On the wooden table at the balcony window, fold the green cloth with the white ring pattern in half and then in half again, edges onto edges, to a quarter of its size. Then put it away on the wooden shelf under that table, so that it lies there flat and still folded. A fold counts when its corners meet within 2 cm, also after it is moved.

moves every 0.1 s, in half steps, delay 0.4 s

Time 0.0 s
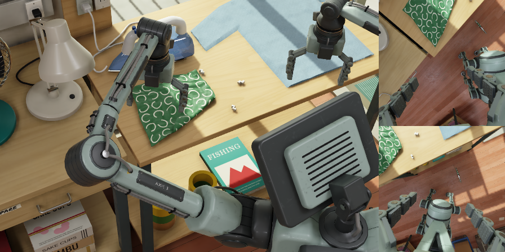C549 R586770520500600500599500486116e655723473 L485774499500600500599500486116e459723419

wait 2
L495504502501500498500
L488510503503502497500
L480516506504502495500e477536498
L476522509505504494500e469552501
L474532515506506492500e464564502
L474538519509508491500e464574506
L478546525509510491500e465584515
L488552532509512491500e467594525
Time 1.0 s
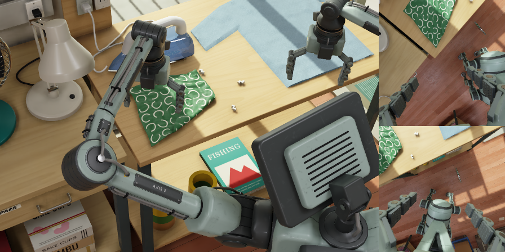C549 R586770520500600500599500486116e655723473 L482776500502600502599498485116e456728418

L497556540509516491500e474596534
L512556547510518491500e482596545
L525554553511520494500e490596552
L537548558511522494500
L548542563511524496500e508582569
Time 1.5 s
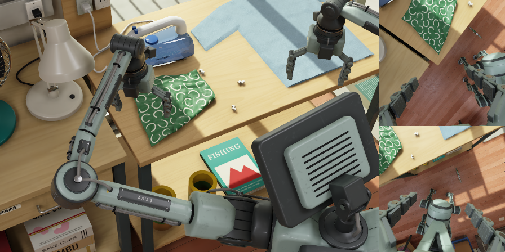C549 R586770520500600500599500486116e655723473 L477786505511599508597491478116e447749421

L557534563512524499500e516570573
L563524559513522501500e523554572
L563514555512522503500e525542566
L560508547512520503500
L555504540510516502500
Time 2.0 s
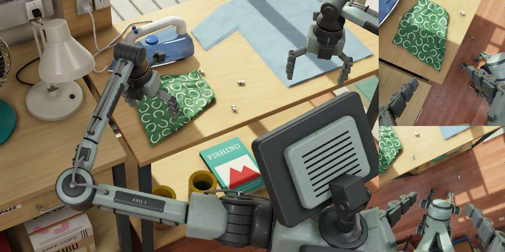C549 R586770520500600500599500486116e655723473 L484801521522597515589487456116e445775438

L545500531508514501500
L532498521506510501500
L517498510504504500500
L507500503502502501500
hold
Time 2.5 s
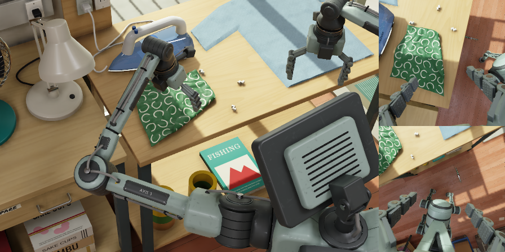C549 R586770520500600500599500486116e655723473 L501805535523595520579494438116e453787456

hold
hold
L498510523495498506481
L497522547488498512460e539508559
L499532561485498515460e545496566
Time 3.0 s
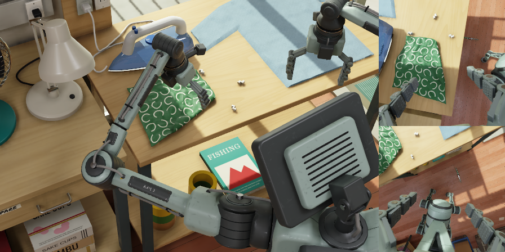C549 R586770520500600500599500486116e655724473 L506805538523595522575497434116e455788460

L497534560486498516460e543486561
L496534557486498516500e543482556
L497534556489498515460e544484553
L497538556489498515460e550490551
L497542551490498513460
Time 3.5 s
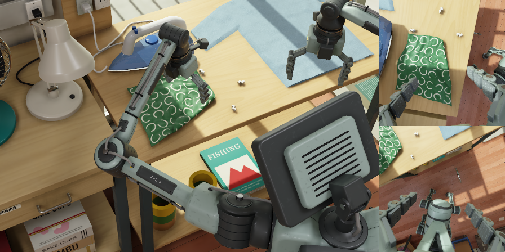C549 R586770520500600500599500486116e655723473 L505810548515598513576497435115e462789470

L498544539493498510462
L498542523
L500538511501500503500
L499532502
L500518500
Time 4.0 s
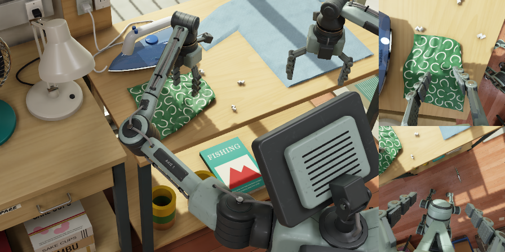C549 R586770520500600500599500486116e655723473 L504820562503600501577498437058e475786485

L500508500
hold
hold
hold
L500502500
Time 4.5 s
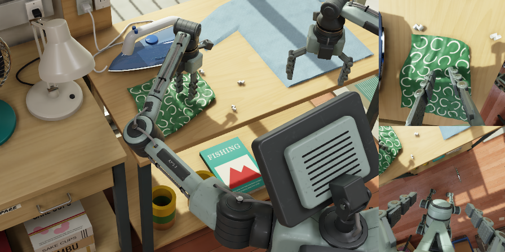C549 R586770520500600500599500486116e655723473 L504829565501600500577500437035e478789486

L500506500
L498510499499500502500
L498512499
L500512500
L502512501
L502512501
L500514500
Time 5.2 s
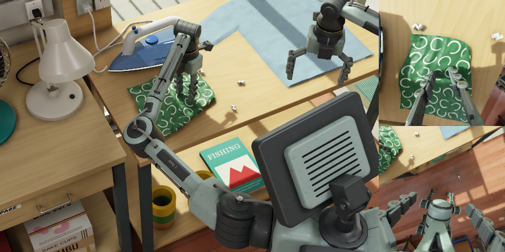C549 R586770520500600500599500486116e655723473 L504830565500600500578500437035e478789486

L500518500
L499502502
hold
hold
hold
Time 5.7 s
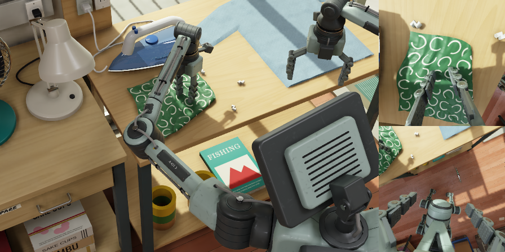C549 R586770520500600500599500486116e655723473 L504832565500600500577500437035e478790486

hold
hold
L501500498
L503498497500498500490
L506500496
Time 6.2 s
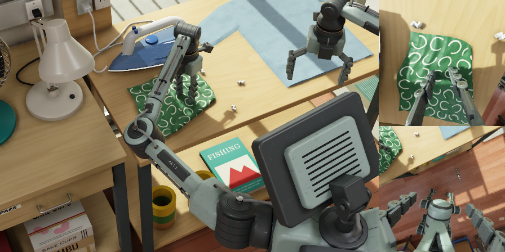C549 R586770520500600500599500486116e655723473 L504832565500600500577500437035e478790486

L508500492500500500477
L510500491
L510500491500500500465
L510500493
L508500492
L506498496
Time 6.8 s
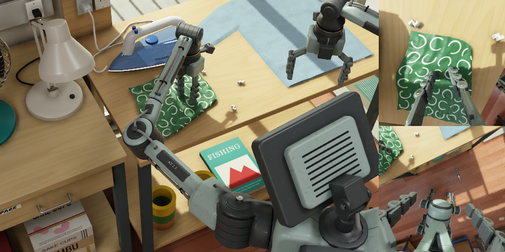C549 R586770520500600500599500486116e655723473 L506832563500600500578500437034e478790486

L503496499
L503486497
L507474494
L507468494
L506474496
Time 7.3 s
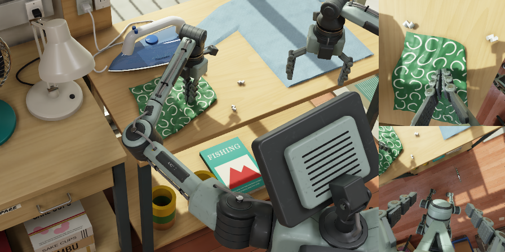C549 R586770520500600500599500486116e655723473 L508831562500600500578500437002e477791485

L503486497
hold
hold
L500500500
hold
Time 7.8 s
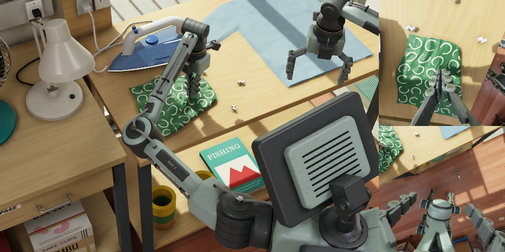C549 R586770520500600500599500486116e655723473 L509825561500600500578500437002e477789486

hold
L514482489e494480499
L530468476e489464500
L541470468500502500500e486462496
L545486463498502499500e487468494
L546504461
L542518464
L535528470
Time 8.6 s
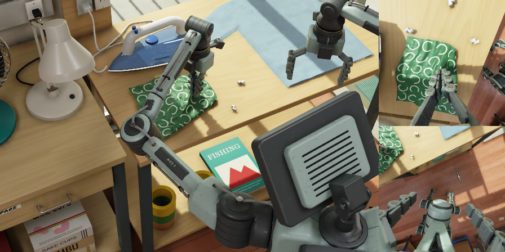C549 R586770520500600500599500486116e655723473 L513821558500600501578501437002e476785485

L528532475
L524530480
L520526485
L510516491
L503506497
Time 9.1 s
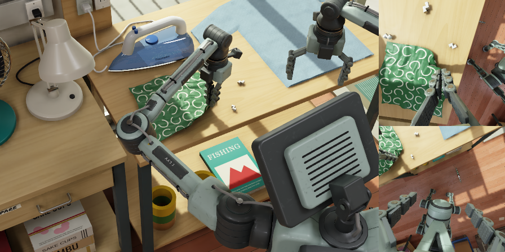C549 R586770520500600500599500486116e655723473 L524823549500600500577500437002e473783484

hold
hold
L504500495
L510500493
L510500493
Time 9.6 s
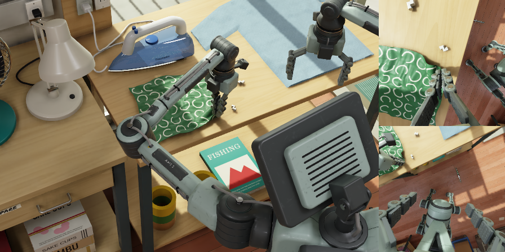C549 R586770520500600500599500486116e655723473 L529828545500600500577500437002e473786483

L507502494500500500510
L504502495
L504500495500500500524
L506498496
L507498494
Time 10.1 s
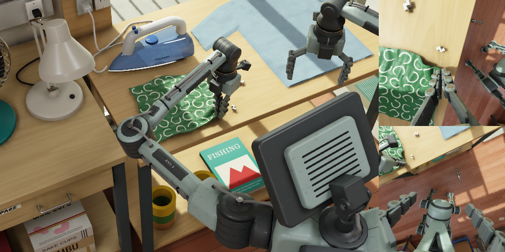C549 R586770520500600500599500486116e655723473 L530828544500600500577500437002e474786483

L510502491
L514508489
L517510486
L521508483
L521506483
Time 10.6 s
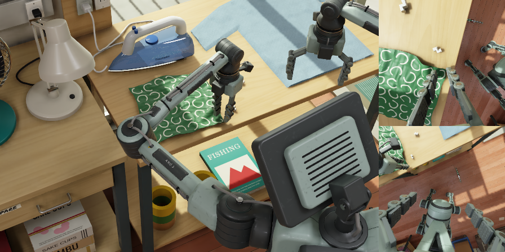C549 R586770520500600500599500486116e655723473 L532828543500600500577500437026e474786483

L520502485
L513492490
R497502501499502502491 L503480497498500499503
R477518507496512505500 L497466503
R454538515491524509477 L489460504500500500504e496476500
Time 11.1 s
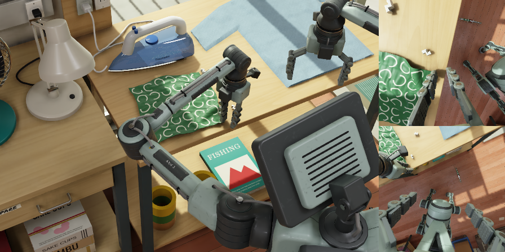C549 R586770520500600500599500486116e655723473 L537831538500600500577500437026e474787484

R434554521490536513500 L473468497500506500500
R423562525486542516461 L454480486500512500505
R419566525486542518500e456542529 L440490478500518500500
R421568526487544518460e463542525 L432494476500520500500
R421568526487544518460e463546523 L423496472500522500500
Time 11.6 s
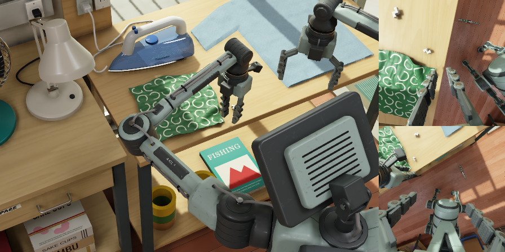C549 R579776523495600496596504473116e651726475 L536823538500600500577500436027e475785484

R420568528487542518460e463550523 L415498469498526499500
R418570527487542518460e462550520 L412500467498528499500
R418572527487542518460 L411502469500528500500
R420574528488542517466 L414506468499526502500
R424574527489538515500 L419506470499524502500
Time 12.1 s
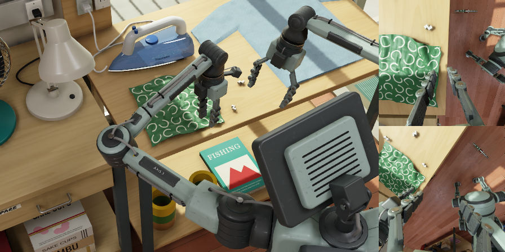C549 R557794530476596488576511436086e639738483 L518821531500600500564500423031e463782473

R435568523492532514500 L430510475500520500500
R448560518495524511500 L444512479500514500500
R468548512499514508500 L457514483499510502500
R487536505500506504500e495514502 L468514488499506502500
R499520502e502502501 L481508494
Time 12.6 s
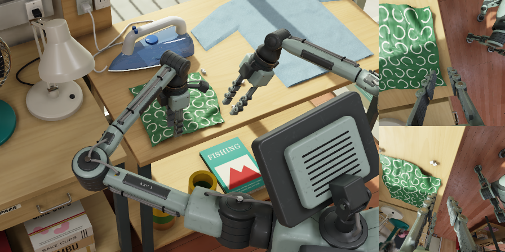C549 R535814537458590489545510411030e627753488 L495822523500600500543500410031e451778454

R500508500 L493504497500502500500
hold
L500500500
hold
hold
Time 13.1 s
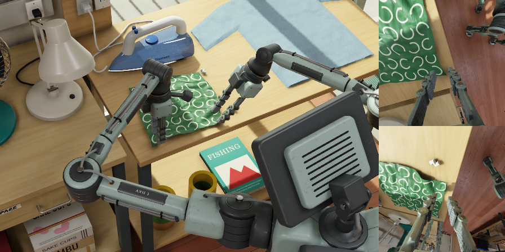C549 R530824539453588491536510407030e623761489 L485825519500600500537500407031e447776444

R500510500500502500500 L501510503
R497520501 L501520507500500500503
R497524501499502497500 L501524507
R497520501 L502520505500502500500
R498510499 L501512503
hold
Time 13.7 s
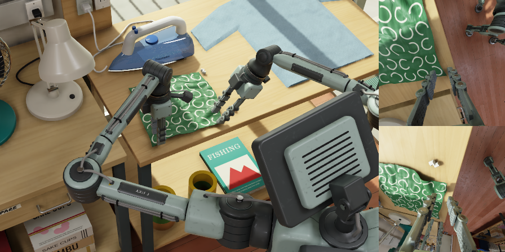C549 R530825539453588492536511407030e623762489 L485826519500600500536500407031e447776444

hold
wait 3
R500502500 L500502500
R499506497501500503500 L501506498
R497510497 L501508498
R496508498 L501508498
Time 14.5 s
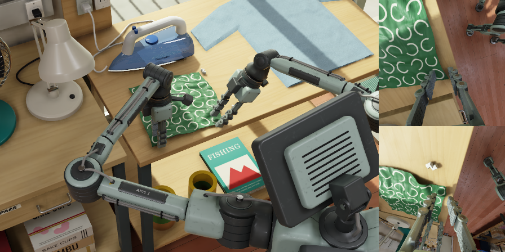C549 R529829539454588492535510407030e621764489 L486830520500600500535500406034e447777445

R494508499 L500510500
R496510500 L500510500
R496510500 L500510500
R496510500
hold
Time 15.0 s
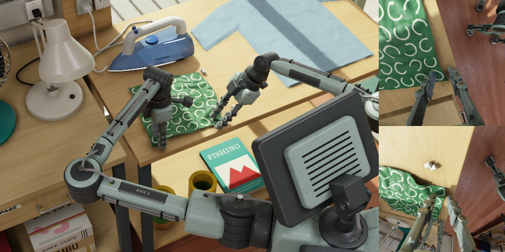C549 R529830539452588492535511407030e622765489 L486831520500600500535500406034e447777445

L499510502
R497510501
L500512500
R496510505500502500490 L499510502498500499488
R494510508 L497510507
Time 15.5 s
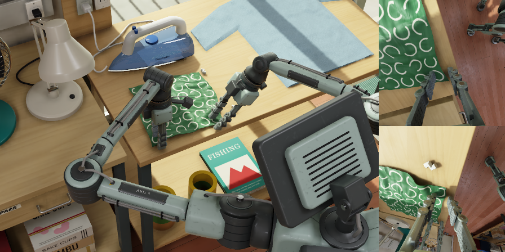C549 R528831538453588492535510407030e621766489 L486832520500600501535501406034e447777444

R494510513502500501480 L495510511496500498477
R493510516 L494510513
R493508516502500501471 L494510513500500500469
R493506515 L495510511
R496504509 L496508509
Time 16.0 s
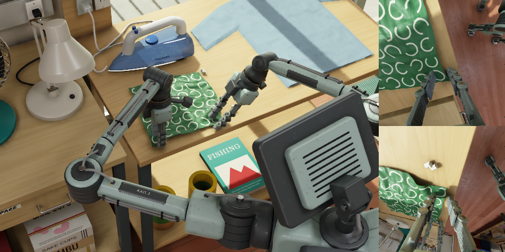C549 R528831539453588492535510407030e620766489 L485832521500600501535501406033e447778445

R498502505
hold
hold
hold
hold
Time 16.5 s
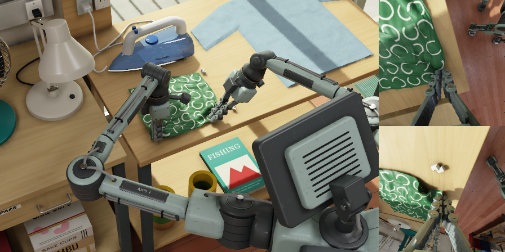C549 R526832542452587492535510407000e616768488 L484832524500600501536501407002e448778447

hold
R499502502496506498500
R497504501493516497500
R497506501489522495500
R498508499486522496500
R500508496488516497500
R501508492493504497500
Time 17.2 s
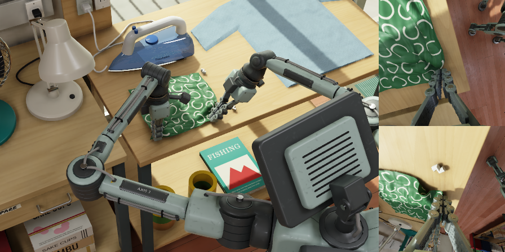C549 R526832542452588492533510406000e616768488 L484832524500600501536501407002e448778447

R504508491495496498500
R506508487495494498500
R507508484
R508510482496496498500
R507510484
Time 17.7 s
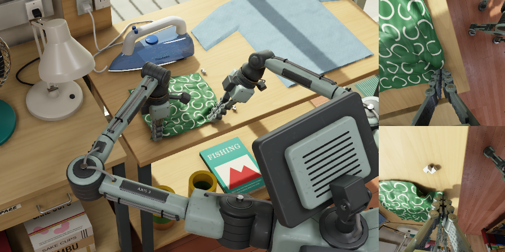C549 R526832542454588492519501402000e615768488 L484832524500600501536501407002e448778447

R506508487
R504508491
hold
hold
hold
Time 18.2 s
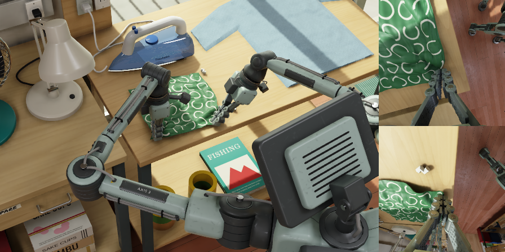C549 R528832538455588488522498403000e618767488 L484832524500600501536501407002e448778447

R500498500
R501494498500498500515
R499488502
R499484506502498501530
R498490505
R499500506
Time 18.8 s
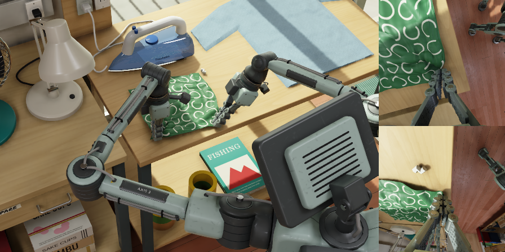C549 R529832537455588488523498403000e619767489 L484832524500600501536501407002e448778447

hold
hold
hold
hold
hold
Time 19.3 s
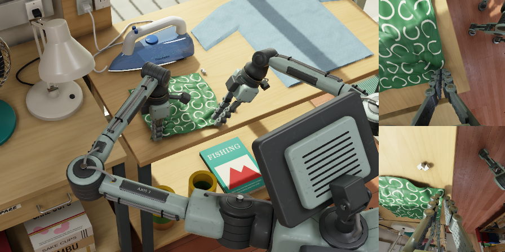C549 R529829538455588488524499403014e619766489 L484832524500600501536501407002e448778447

hold
R499502502
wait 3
R494506499500502500500
R489510500502504501500
R487512499501504503500
R488510501501504503500
R492510503
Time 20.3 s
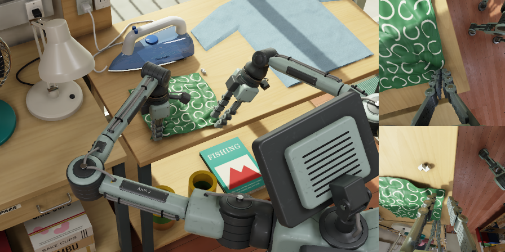C549 R529829538455588488524499403030e619766488 L484832524500600501536501407002e448778447

R493510501
R496510500
R496512498
hold
R497512501498500499491
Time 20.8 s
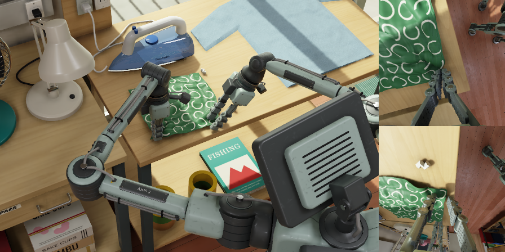C549 R526831538453588491521501402030e618767488 L484832524500600501536501407002e448778447

R496512505
R496510509498500499480
R497510512500500500500
R495510511500500500490
R495510511498500499494
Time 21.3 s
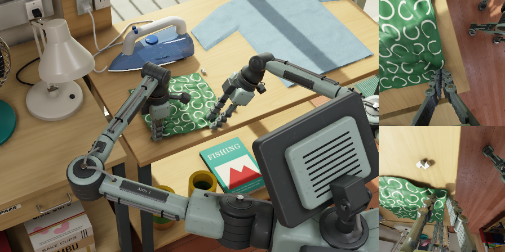C549 R526832538453588491521501402030e618768488 L484832524500600501536501407002e448778447

R496510509498500499495
R497508507500500500495
hold
hold
hold
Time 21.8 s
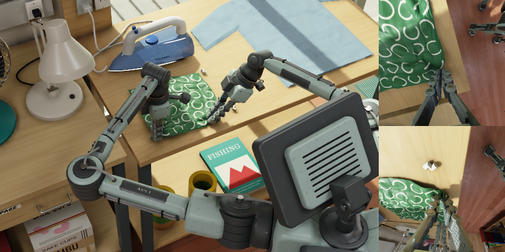C549 R525832541453587490520500402010e614770487 L484832524500600501536501407002e448778447

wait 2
R504496495503498499500 L504494495500500500500
R509484491503496499500 L508480488502500501500
R510476487504494502500 L509470484505498502500
R513470486505494502500 L511466481505496502500
R517470481506492501500 L513466475507496503500
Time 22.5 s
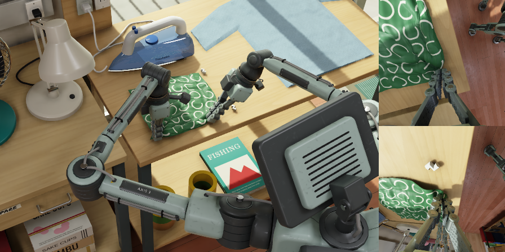C549 R525832542452587491521501402003e613770487 L484832524500600501536501407002e448778447

R522470475508490501500 L518468469509496504500
R528468467509490504500 L522468460509494504500
R533468465509488504500e569460498 L527470453511492505500
R537474462509486504500 L529474449511492505500
R538482460507484503500 L527480449509492504500
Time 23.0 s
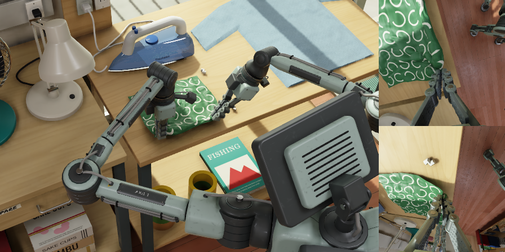C549 R528825538452588492527506404003e622764489 L487824519497600507538508408002e447776443

R534488469505486502500 L521488457505492502500
R527494479504492500500 L515494467504494502500
R517498490503496499500 L506498481
R509500500 L500498491
L496500498
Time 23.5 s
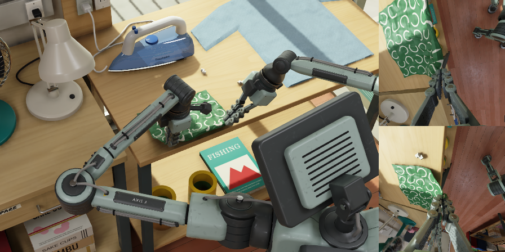C549 R537818527449586494538516409003e640755489 L495817506492598517543519412002e444772434

hold
hold
R493500525 L487500520
R479500547501500498500 L476500544497498501500
R472504558504498500500 L470504557496498500500
R471508559509498504500 L469506559494498499500
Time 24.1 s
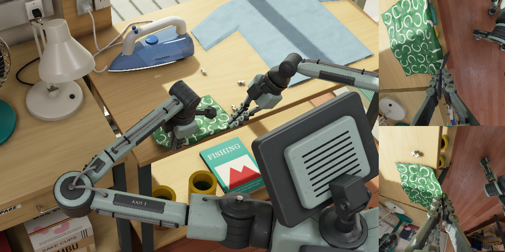C549 R539817524449586494540518410003e645754488 L498816503492598519545520413002e444771431

R472510558516500507500e469516501 L471510559490498498500
R473516556520502509500e478514501 L469518559487500494500
R476522555516502507500e473524501 L471524555484500491500
R475528552511500505500e458534501 L472528553480500491500
R476534553 L473532551478500490500
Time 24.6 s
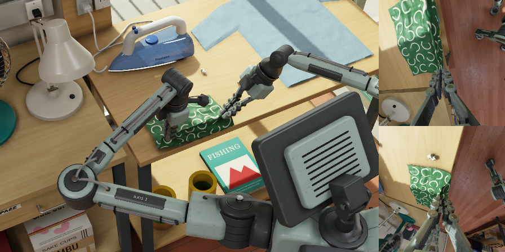C549 R533817535447585495542521411003e635759490 L492816513493599515546517413002e446774439

R479536547504502502500 L473536547478500490500
R482532536 L478534539480500491500
R488528527 L485530528482500492500
R493518516 L491518516489500495500
L495508506
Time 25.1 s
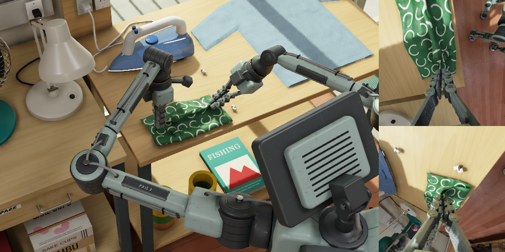C549 R527822547443582505540533415003e625767490 L486821527500600500546500411002e451779453

hold
hold
R501500503
hold
hold
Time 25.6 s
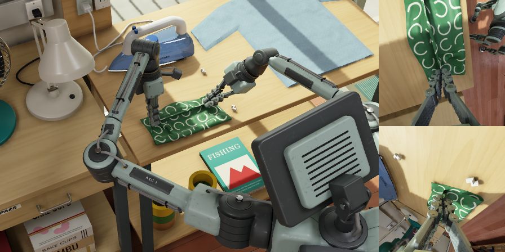C549 R523829555442581506539534415003e615773488 L481828535508599485546483413002e456783463

R498500505505500502500
R496500509509502504509 L499500497500498500510
R499492508
R499482506504500502523 L499498502500500500524
R498482505504500502500 L498496505501500503500
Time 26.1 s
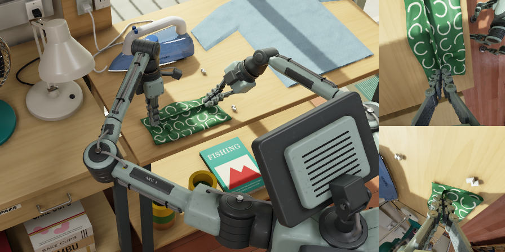C549 R523829555442581506539534415003e615773488 L482828535508599486546484413002e456783463

R499488506504500502500 L496498505503500503500
R498500505505500502500 L497504503505500502500
R499508506506500505500 L494510504507500503500
R498510514508500506500 L488512512511500505500
R495508526513500506500 L484510521512500508500
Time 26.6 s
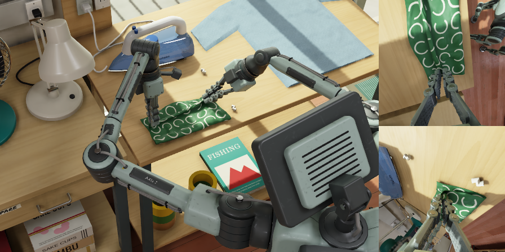C549 R522827557440579511538540416006e617772488 L481828535507599486547485413010e456783463

R489504530515500507500 L480508526514500508500
R487502529516500509500 L481506527515500507500
R490502528514500508500 L483502523515500507500
R492500523513500506500 L487498520512500508500e495492491
R494492513 L492490512507500503500
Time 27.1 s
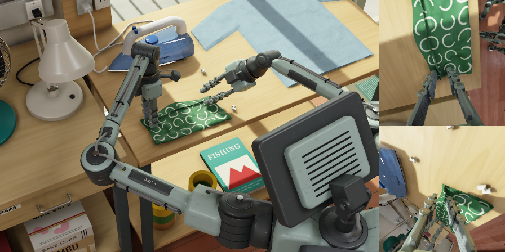C549 R521828561437576517536547420026e618774489 L478830538503600494547494412026e455783461

R498480504504500502503 L498480504504500502503
R501464494e517470506 L504466495
R506454483 L512454492500498500500
R522464466 L520464496500486500500
R543484453499498502500 L530486502500472500503
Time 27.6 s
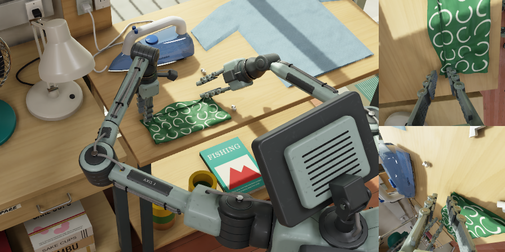C549 R519828567433570525533558426026e616778488 L474830544497600505547506412026e454782459

R567498444 L542492510500460500500
R583502441e617468498 L550490511500450500500
R594502448499496502500e615472488 L552490510500446500500
R598506458e609484481 L552492510498446499505
R602510467497496501500e605500477 L554492511500446500500
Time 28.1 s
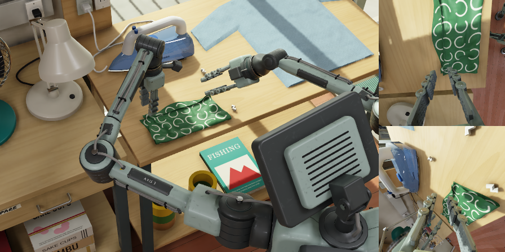C549 R524819560432569525533559426029e630768490 L479822543496600506556507418033e455781461

R604512472e600512472 L556492512500446500500
R606514479498496499500e593514467 L559496511500446500500
R606512484500496500500 L560498512500446500500e531492538
R607514486499496502500 L562500512500446500500e530482535
R606514488 L562500512500446500500e529476533
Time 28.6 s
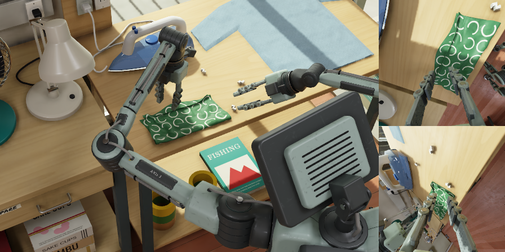C549 R549820547430568524533560427029e661762487 L493819546494600503589507455037e461782471

R606518493498496499500 L562504512500446500500e532486532
R599516494500496500500 L564504513500446500500e535486533
R580512496 L564504513501446498500e534484531
R555508498 L562504512502448501500e537494530
R526504501 L551514509500456500500e531506523
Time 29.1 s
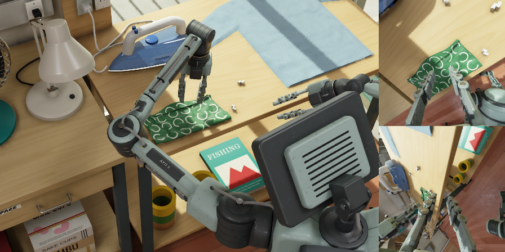C549 R578823542429567522534560428029e686767476 L510818549493600499600507505037e470779481

R508504501 L536524507501470498500e521508516
L518530504501484498500
R500500500 L506530501
L500520500
L499508502
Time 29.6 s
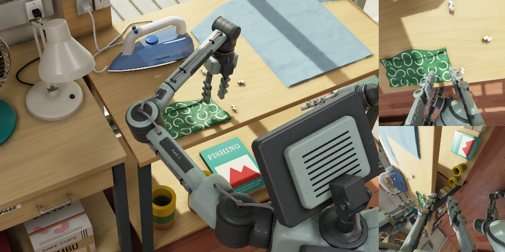C549 R596826541428566521535560428029e697772467 L526820553493600496586508551037e480777489

L500502500
hold
hold
hold
hold
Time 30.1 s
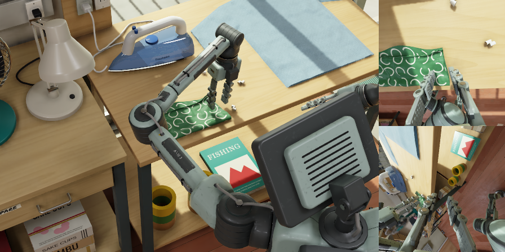C549 R596826541429567521535560428029e697772467 L529826553494600496582507557037e481780490

hold
R500498500
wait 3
L474496489510506502503
L448492479522512505507
L429492473524514504500
L426498474523514503500
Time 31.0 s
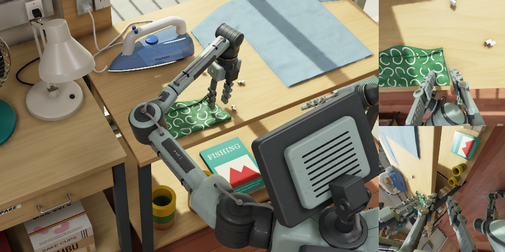C549 R596826541429567521535560428029e697772467 L529826553494600496582507556037e481780490

L429508483513508501500
L437518494504502502500
L457524509
R500500500 L475522522
L482514529
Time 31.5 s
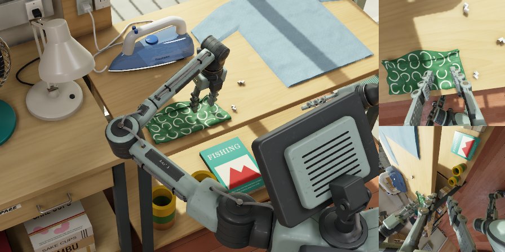C549 R596826541429567521535560428029e697772467 L515825548492599514587501549044e465780476

L483504534500500500500
L483500534
L483498532
L483492528
L482482520e503488503
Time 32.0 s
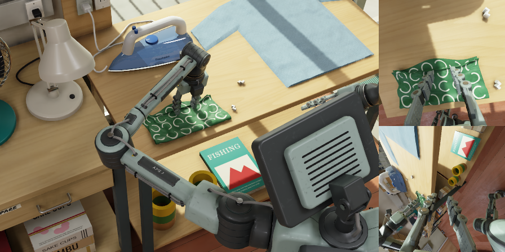C549 R596826541429567521535560428029e697772467 L504830551491598515588501548044e462781472

L480470500
L479462478500500500497
L474474451
L469490432
L466500424
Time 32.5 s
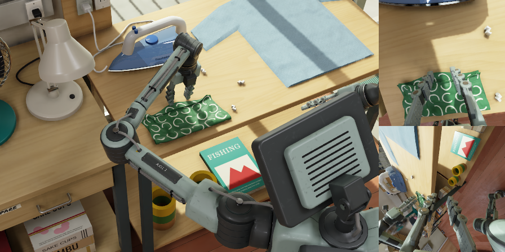C549 R596826541429567521535560428029e697772467 L499828559491598515588500548044e465780475

L467502426
L475502443
L485502460
L491502481
L496502494
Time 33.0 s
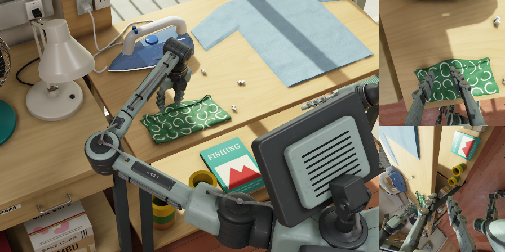C549 R596826541429567521535560428029e697772467 L492823545491598516588500548041e456778463

hold
L500500500
hold
hold
L499508502496514498485
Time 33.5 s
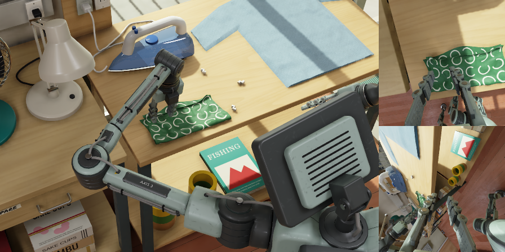C549 R596826541429567521535560428029e697772467 L487823536491598515588500548041e451777454

L496516505490530498467
L494522508486540498500
L494524508484542497500
L489526506486534496500
L480522506493524497500
L473514506498512499500
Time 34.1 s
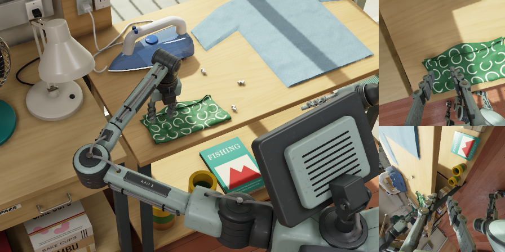C549 R596826541429567521535560428029e697772467 L487825537495599511594501534041e451777455

L472506505
L470502504
L468500503
L468500503
L468500503e497494497
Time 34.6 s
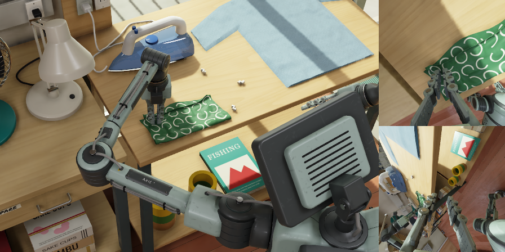C549 R596826541429567521535560428029e697772467 L482831538499600504599501511007e453779457

L468500503e497492497
L470498504500500500500e498492499
L474494504e500496500
L477486503
L488470501
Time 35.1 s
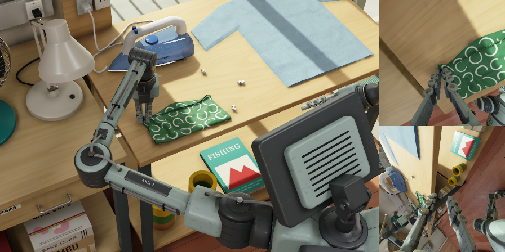C549 R596826541429567521535560428029e697772467 L473831539499600503599501511007e452778456

L505456502499498502504
L538462508499492502500
L567476512499486502511
L590488518497478503500
L605494520497474503518
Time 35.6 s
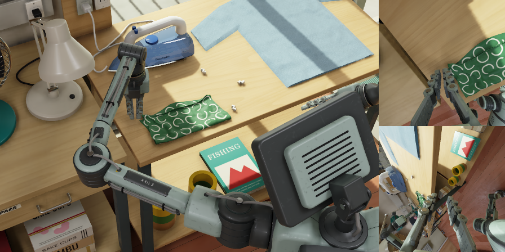C549 R596826541429567521535560428029e697772467 L468826540499600504599501512007e451777455

L611498521497474501500
L611498521497474501506e545496562
L610498523497474501500e552494565
L608496522497474501507
L603500520497476501500
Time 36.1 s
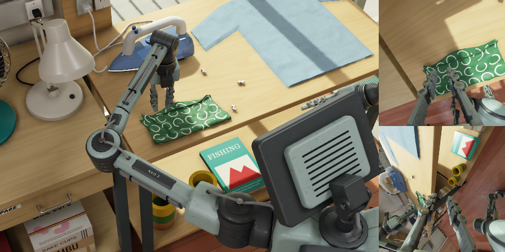C549 R596826541429567521535560428029e697772467 L487821544496600501596503527026e458777466

L594504520499478502500
L567514517499486502500
L542526514500494500500
L526530511
L518528508
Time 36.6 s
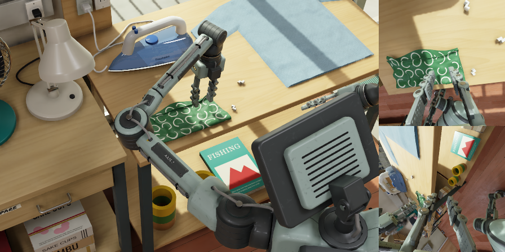C549 R596826541429567521535560428029e697772467 L520821550494600497586506551037e472777483

L511516505
L503506503
hold
hold
hold
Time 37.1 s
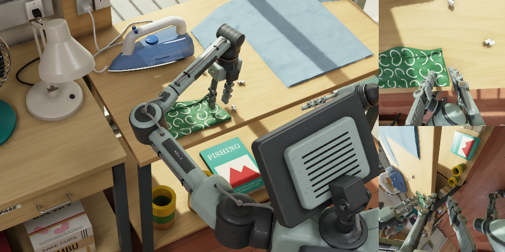C549 R596826541429567521535560428029e697772467 L529827554494600496583507555037e481780490

L484482491
L467466481500500500493
L442470468501502498500
L424486455500504496484
L410496447500506496500e423492426
L404498444502506496476
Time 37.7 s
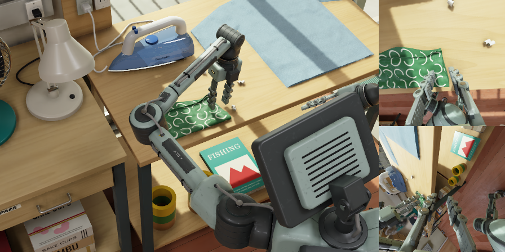C549 R596826541429567521535560428029e697772467 L528826553494600497583507555037e480780489

L404498444502506496500
L407500443500506496487
L414502448500504496500
L424508455501504498500
L448520468
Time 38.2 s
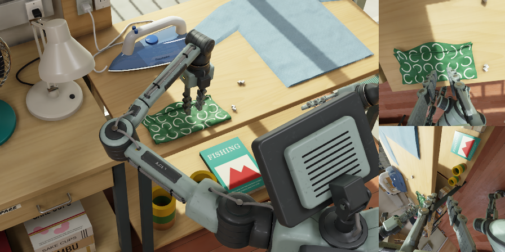C549 R596825541429567521535560428029e697772467 L507822541497600499585503552021e462778473

L471530481498502499500
L485536489
L490534493
L495520496
hold
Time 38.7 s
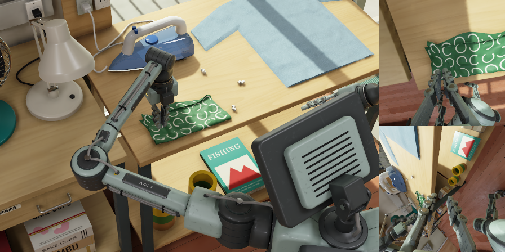C549 R596826541429567521535560428029e697772467 L486824528500600500588500548006e450777452

hold
hold
L501500503
L500502504502500501500
L501504503
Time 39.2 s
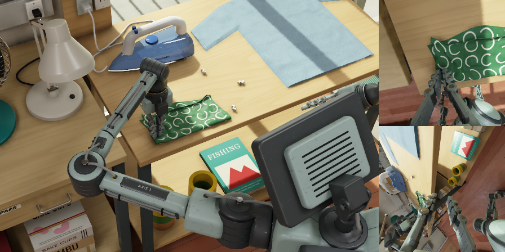C549 R596826541429567521535560428029e697772467 L483830526500600499588500548006e449777449

L500504500
L500504500
L500506500
L501506498
L501504494
L502504490
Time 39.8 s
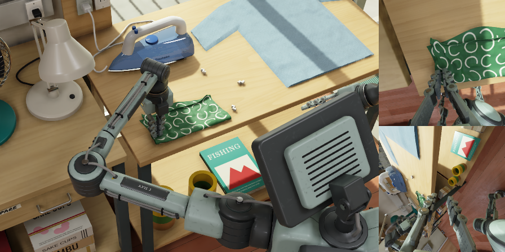C549 R596826541429567521535560428029e697772467 L484831527500600500588500548006e449777449

L502506490
L503506488
L504506486
L503506488
L502506490
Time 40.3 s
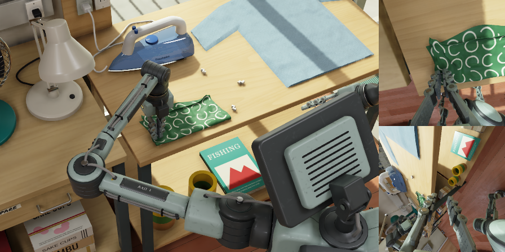C549 R596826541429567521535560428029e697772467 L484832525500600501588500548005e448777448

L501506492
L502506495
hold
hold
L500482500498500499504
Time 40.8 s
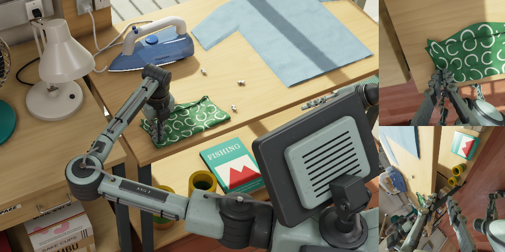C549 R596826541429567521535560428029e697772467 L485832523500600501588500548005e448777446

L499466502498500499513
L493458510
L488464523498500499531
L476478544
L469494559500500500527
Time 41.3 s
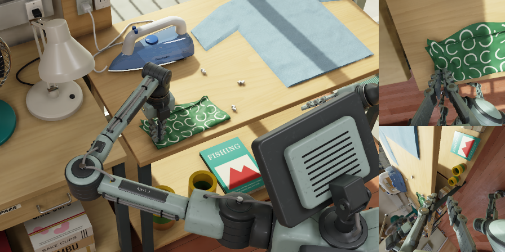C549 R596826541429567521535560428029e697772467 L485829522500600500588500548006e448776446

L469506559
L474512550
L478516539
L482518529
L490512517
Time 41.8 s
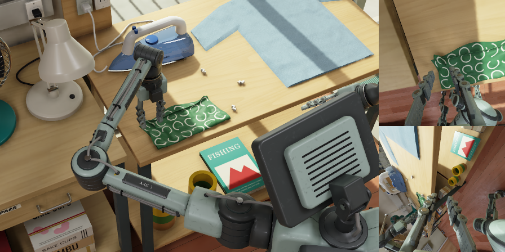C549 R596826541429567521535560428029e697772467 L479823533501600499588500548042e450777453

L497506507
hold
hold
hold
L499498497500486500500
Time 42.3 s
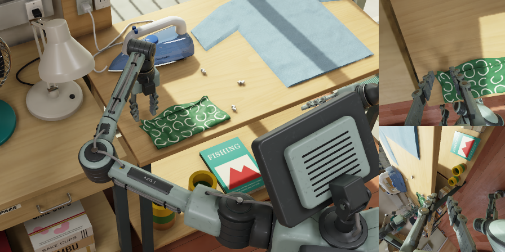C549 R596826541429567521535560428029e697772467 L474827541501600499588500548042e454779460

L499496497503470499496
L500494496503458499500
L498494495503448499493
L498496495503444499500
L498496495503444499500
L498496495503444497500
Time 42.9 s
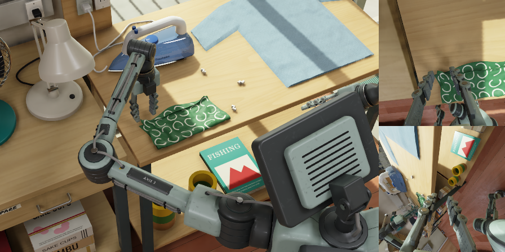C549 R596826541429567521535560428029e697772467 L474827541501600500582500557042e453779459

L497498497505444498500e492490488
L497500497504444500500
L499502497503444499497
L497506497503446499500
L496508498503452499500
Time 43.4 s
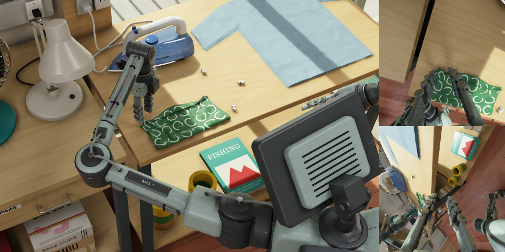C549 R596826541429567521535560428029e697772467 L474825539501600503543496590035e452779456

L498512499503468499500
L500516500501482498500
L500520500
L500522500
L500514500500500500500
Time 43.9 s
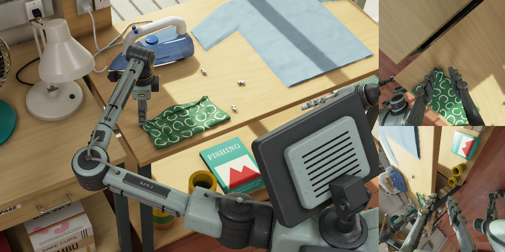C549 R596826541429567521535560428029e697772467 L473826538499600507493493600033e451778453

L501506498500500500490
L501502494
L500500489500500500479
L501500487
L503500488500500500468
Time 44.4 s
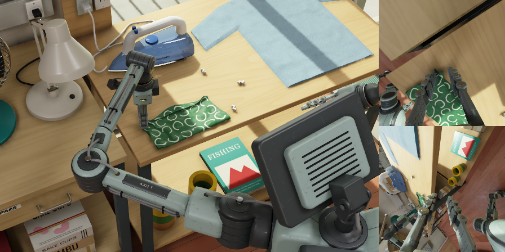C549 R596826541429567521535560428029e697772467 L473831538499600507485493599032e450779453

L503500488
L502500490
L501500494
L499500497500500500510
L500498500
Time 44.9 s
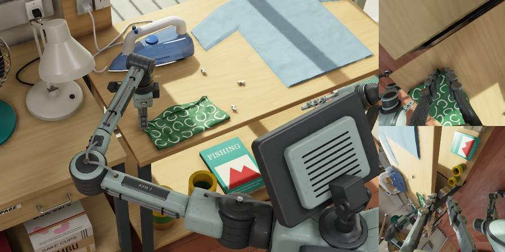C549 R596826541429567521535560428029e697772467 L473831536499600507485493599019e449778450

L499496502500500500524
L498494504
L500492504500500500523
L501488503
L500482500500502500503
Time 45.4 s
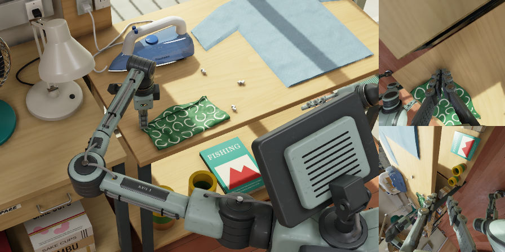C549 R596826541429567521535560428029e697772467 L474831534499600507485493599002e449778449

L504472500499514502500
L510464502497526501500
L522470505497538501500
L532482508497550501503
L539492511497554501500
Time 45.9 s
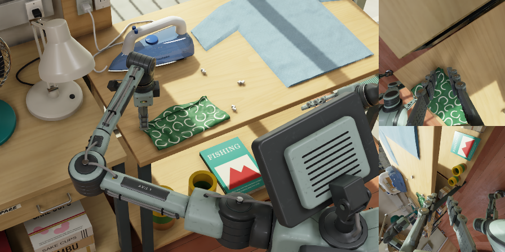C549 R596826541429567521535560428029e697772467 L474829535499600507485493599030e449778450

L541496512497554503500
L543496512497556503500e515498531
L541496512497556501500
L539498511497552501500
L533500510497544501503
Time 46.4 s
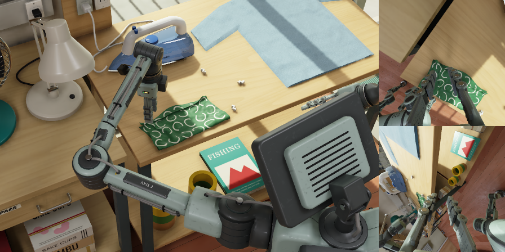C549 R596826541429567521535560428029e697772467 L480822536500600505524495597033e451778455

L523498508497530501500
L514498504498518499500
L506500501500508500500
L502502501500502500503
hold
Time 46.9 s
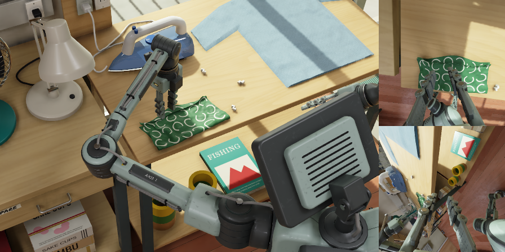C549 R596826541429567521535560428029e697772467 L491821540500600502567498574033e456778463

L500500500
hold
hold
hold
hold
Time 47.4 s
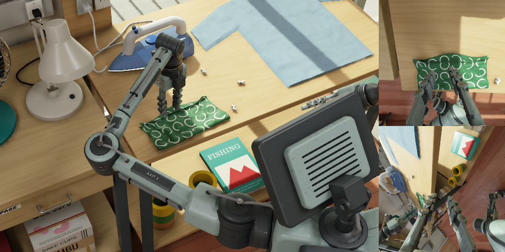C549 R596826541429567521535560428029e697772467 L493821540500600501574499568036e457778465

L521500507499502502500
L545502516499504502500
L566502525497504503500
R500500500 L573502528496504505500
L579502529496506505500
L579502529497506503500e554496557
L575504527497504503500
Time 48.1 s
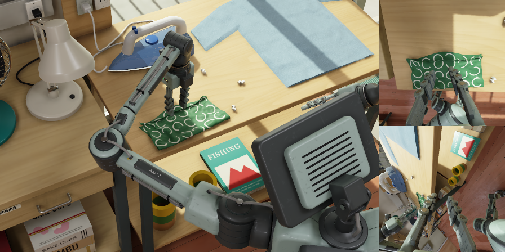C549 R596826541429567521535560428029e697772467 L500821543499600501575500567036e459779468

L567508526498504504500
L548518519
L530524511500502500500
L515528507
L509526504
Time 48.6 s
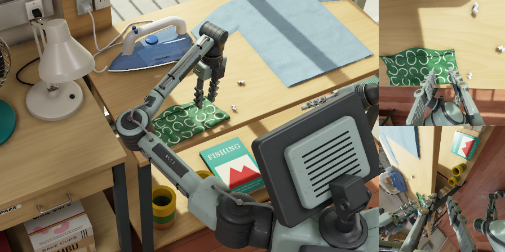C549 R596826541429567521535560428029e697772467 L521822550496600496577506563036e473779484

L504518502
L502508501500500500500
hold
hold
hold
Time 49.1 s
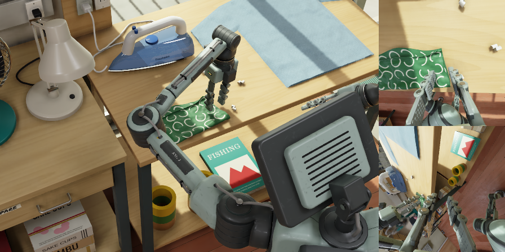C549 R596826541429567521535560428029e697772467 L527828553495600496578507562036e480782489

L500502500
L502506501
L500510500
L500510500
L498508499
L498508499
L498510499
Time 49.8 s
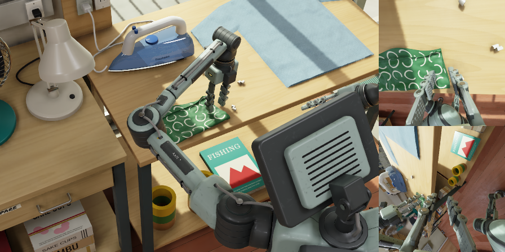C549 R596826541429567521535560428029e697772467 L527829553495600496578507562036e480783489

L500510500
L498510499
L498512499
hold
L498512499
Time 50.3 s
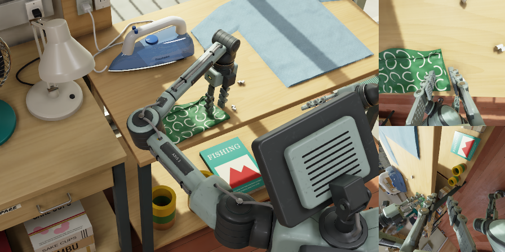C549 R596826541429567521535560428029e697772467 L527832553495600496578507562036e479784488

L495512496497500501489
L490512493
L487510490498500504477
L484510486
L482510487497500503465
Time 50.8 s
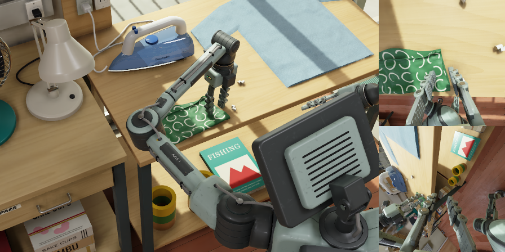C549 R596825541429567521535560428029e697772467 L527832553495600497578506562036e479784488

L483508488
L490506493
hold
hold
hold
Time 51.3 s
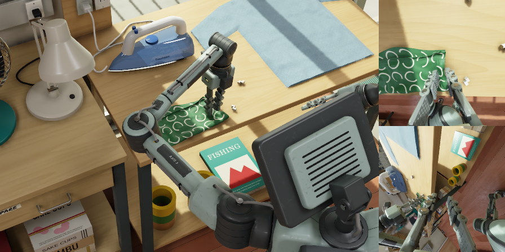C549 R596826541429567521535560428029e697772467 L524832551495600497578506562011e477784486

L495486498502500496500
L490470493506500492500
L488458492507500490500
L490458493507500490500
L492464494506500492500
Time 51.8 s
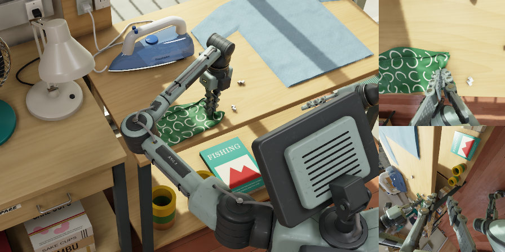C549 R596826541429567521535560428029e697772467 L523832550495600496578507562003e476784486

L492472494503500493500
L496482498
L498494499501500498500
hold
L500500500
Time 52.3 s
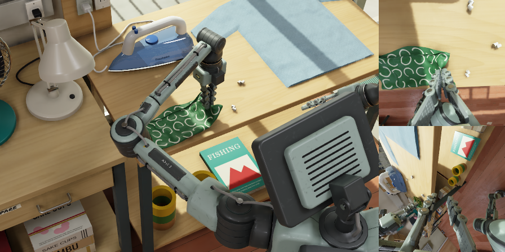C549 R596826541429567521535560428029e697772467 L521823548503600502578497562003e470782481

hold
hold
L484488491508502488500
L467476481516504479500
L451468472522504470500
L448470470524504465500
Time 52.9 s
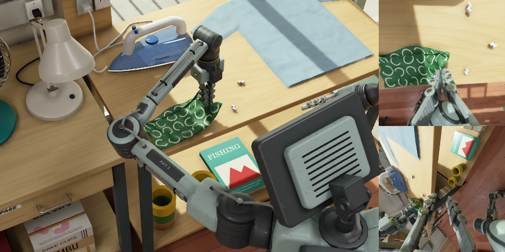C549 R596826541429567521535560428029e697772467 L520820548505600503578494562003e469781480

L444480468525504463500
L443490466525504463500
L441500465525504463500
L441508465525504463500
L442520468522504466500
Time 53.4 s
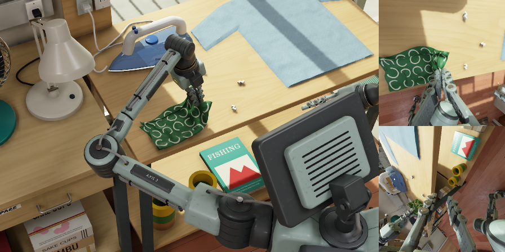C549 R596826541429567521535560428029e697772467 L511814543525595518576469557003e455780461

L444528468520504470500
L448534470519502473500e496482439
L451538472517502477500e499492458
L459536479514502482500
L467534481510502487500
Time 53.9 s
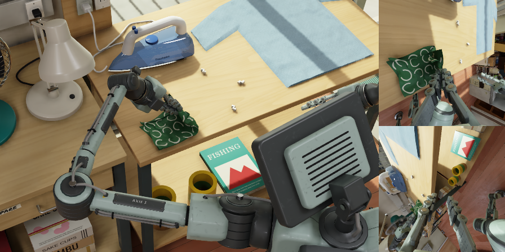C549 R596826541429567521535560428029e697772467 L495815533556575536561433543003e444769428

L476528485507500490500
L481524489504500495500
L490514493
hold
L501500498501500498500
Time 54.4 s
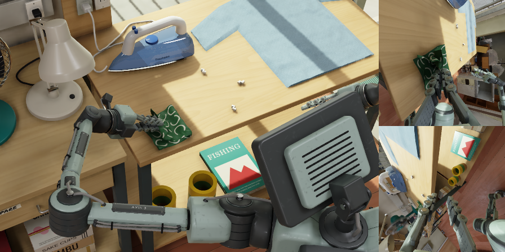C549 R596826541429567521535560428029e697772467 L483825526570556545547417531003e443766417

hold
hold
L499500502
hold
hold
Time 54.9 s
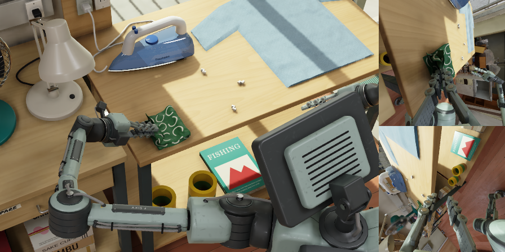C549 R596826541429567521535560428029e697772467 L480828525571553546545415529003e443767416

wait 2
L498496495
L493494490
L490496489
L491502491500500500511
hold
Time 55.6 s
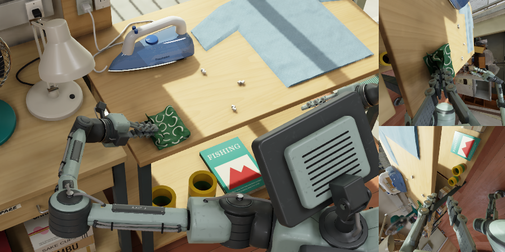C549 R596826541429567521535560428029e697772467 L480828525571553547544415529003e443767417

L502498501500500500525
L504492502
L502488501
L494486495
L486486492
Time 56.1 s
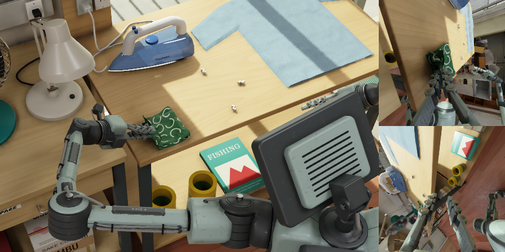C549 R596826541429567521535560428029e697772467 L478828523571553547544415529004e444766415

L479484488
L478482486499502502500
L485478489492502512500
L495478496482500525500
L507476503474502539500
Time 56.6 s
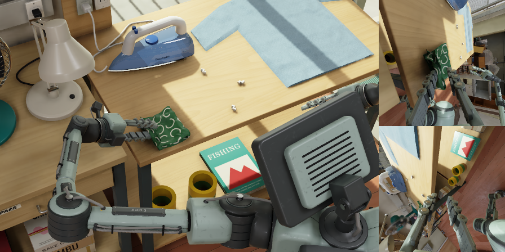C549 R596826541429567521535560428029e697772467 L477825522571553547544415529028e444765413

L518478513471502546505
L543490530469502550500
L565500546469500550509
L572506554470500548500
L570506553471500546509
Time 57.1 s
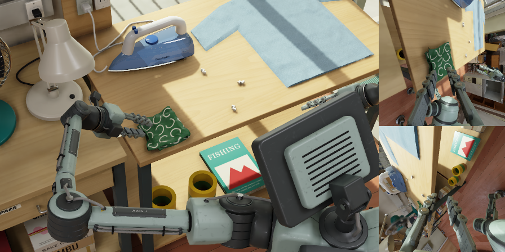C549 R596826541429567521535560428029e697772467 L474819520560570538559429538028e444762413

L568504550474498543500e564582665
L563506546478500539500e574548643
L545512531486500527500e557522593
L524522515492500514500e531510544
L506518505498500505500
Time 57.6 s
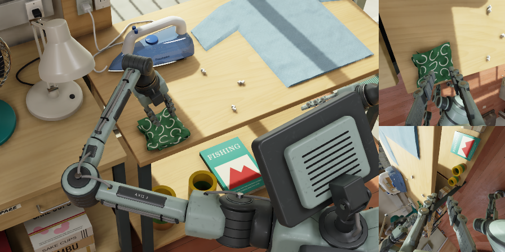C549 R596826541429567521535560428029e697772467 L490818531521597512582475551040e448780447

L502508501
hold
hold
L500502500
hold
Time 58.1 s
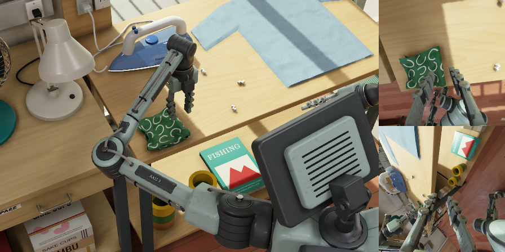C549 R596826541429567521535560428029e697772467 L500822538500600500584500554040e460787468

L500502500500502500497
L499514497499504502500
L496528494497504503495
L494532493497504503500
L496528494498504504500
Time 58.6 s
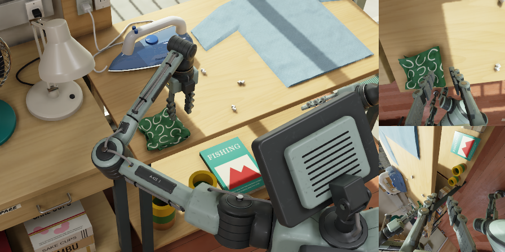C549 R596826541429567521535560428029e697772467 L500822538500600500585500553040e460788468

L498518495499504502500
hold
L500502500
hold
hold
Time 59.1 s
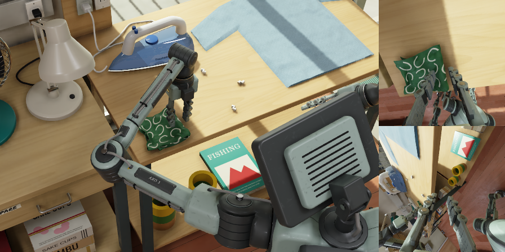C549 R596826541429567521535560428029e697772467 L500829537497600498587503550035e460789467

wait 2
L502504501
L504508502499500502500
L502510501
L500510500
L498510499
L498510499502500501500
L498512499
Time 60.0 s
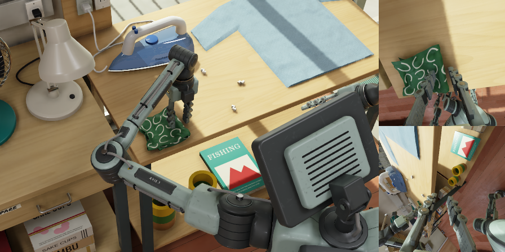C549 R596826541429567521535560428029e697772467 L500830537497600498587504549035e460790467

hold
hold
L498508499499500497488
L493508497
L487508494500500500476
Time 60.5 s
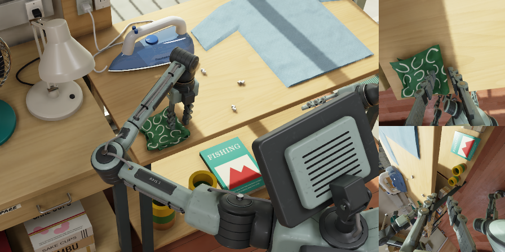C549 R596825541429567521535560428029e697772467 L500832537496600499587504549035e460790467

L488508492
L486508492500500500465
L486508492
L489508495
L495508498
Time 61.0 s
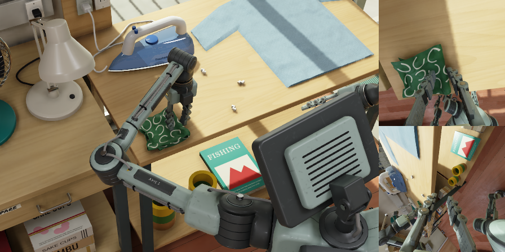C549 R596826541429567521535560428029e697772467 L499832536496600498587504550034e459790466

hold
hold
L498490499
L497476497498502499500
L500464496499510497500
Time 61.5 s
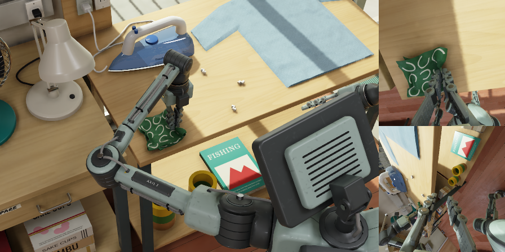C549 R596826541429567521535560428029e697772467 L496832535496600499587504549003e457789463

L502452495502518496500
L508446488502530496500
L513444482502542495500
L518450475504550495500
L520462470502550495500
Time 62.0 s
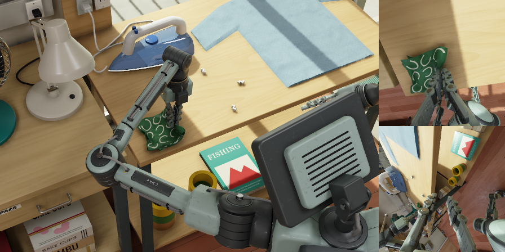C549 R596826541429567521535560428029e697772467 L496827534497600498588503547003e457788464

L522472466503550493500
L523478464503550493500
L525482463502550495500
L526484461502548495500
L527488459503548493500
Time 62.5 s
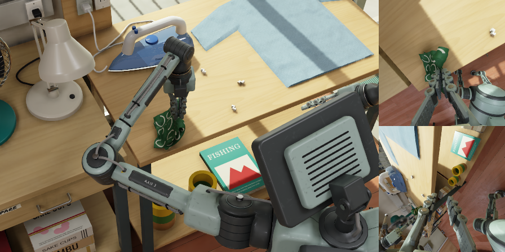C549 R596826541429567521535560428029e697772467 L500814529501600502600498509003e455784461

L528490458503550493500
L528492458502550495500
L528494458502548495500
L529494456503548493500
L529494454503550493500
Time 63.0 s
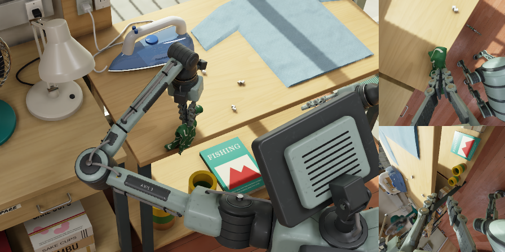C549 R596826541429567521535560428029e697772467 L506809518508600504593493463003e452782455

L529494454503550493500
L529494456502548495500
L523494464502538495500
L516496474502526496500
L508498486499514497500
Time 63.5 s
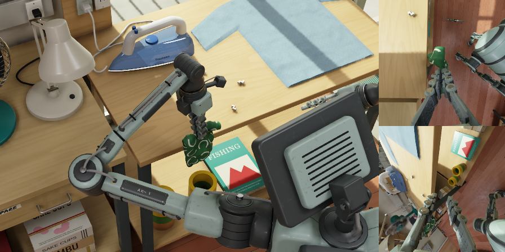C549 R596826541429567521535560428029e697772467 L514807506515599502565491424003e449780450

L502500496498506499500
hold
hold
hold
R500504500 L502504501
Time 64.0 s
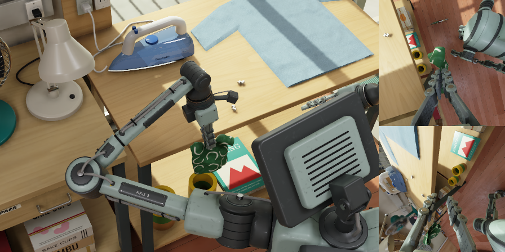C549 R596826541429567521535560428029e697772467 L520805497519598499539491408003e448779448

R500512500e500514500 L502512501e498506499
R500522500e500524500 L500522500e499518497
R500532500e500532500 L497530501e499530497
R500540500e500538500 L500540500e499532497
R500548500e500542500 L500546500e498536495
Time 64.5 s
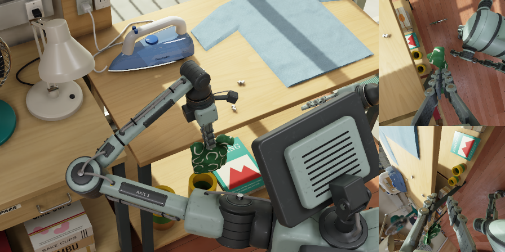C549 R596826541429567521535560428029e697772467 L520806497519598498538491408003e448779448

R500542500e500538500 L500542500e499536497
R500536500e500536500 L500536500e500536500
R500536500e500538500 L500536500e500538500
R500536500e500538500 L500536500e500538500
R500538500e500538500 L500538500e500536500
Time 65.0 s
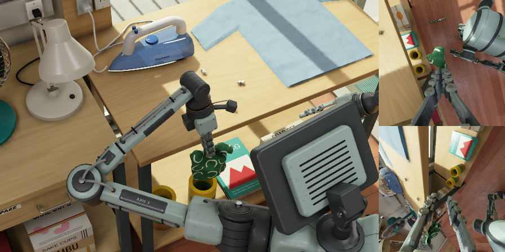C549 R596834541429567521535560428029e697781467 L520814497519598498538491408003e448786447

R500536500e500536500 L500536500e500538500
R500536500e500536500 L500536500e500538500
R500532500e500534500 L500532500e501534503
R500536500e500536500 L500536500e500536500
R500538500e500536500 L500538500e500538500
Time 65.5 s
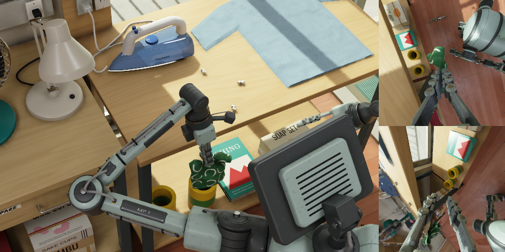C549 R596846541429567521535560428029e697792467 L520826497519598498538491408003e448797447

R500538500e500538500 L500538500e500538500
R500534500e500536500 L500534500e500538500
R502530501e500532500 L500530500e499532502
R502538501e500536500 L500538500e500536500
R500544500e500544500 L500544500e500544500
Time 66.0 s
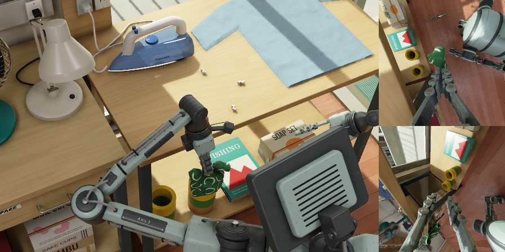C549 R596855541429567521535560428029e697802467 L520835497519598498538491408003e448807447

R498544499e500544500 L500544500e500546500
R500542500e500542500 L500542500e500542500
R500538500e500540500 L500538500e500540500
R500536500e500538500 L500536500e500538500
R500534500e500534500 L500534500e500534500
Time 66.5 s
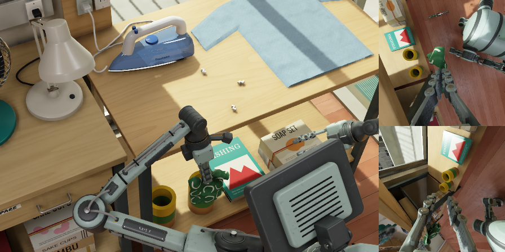C549 R596867541429567521535560428029e697812467 L520847497519598498538491408003e448817447

R500530500e500530500 L500530500e501530503
R500520500e500526500 L500520500e502534505
R500510500 L500510500e500522504
hold
hold
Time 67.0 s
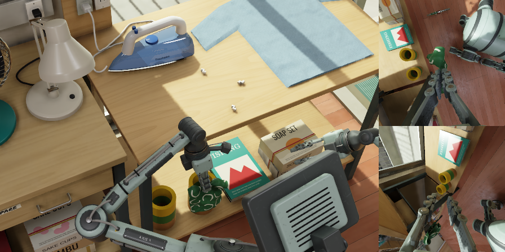C549 R596877541429567521535560428029e697823467 L520857497519598498538491408003e448828447

hold
hold
L505522518512498508500
L510546535524496515500
L512558547531494518500
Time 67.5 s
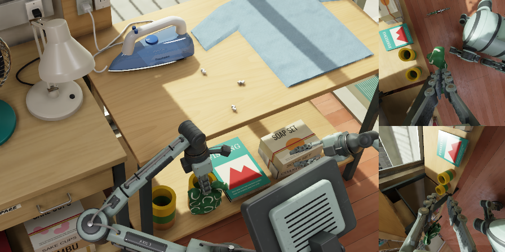C549 R596880541429567521535560428029e698827467 L520860497519598498538491408003e448832447

L511558553535494520500
L511560558535494520500
L509558563535494520500
L508558571535494520500
L506558575534494522500
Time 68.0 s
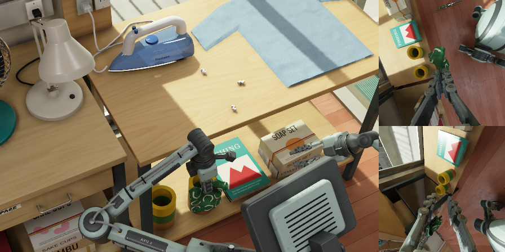C549 R596880541429567521535560428029e698827467 L521868504510599513541508409003e449835450

L505558583534494522500
L501556590535494520500
L498556593533496519500
L495554594531496518500
L492552597528496517500
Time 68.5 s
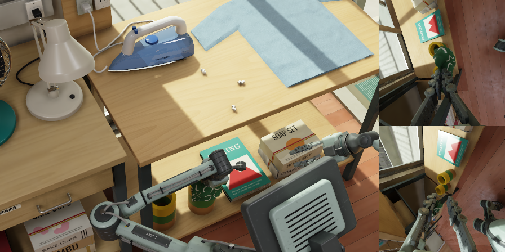C549 R596880541429567521535560428029e698827467 L524885522489590542541543419003e455845459

L488550600524496515500
L485548598520496513500
L481548597518498513500
L476548597516498509500e535520524
L472550597512498508500e537516525
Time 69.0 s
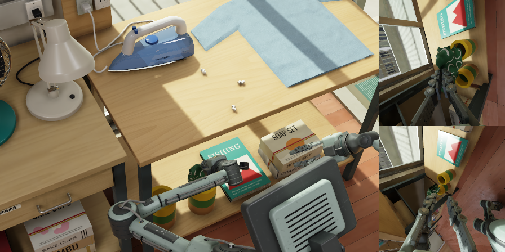C549 R596880541429567521535560428029e698827467 L523900548472571564534570437003e465858468

L467550593506498505500e539516526
L463552588e539514526
L455552585500500500500
L449556580496500498500
L442562571489500495500
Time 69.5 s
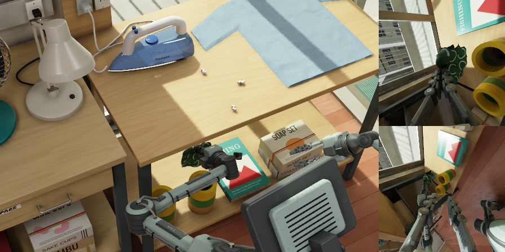C549 R596880541429567521535560428029e698827467 L517913574463558573528582450003e476865475

L438566560484500493500
L435566548483500490500
L435568532483498490500
L444564519488498492500
L457560507495500496500
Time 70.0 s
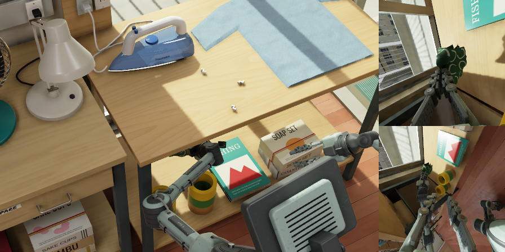C549 R596880541429567521535560428029e698827467 L505929597462560570529580447003e487868483

L468558492495500496500
L479554479491500496500
L495542467485500493500
L508530458479500488500
L515524456478500486500
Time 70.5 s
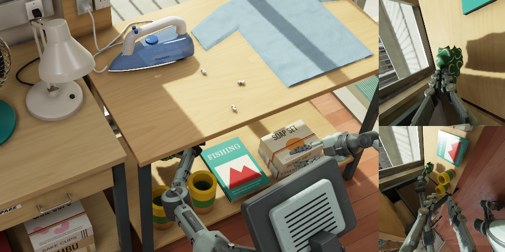C549 R596880541429567521535560428029e698827467 L491945605466571562534570437003e501870489

L516528459479500484500
L514532463482500486500
L513532466485500485500
L513534471486500483500
L512536473488500482500
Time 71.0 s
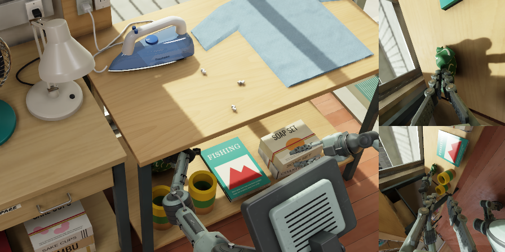C549 R596880541429567521535560428029e698827467 L489957597472581552538559429003e501872487

L510534478492502483500
L507530484493502486500
L505516489
L502504496499500497500
hold
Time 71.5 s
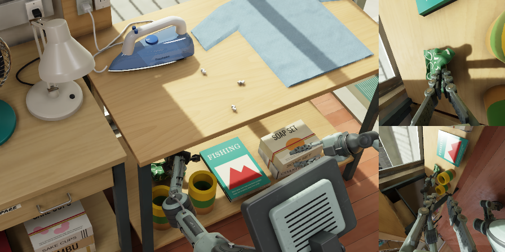C549 R596880541429567521535560428029e698827467 L493967587487591539547540421003e501875486

hold
hold
L500500500500500500513
L500502500
hold
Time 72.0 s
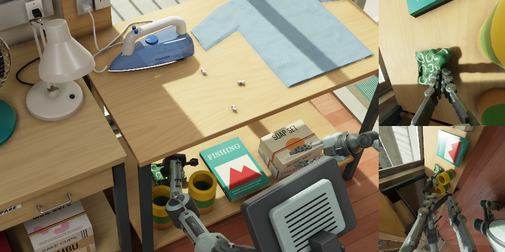C549 R596880541429567521535560428029e698827467 L494971584494593536548534419003e504875487

hold
hold
L500500500
L500500500500500500514
hold
hold
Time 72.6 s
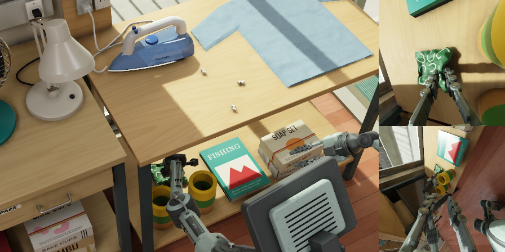C549 R596880541429567521535560428029e698827467 L494971584494593536548534419016e504876487

hold
L500498500
L500492500
L501482503504500502500
L506466507508498506500
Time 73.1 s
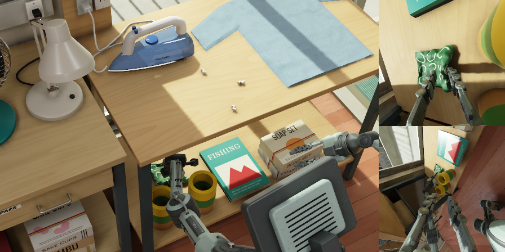C549 R596880541429567521535560428029e698827467 L494971584494593536548534419030e504875487

L514458508513498510500e444490477
L524454511516498514500
L532450512516498518500
L544444515519498522500
L547436512523498523500
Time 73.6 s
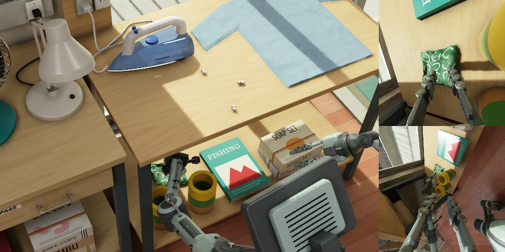C549 R596880541429567521535560428029e698827467 L495966586490591540548540422030e498876484

L546432505521498522500
L539430491516498518500
L531430479510500511500
L525432468508500506500
L521432463507498503500
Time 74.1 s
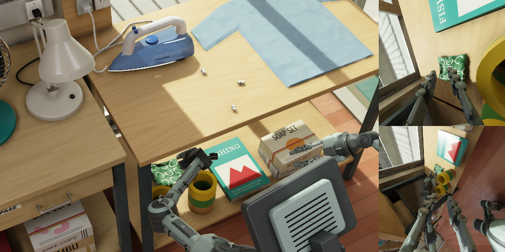C549 R596880541429567521535560428029e697827467 L506950588473579555539562432030e490873481

L517444466504498502500
L512460477501500503500
L507478485
L502490495
hold
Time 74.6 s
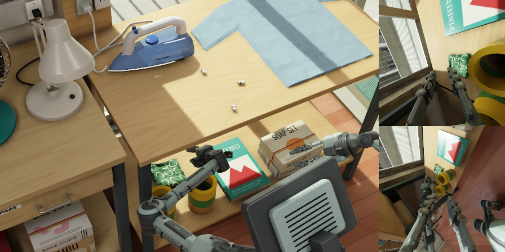C549 R596880541429567521535560428029e698827467 L514931581466570563534571439030e483870478

hold
L500500500
hold
hold
hold
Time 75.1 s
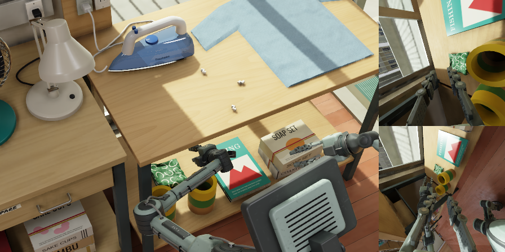C549 R596880541429567521535560428029e698827467 L515926578466570563533572439030e481869477

hold
hold
hold
hold
hold
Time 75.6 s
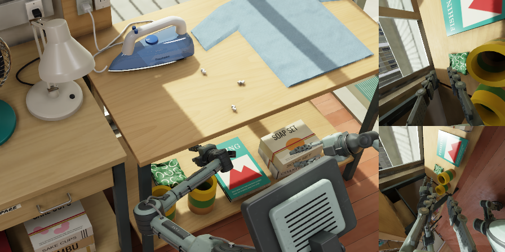C549 R596880541429567521535560428029e698827467 L515926578466570563533572439030e481869477

done
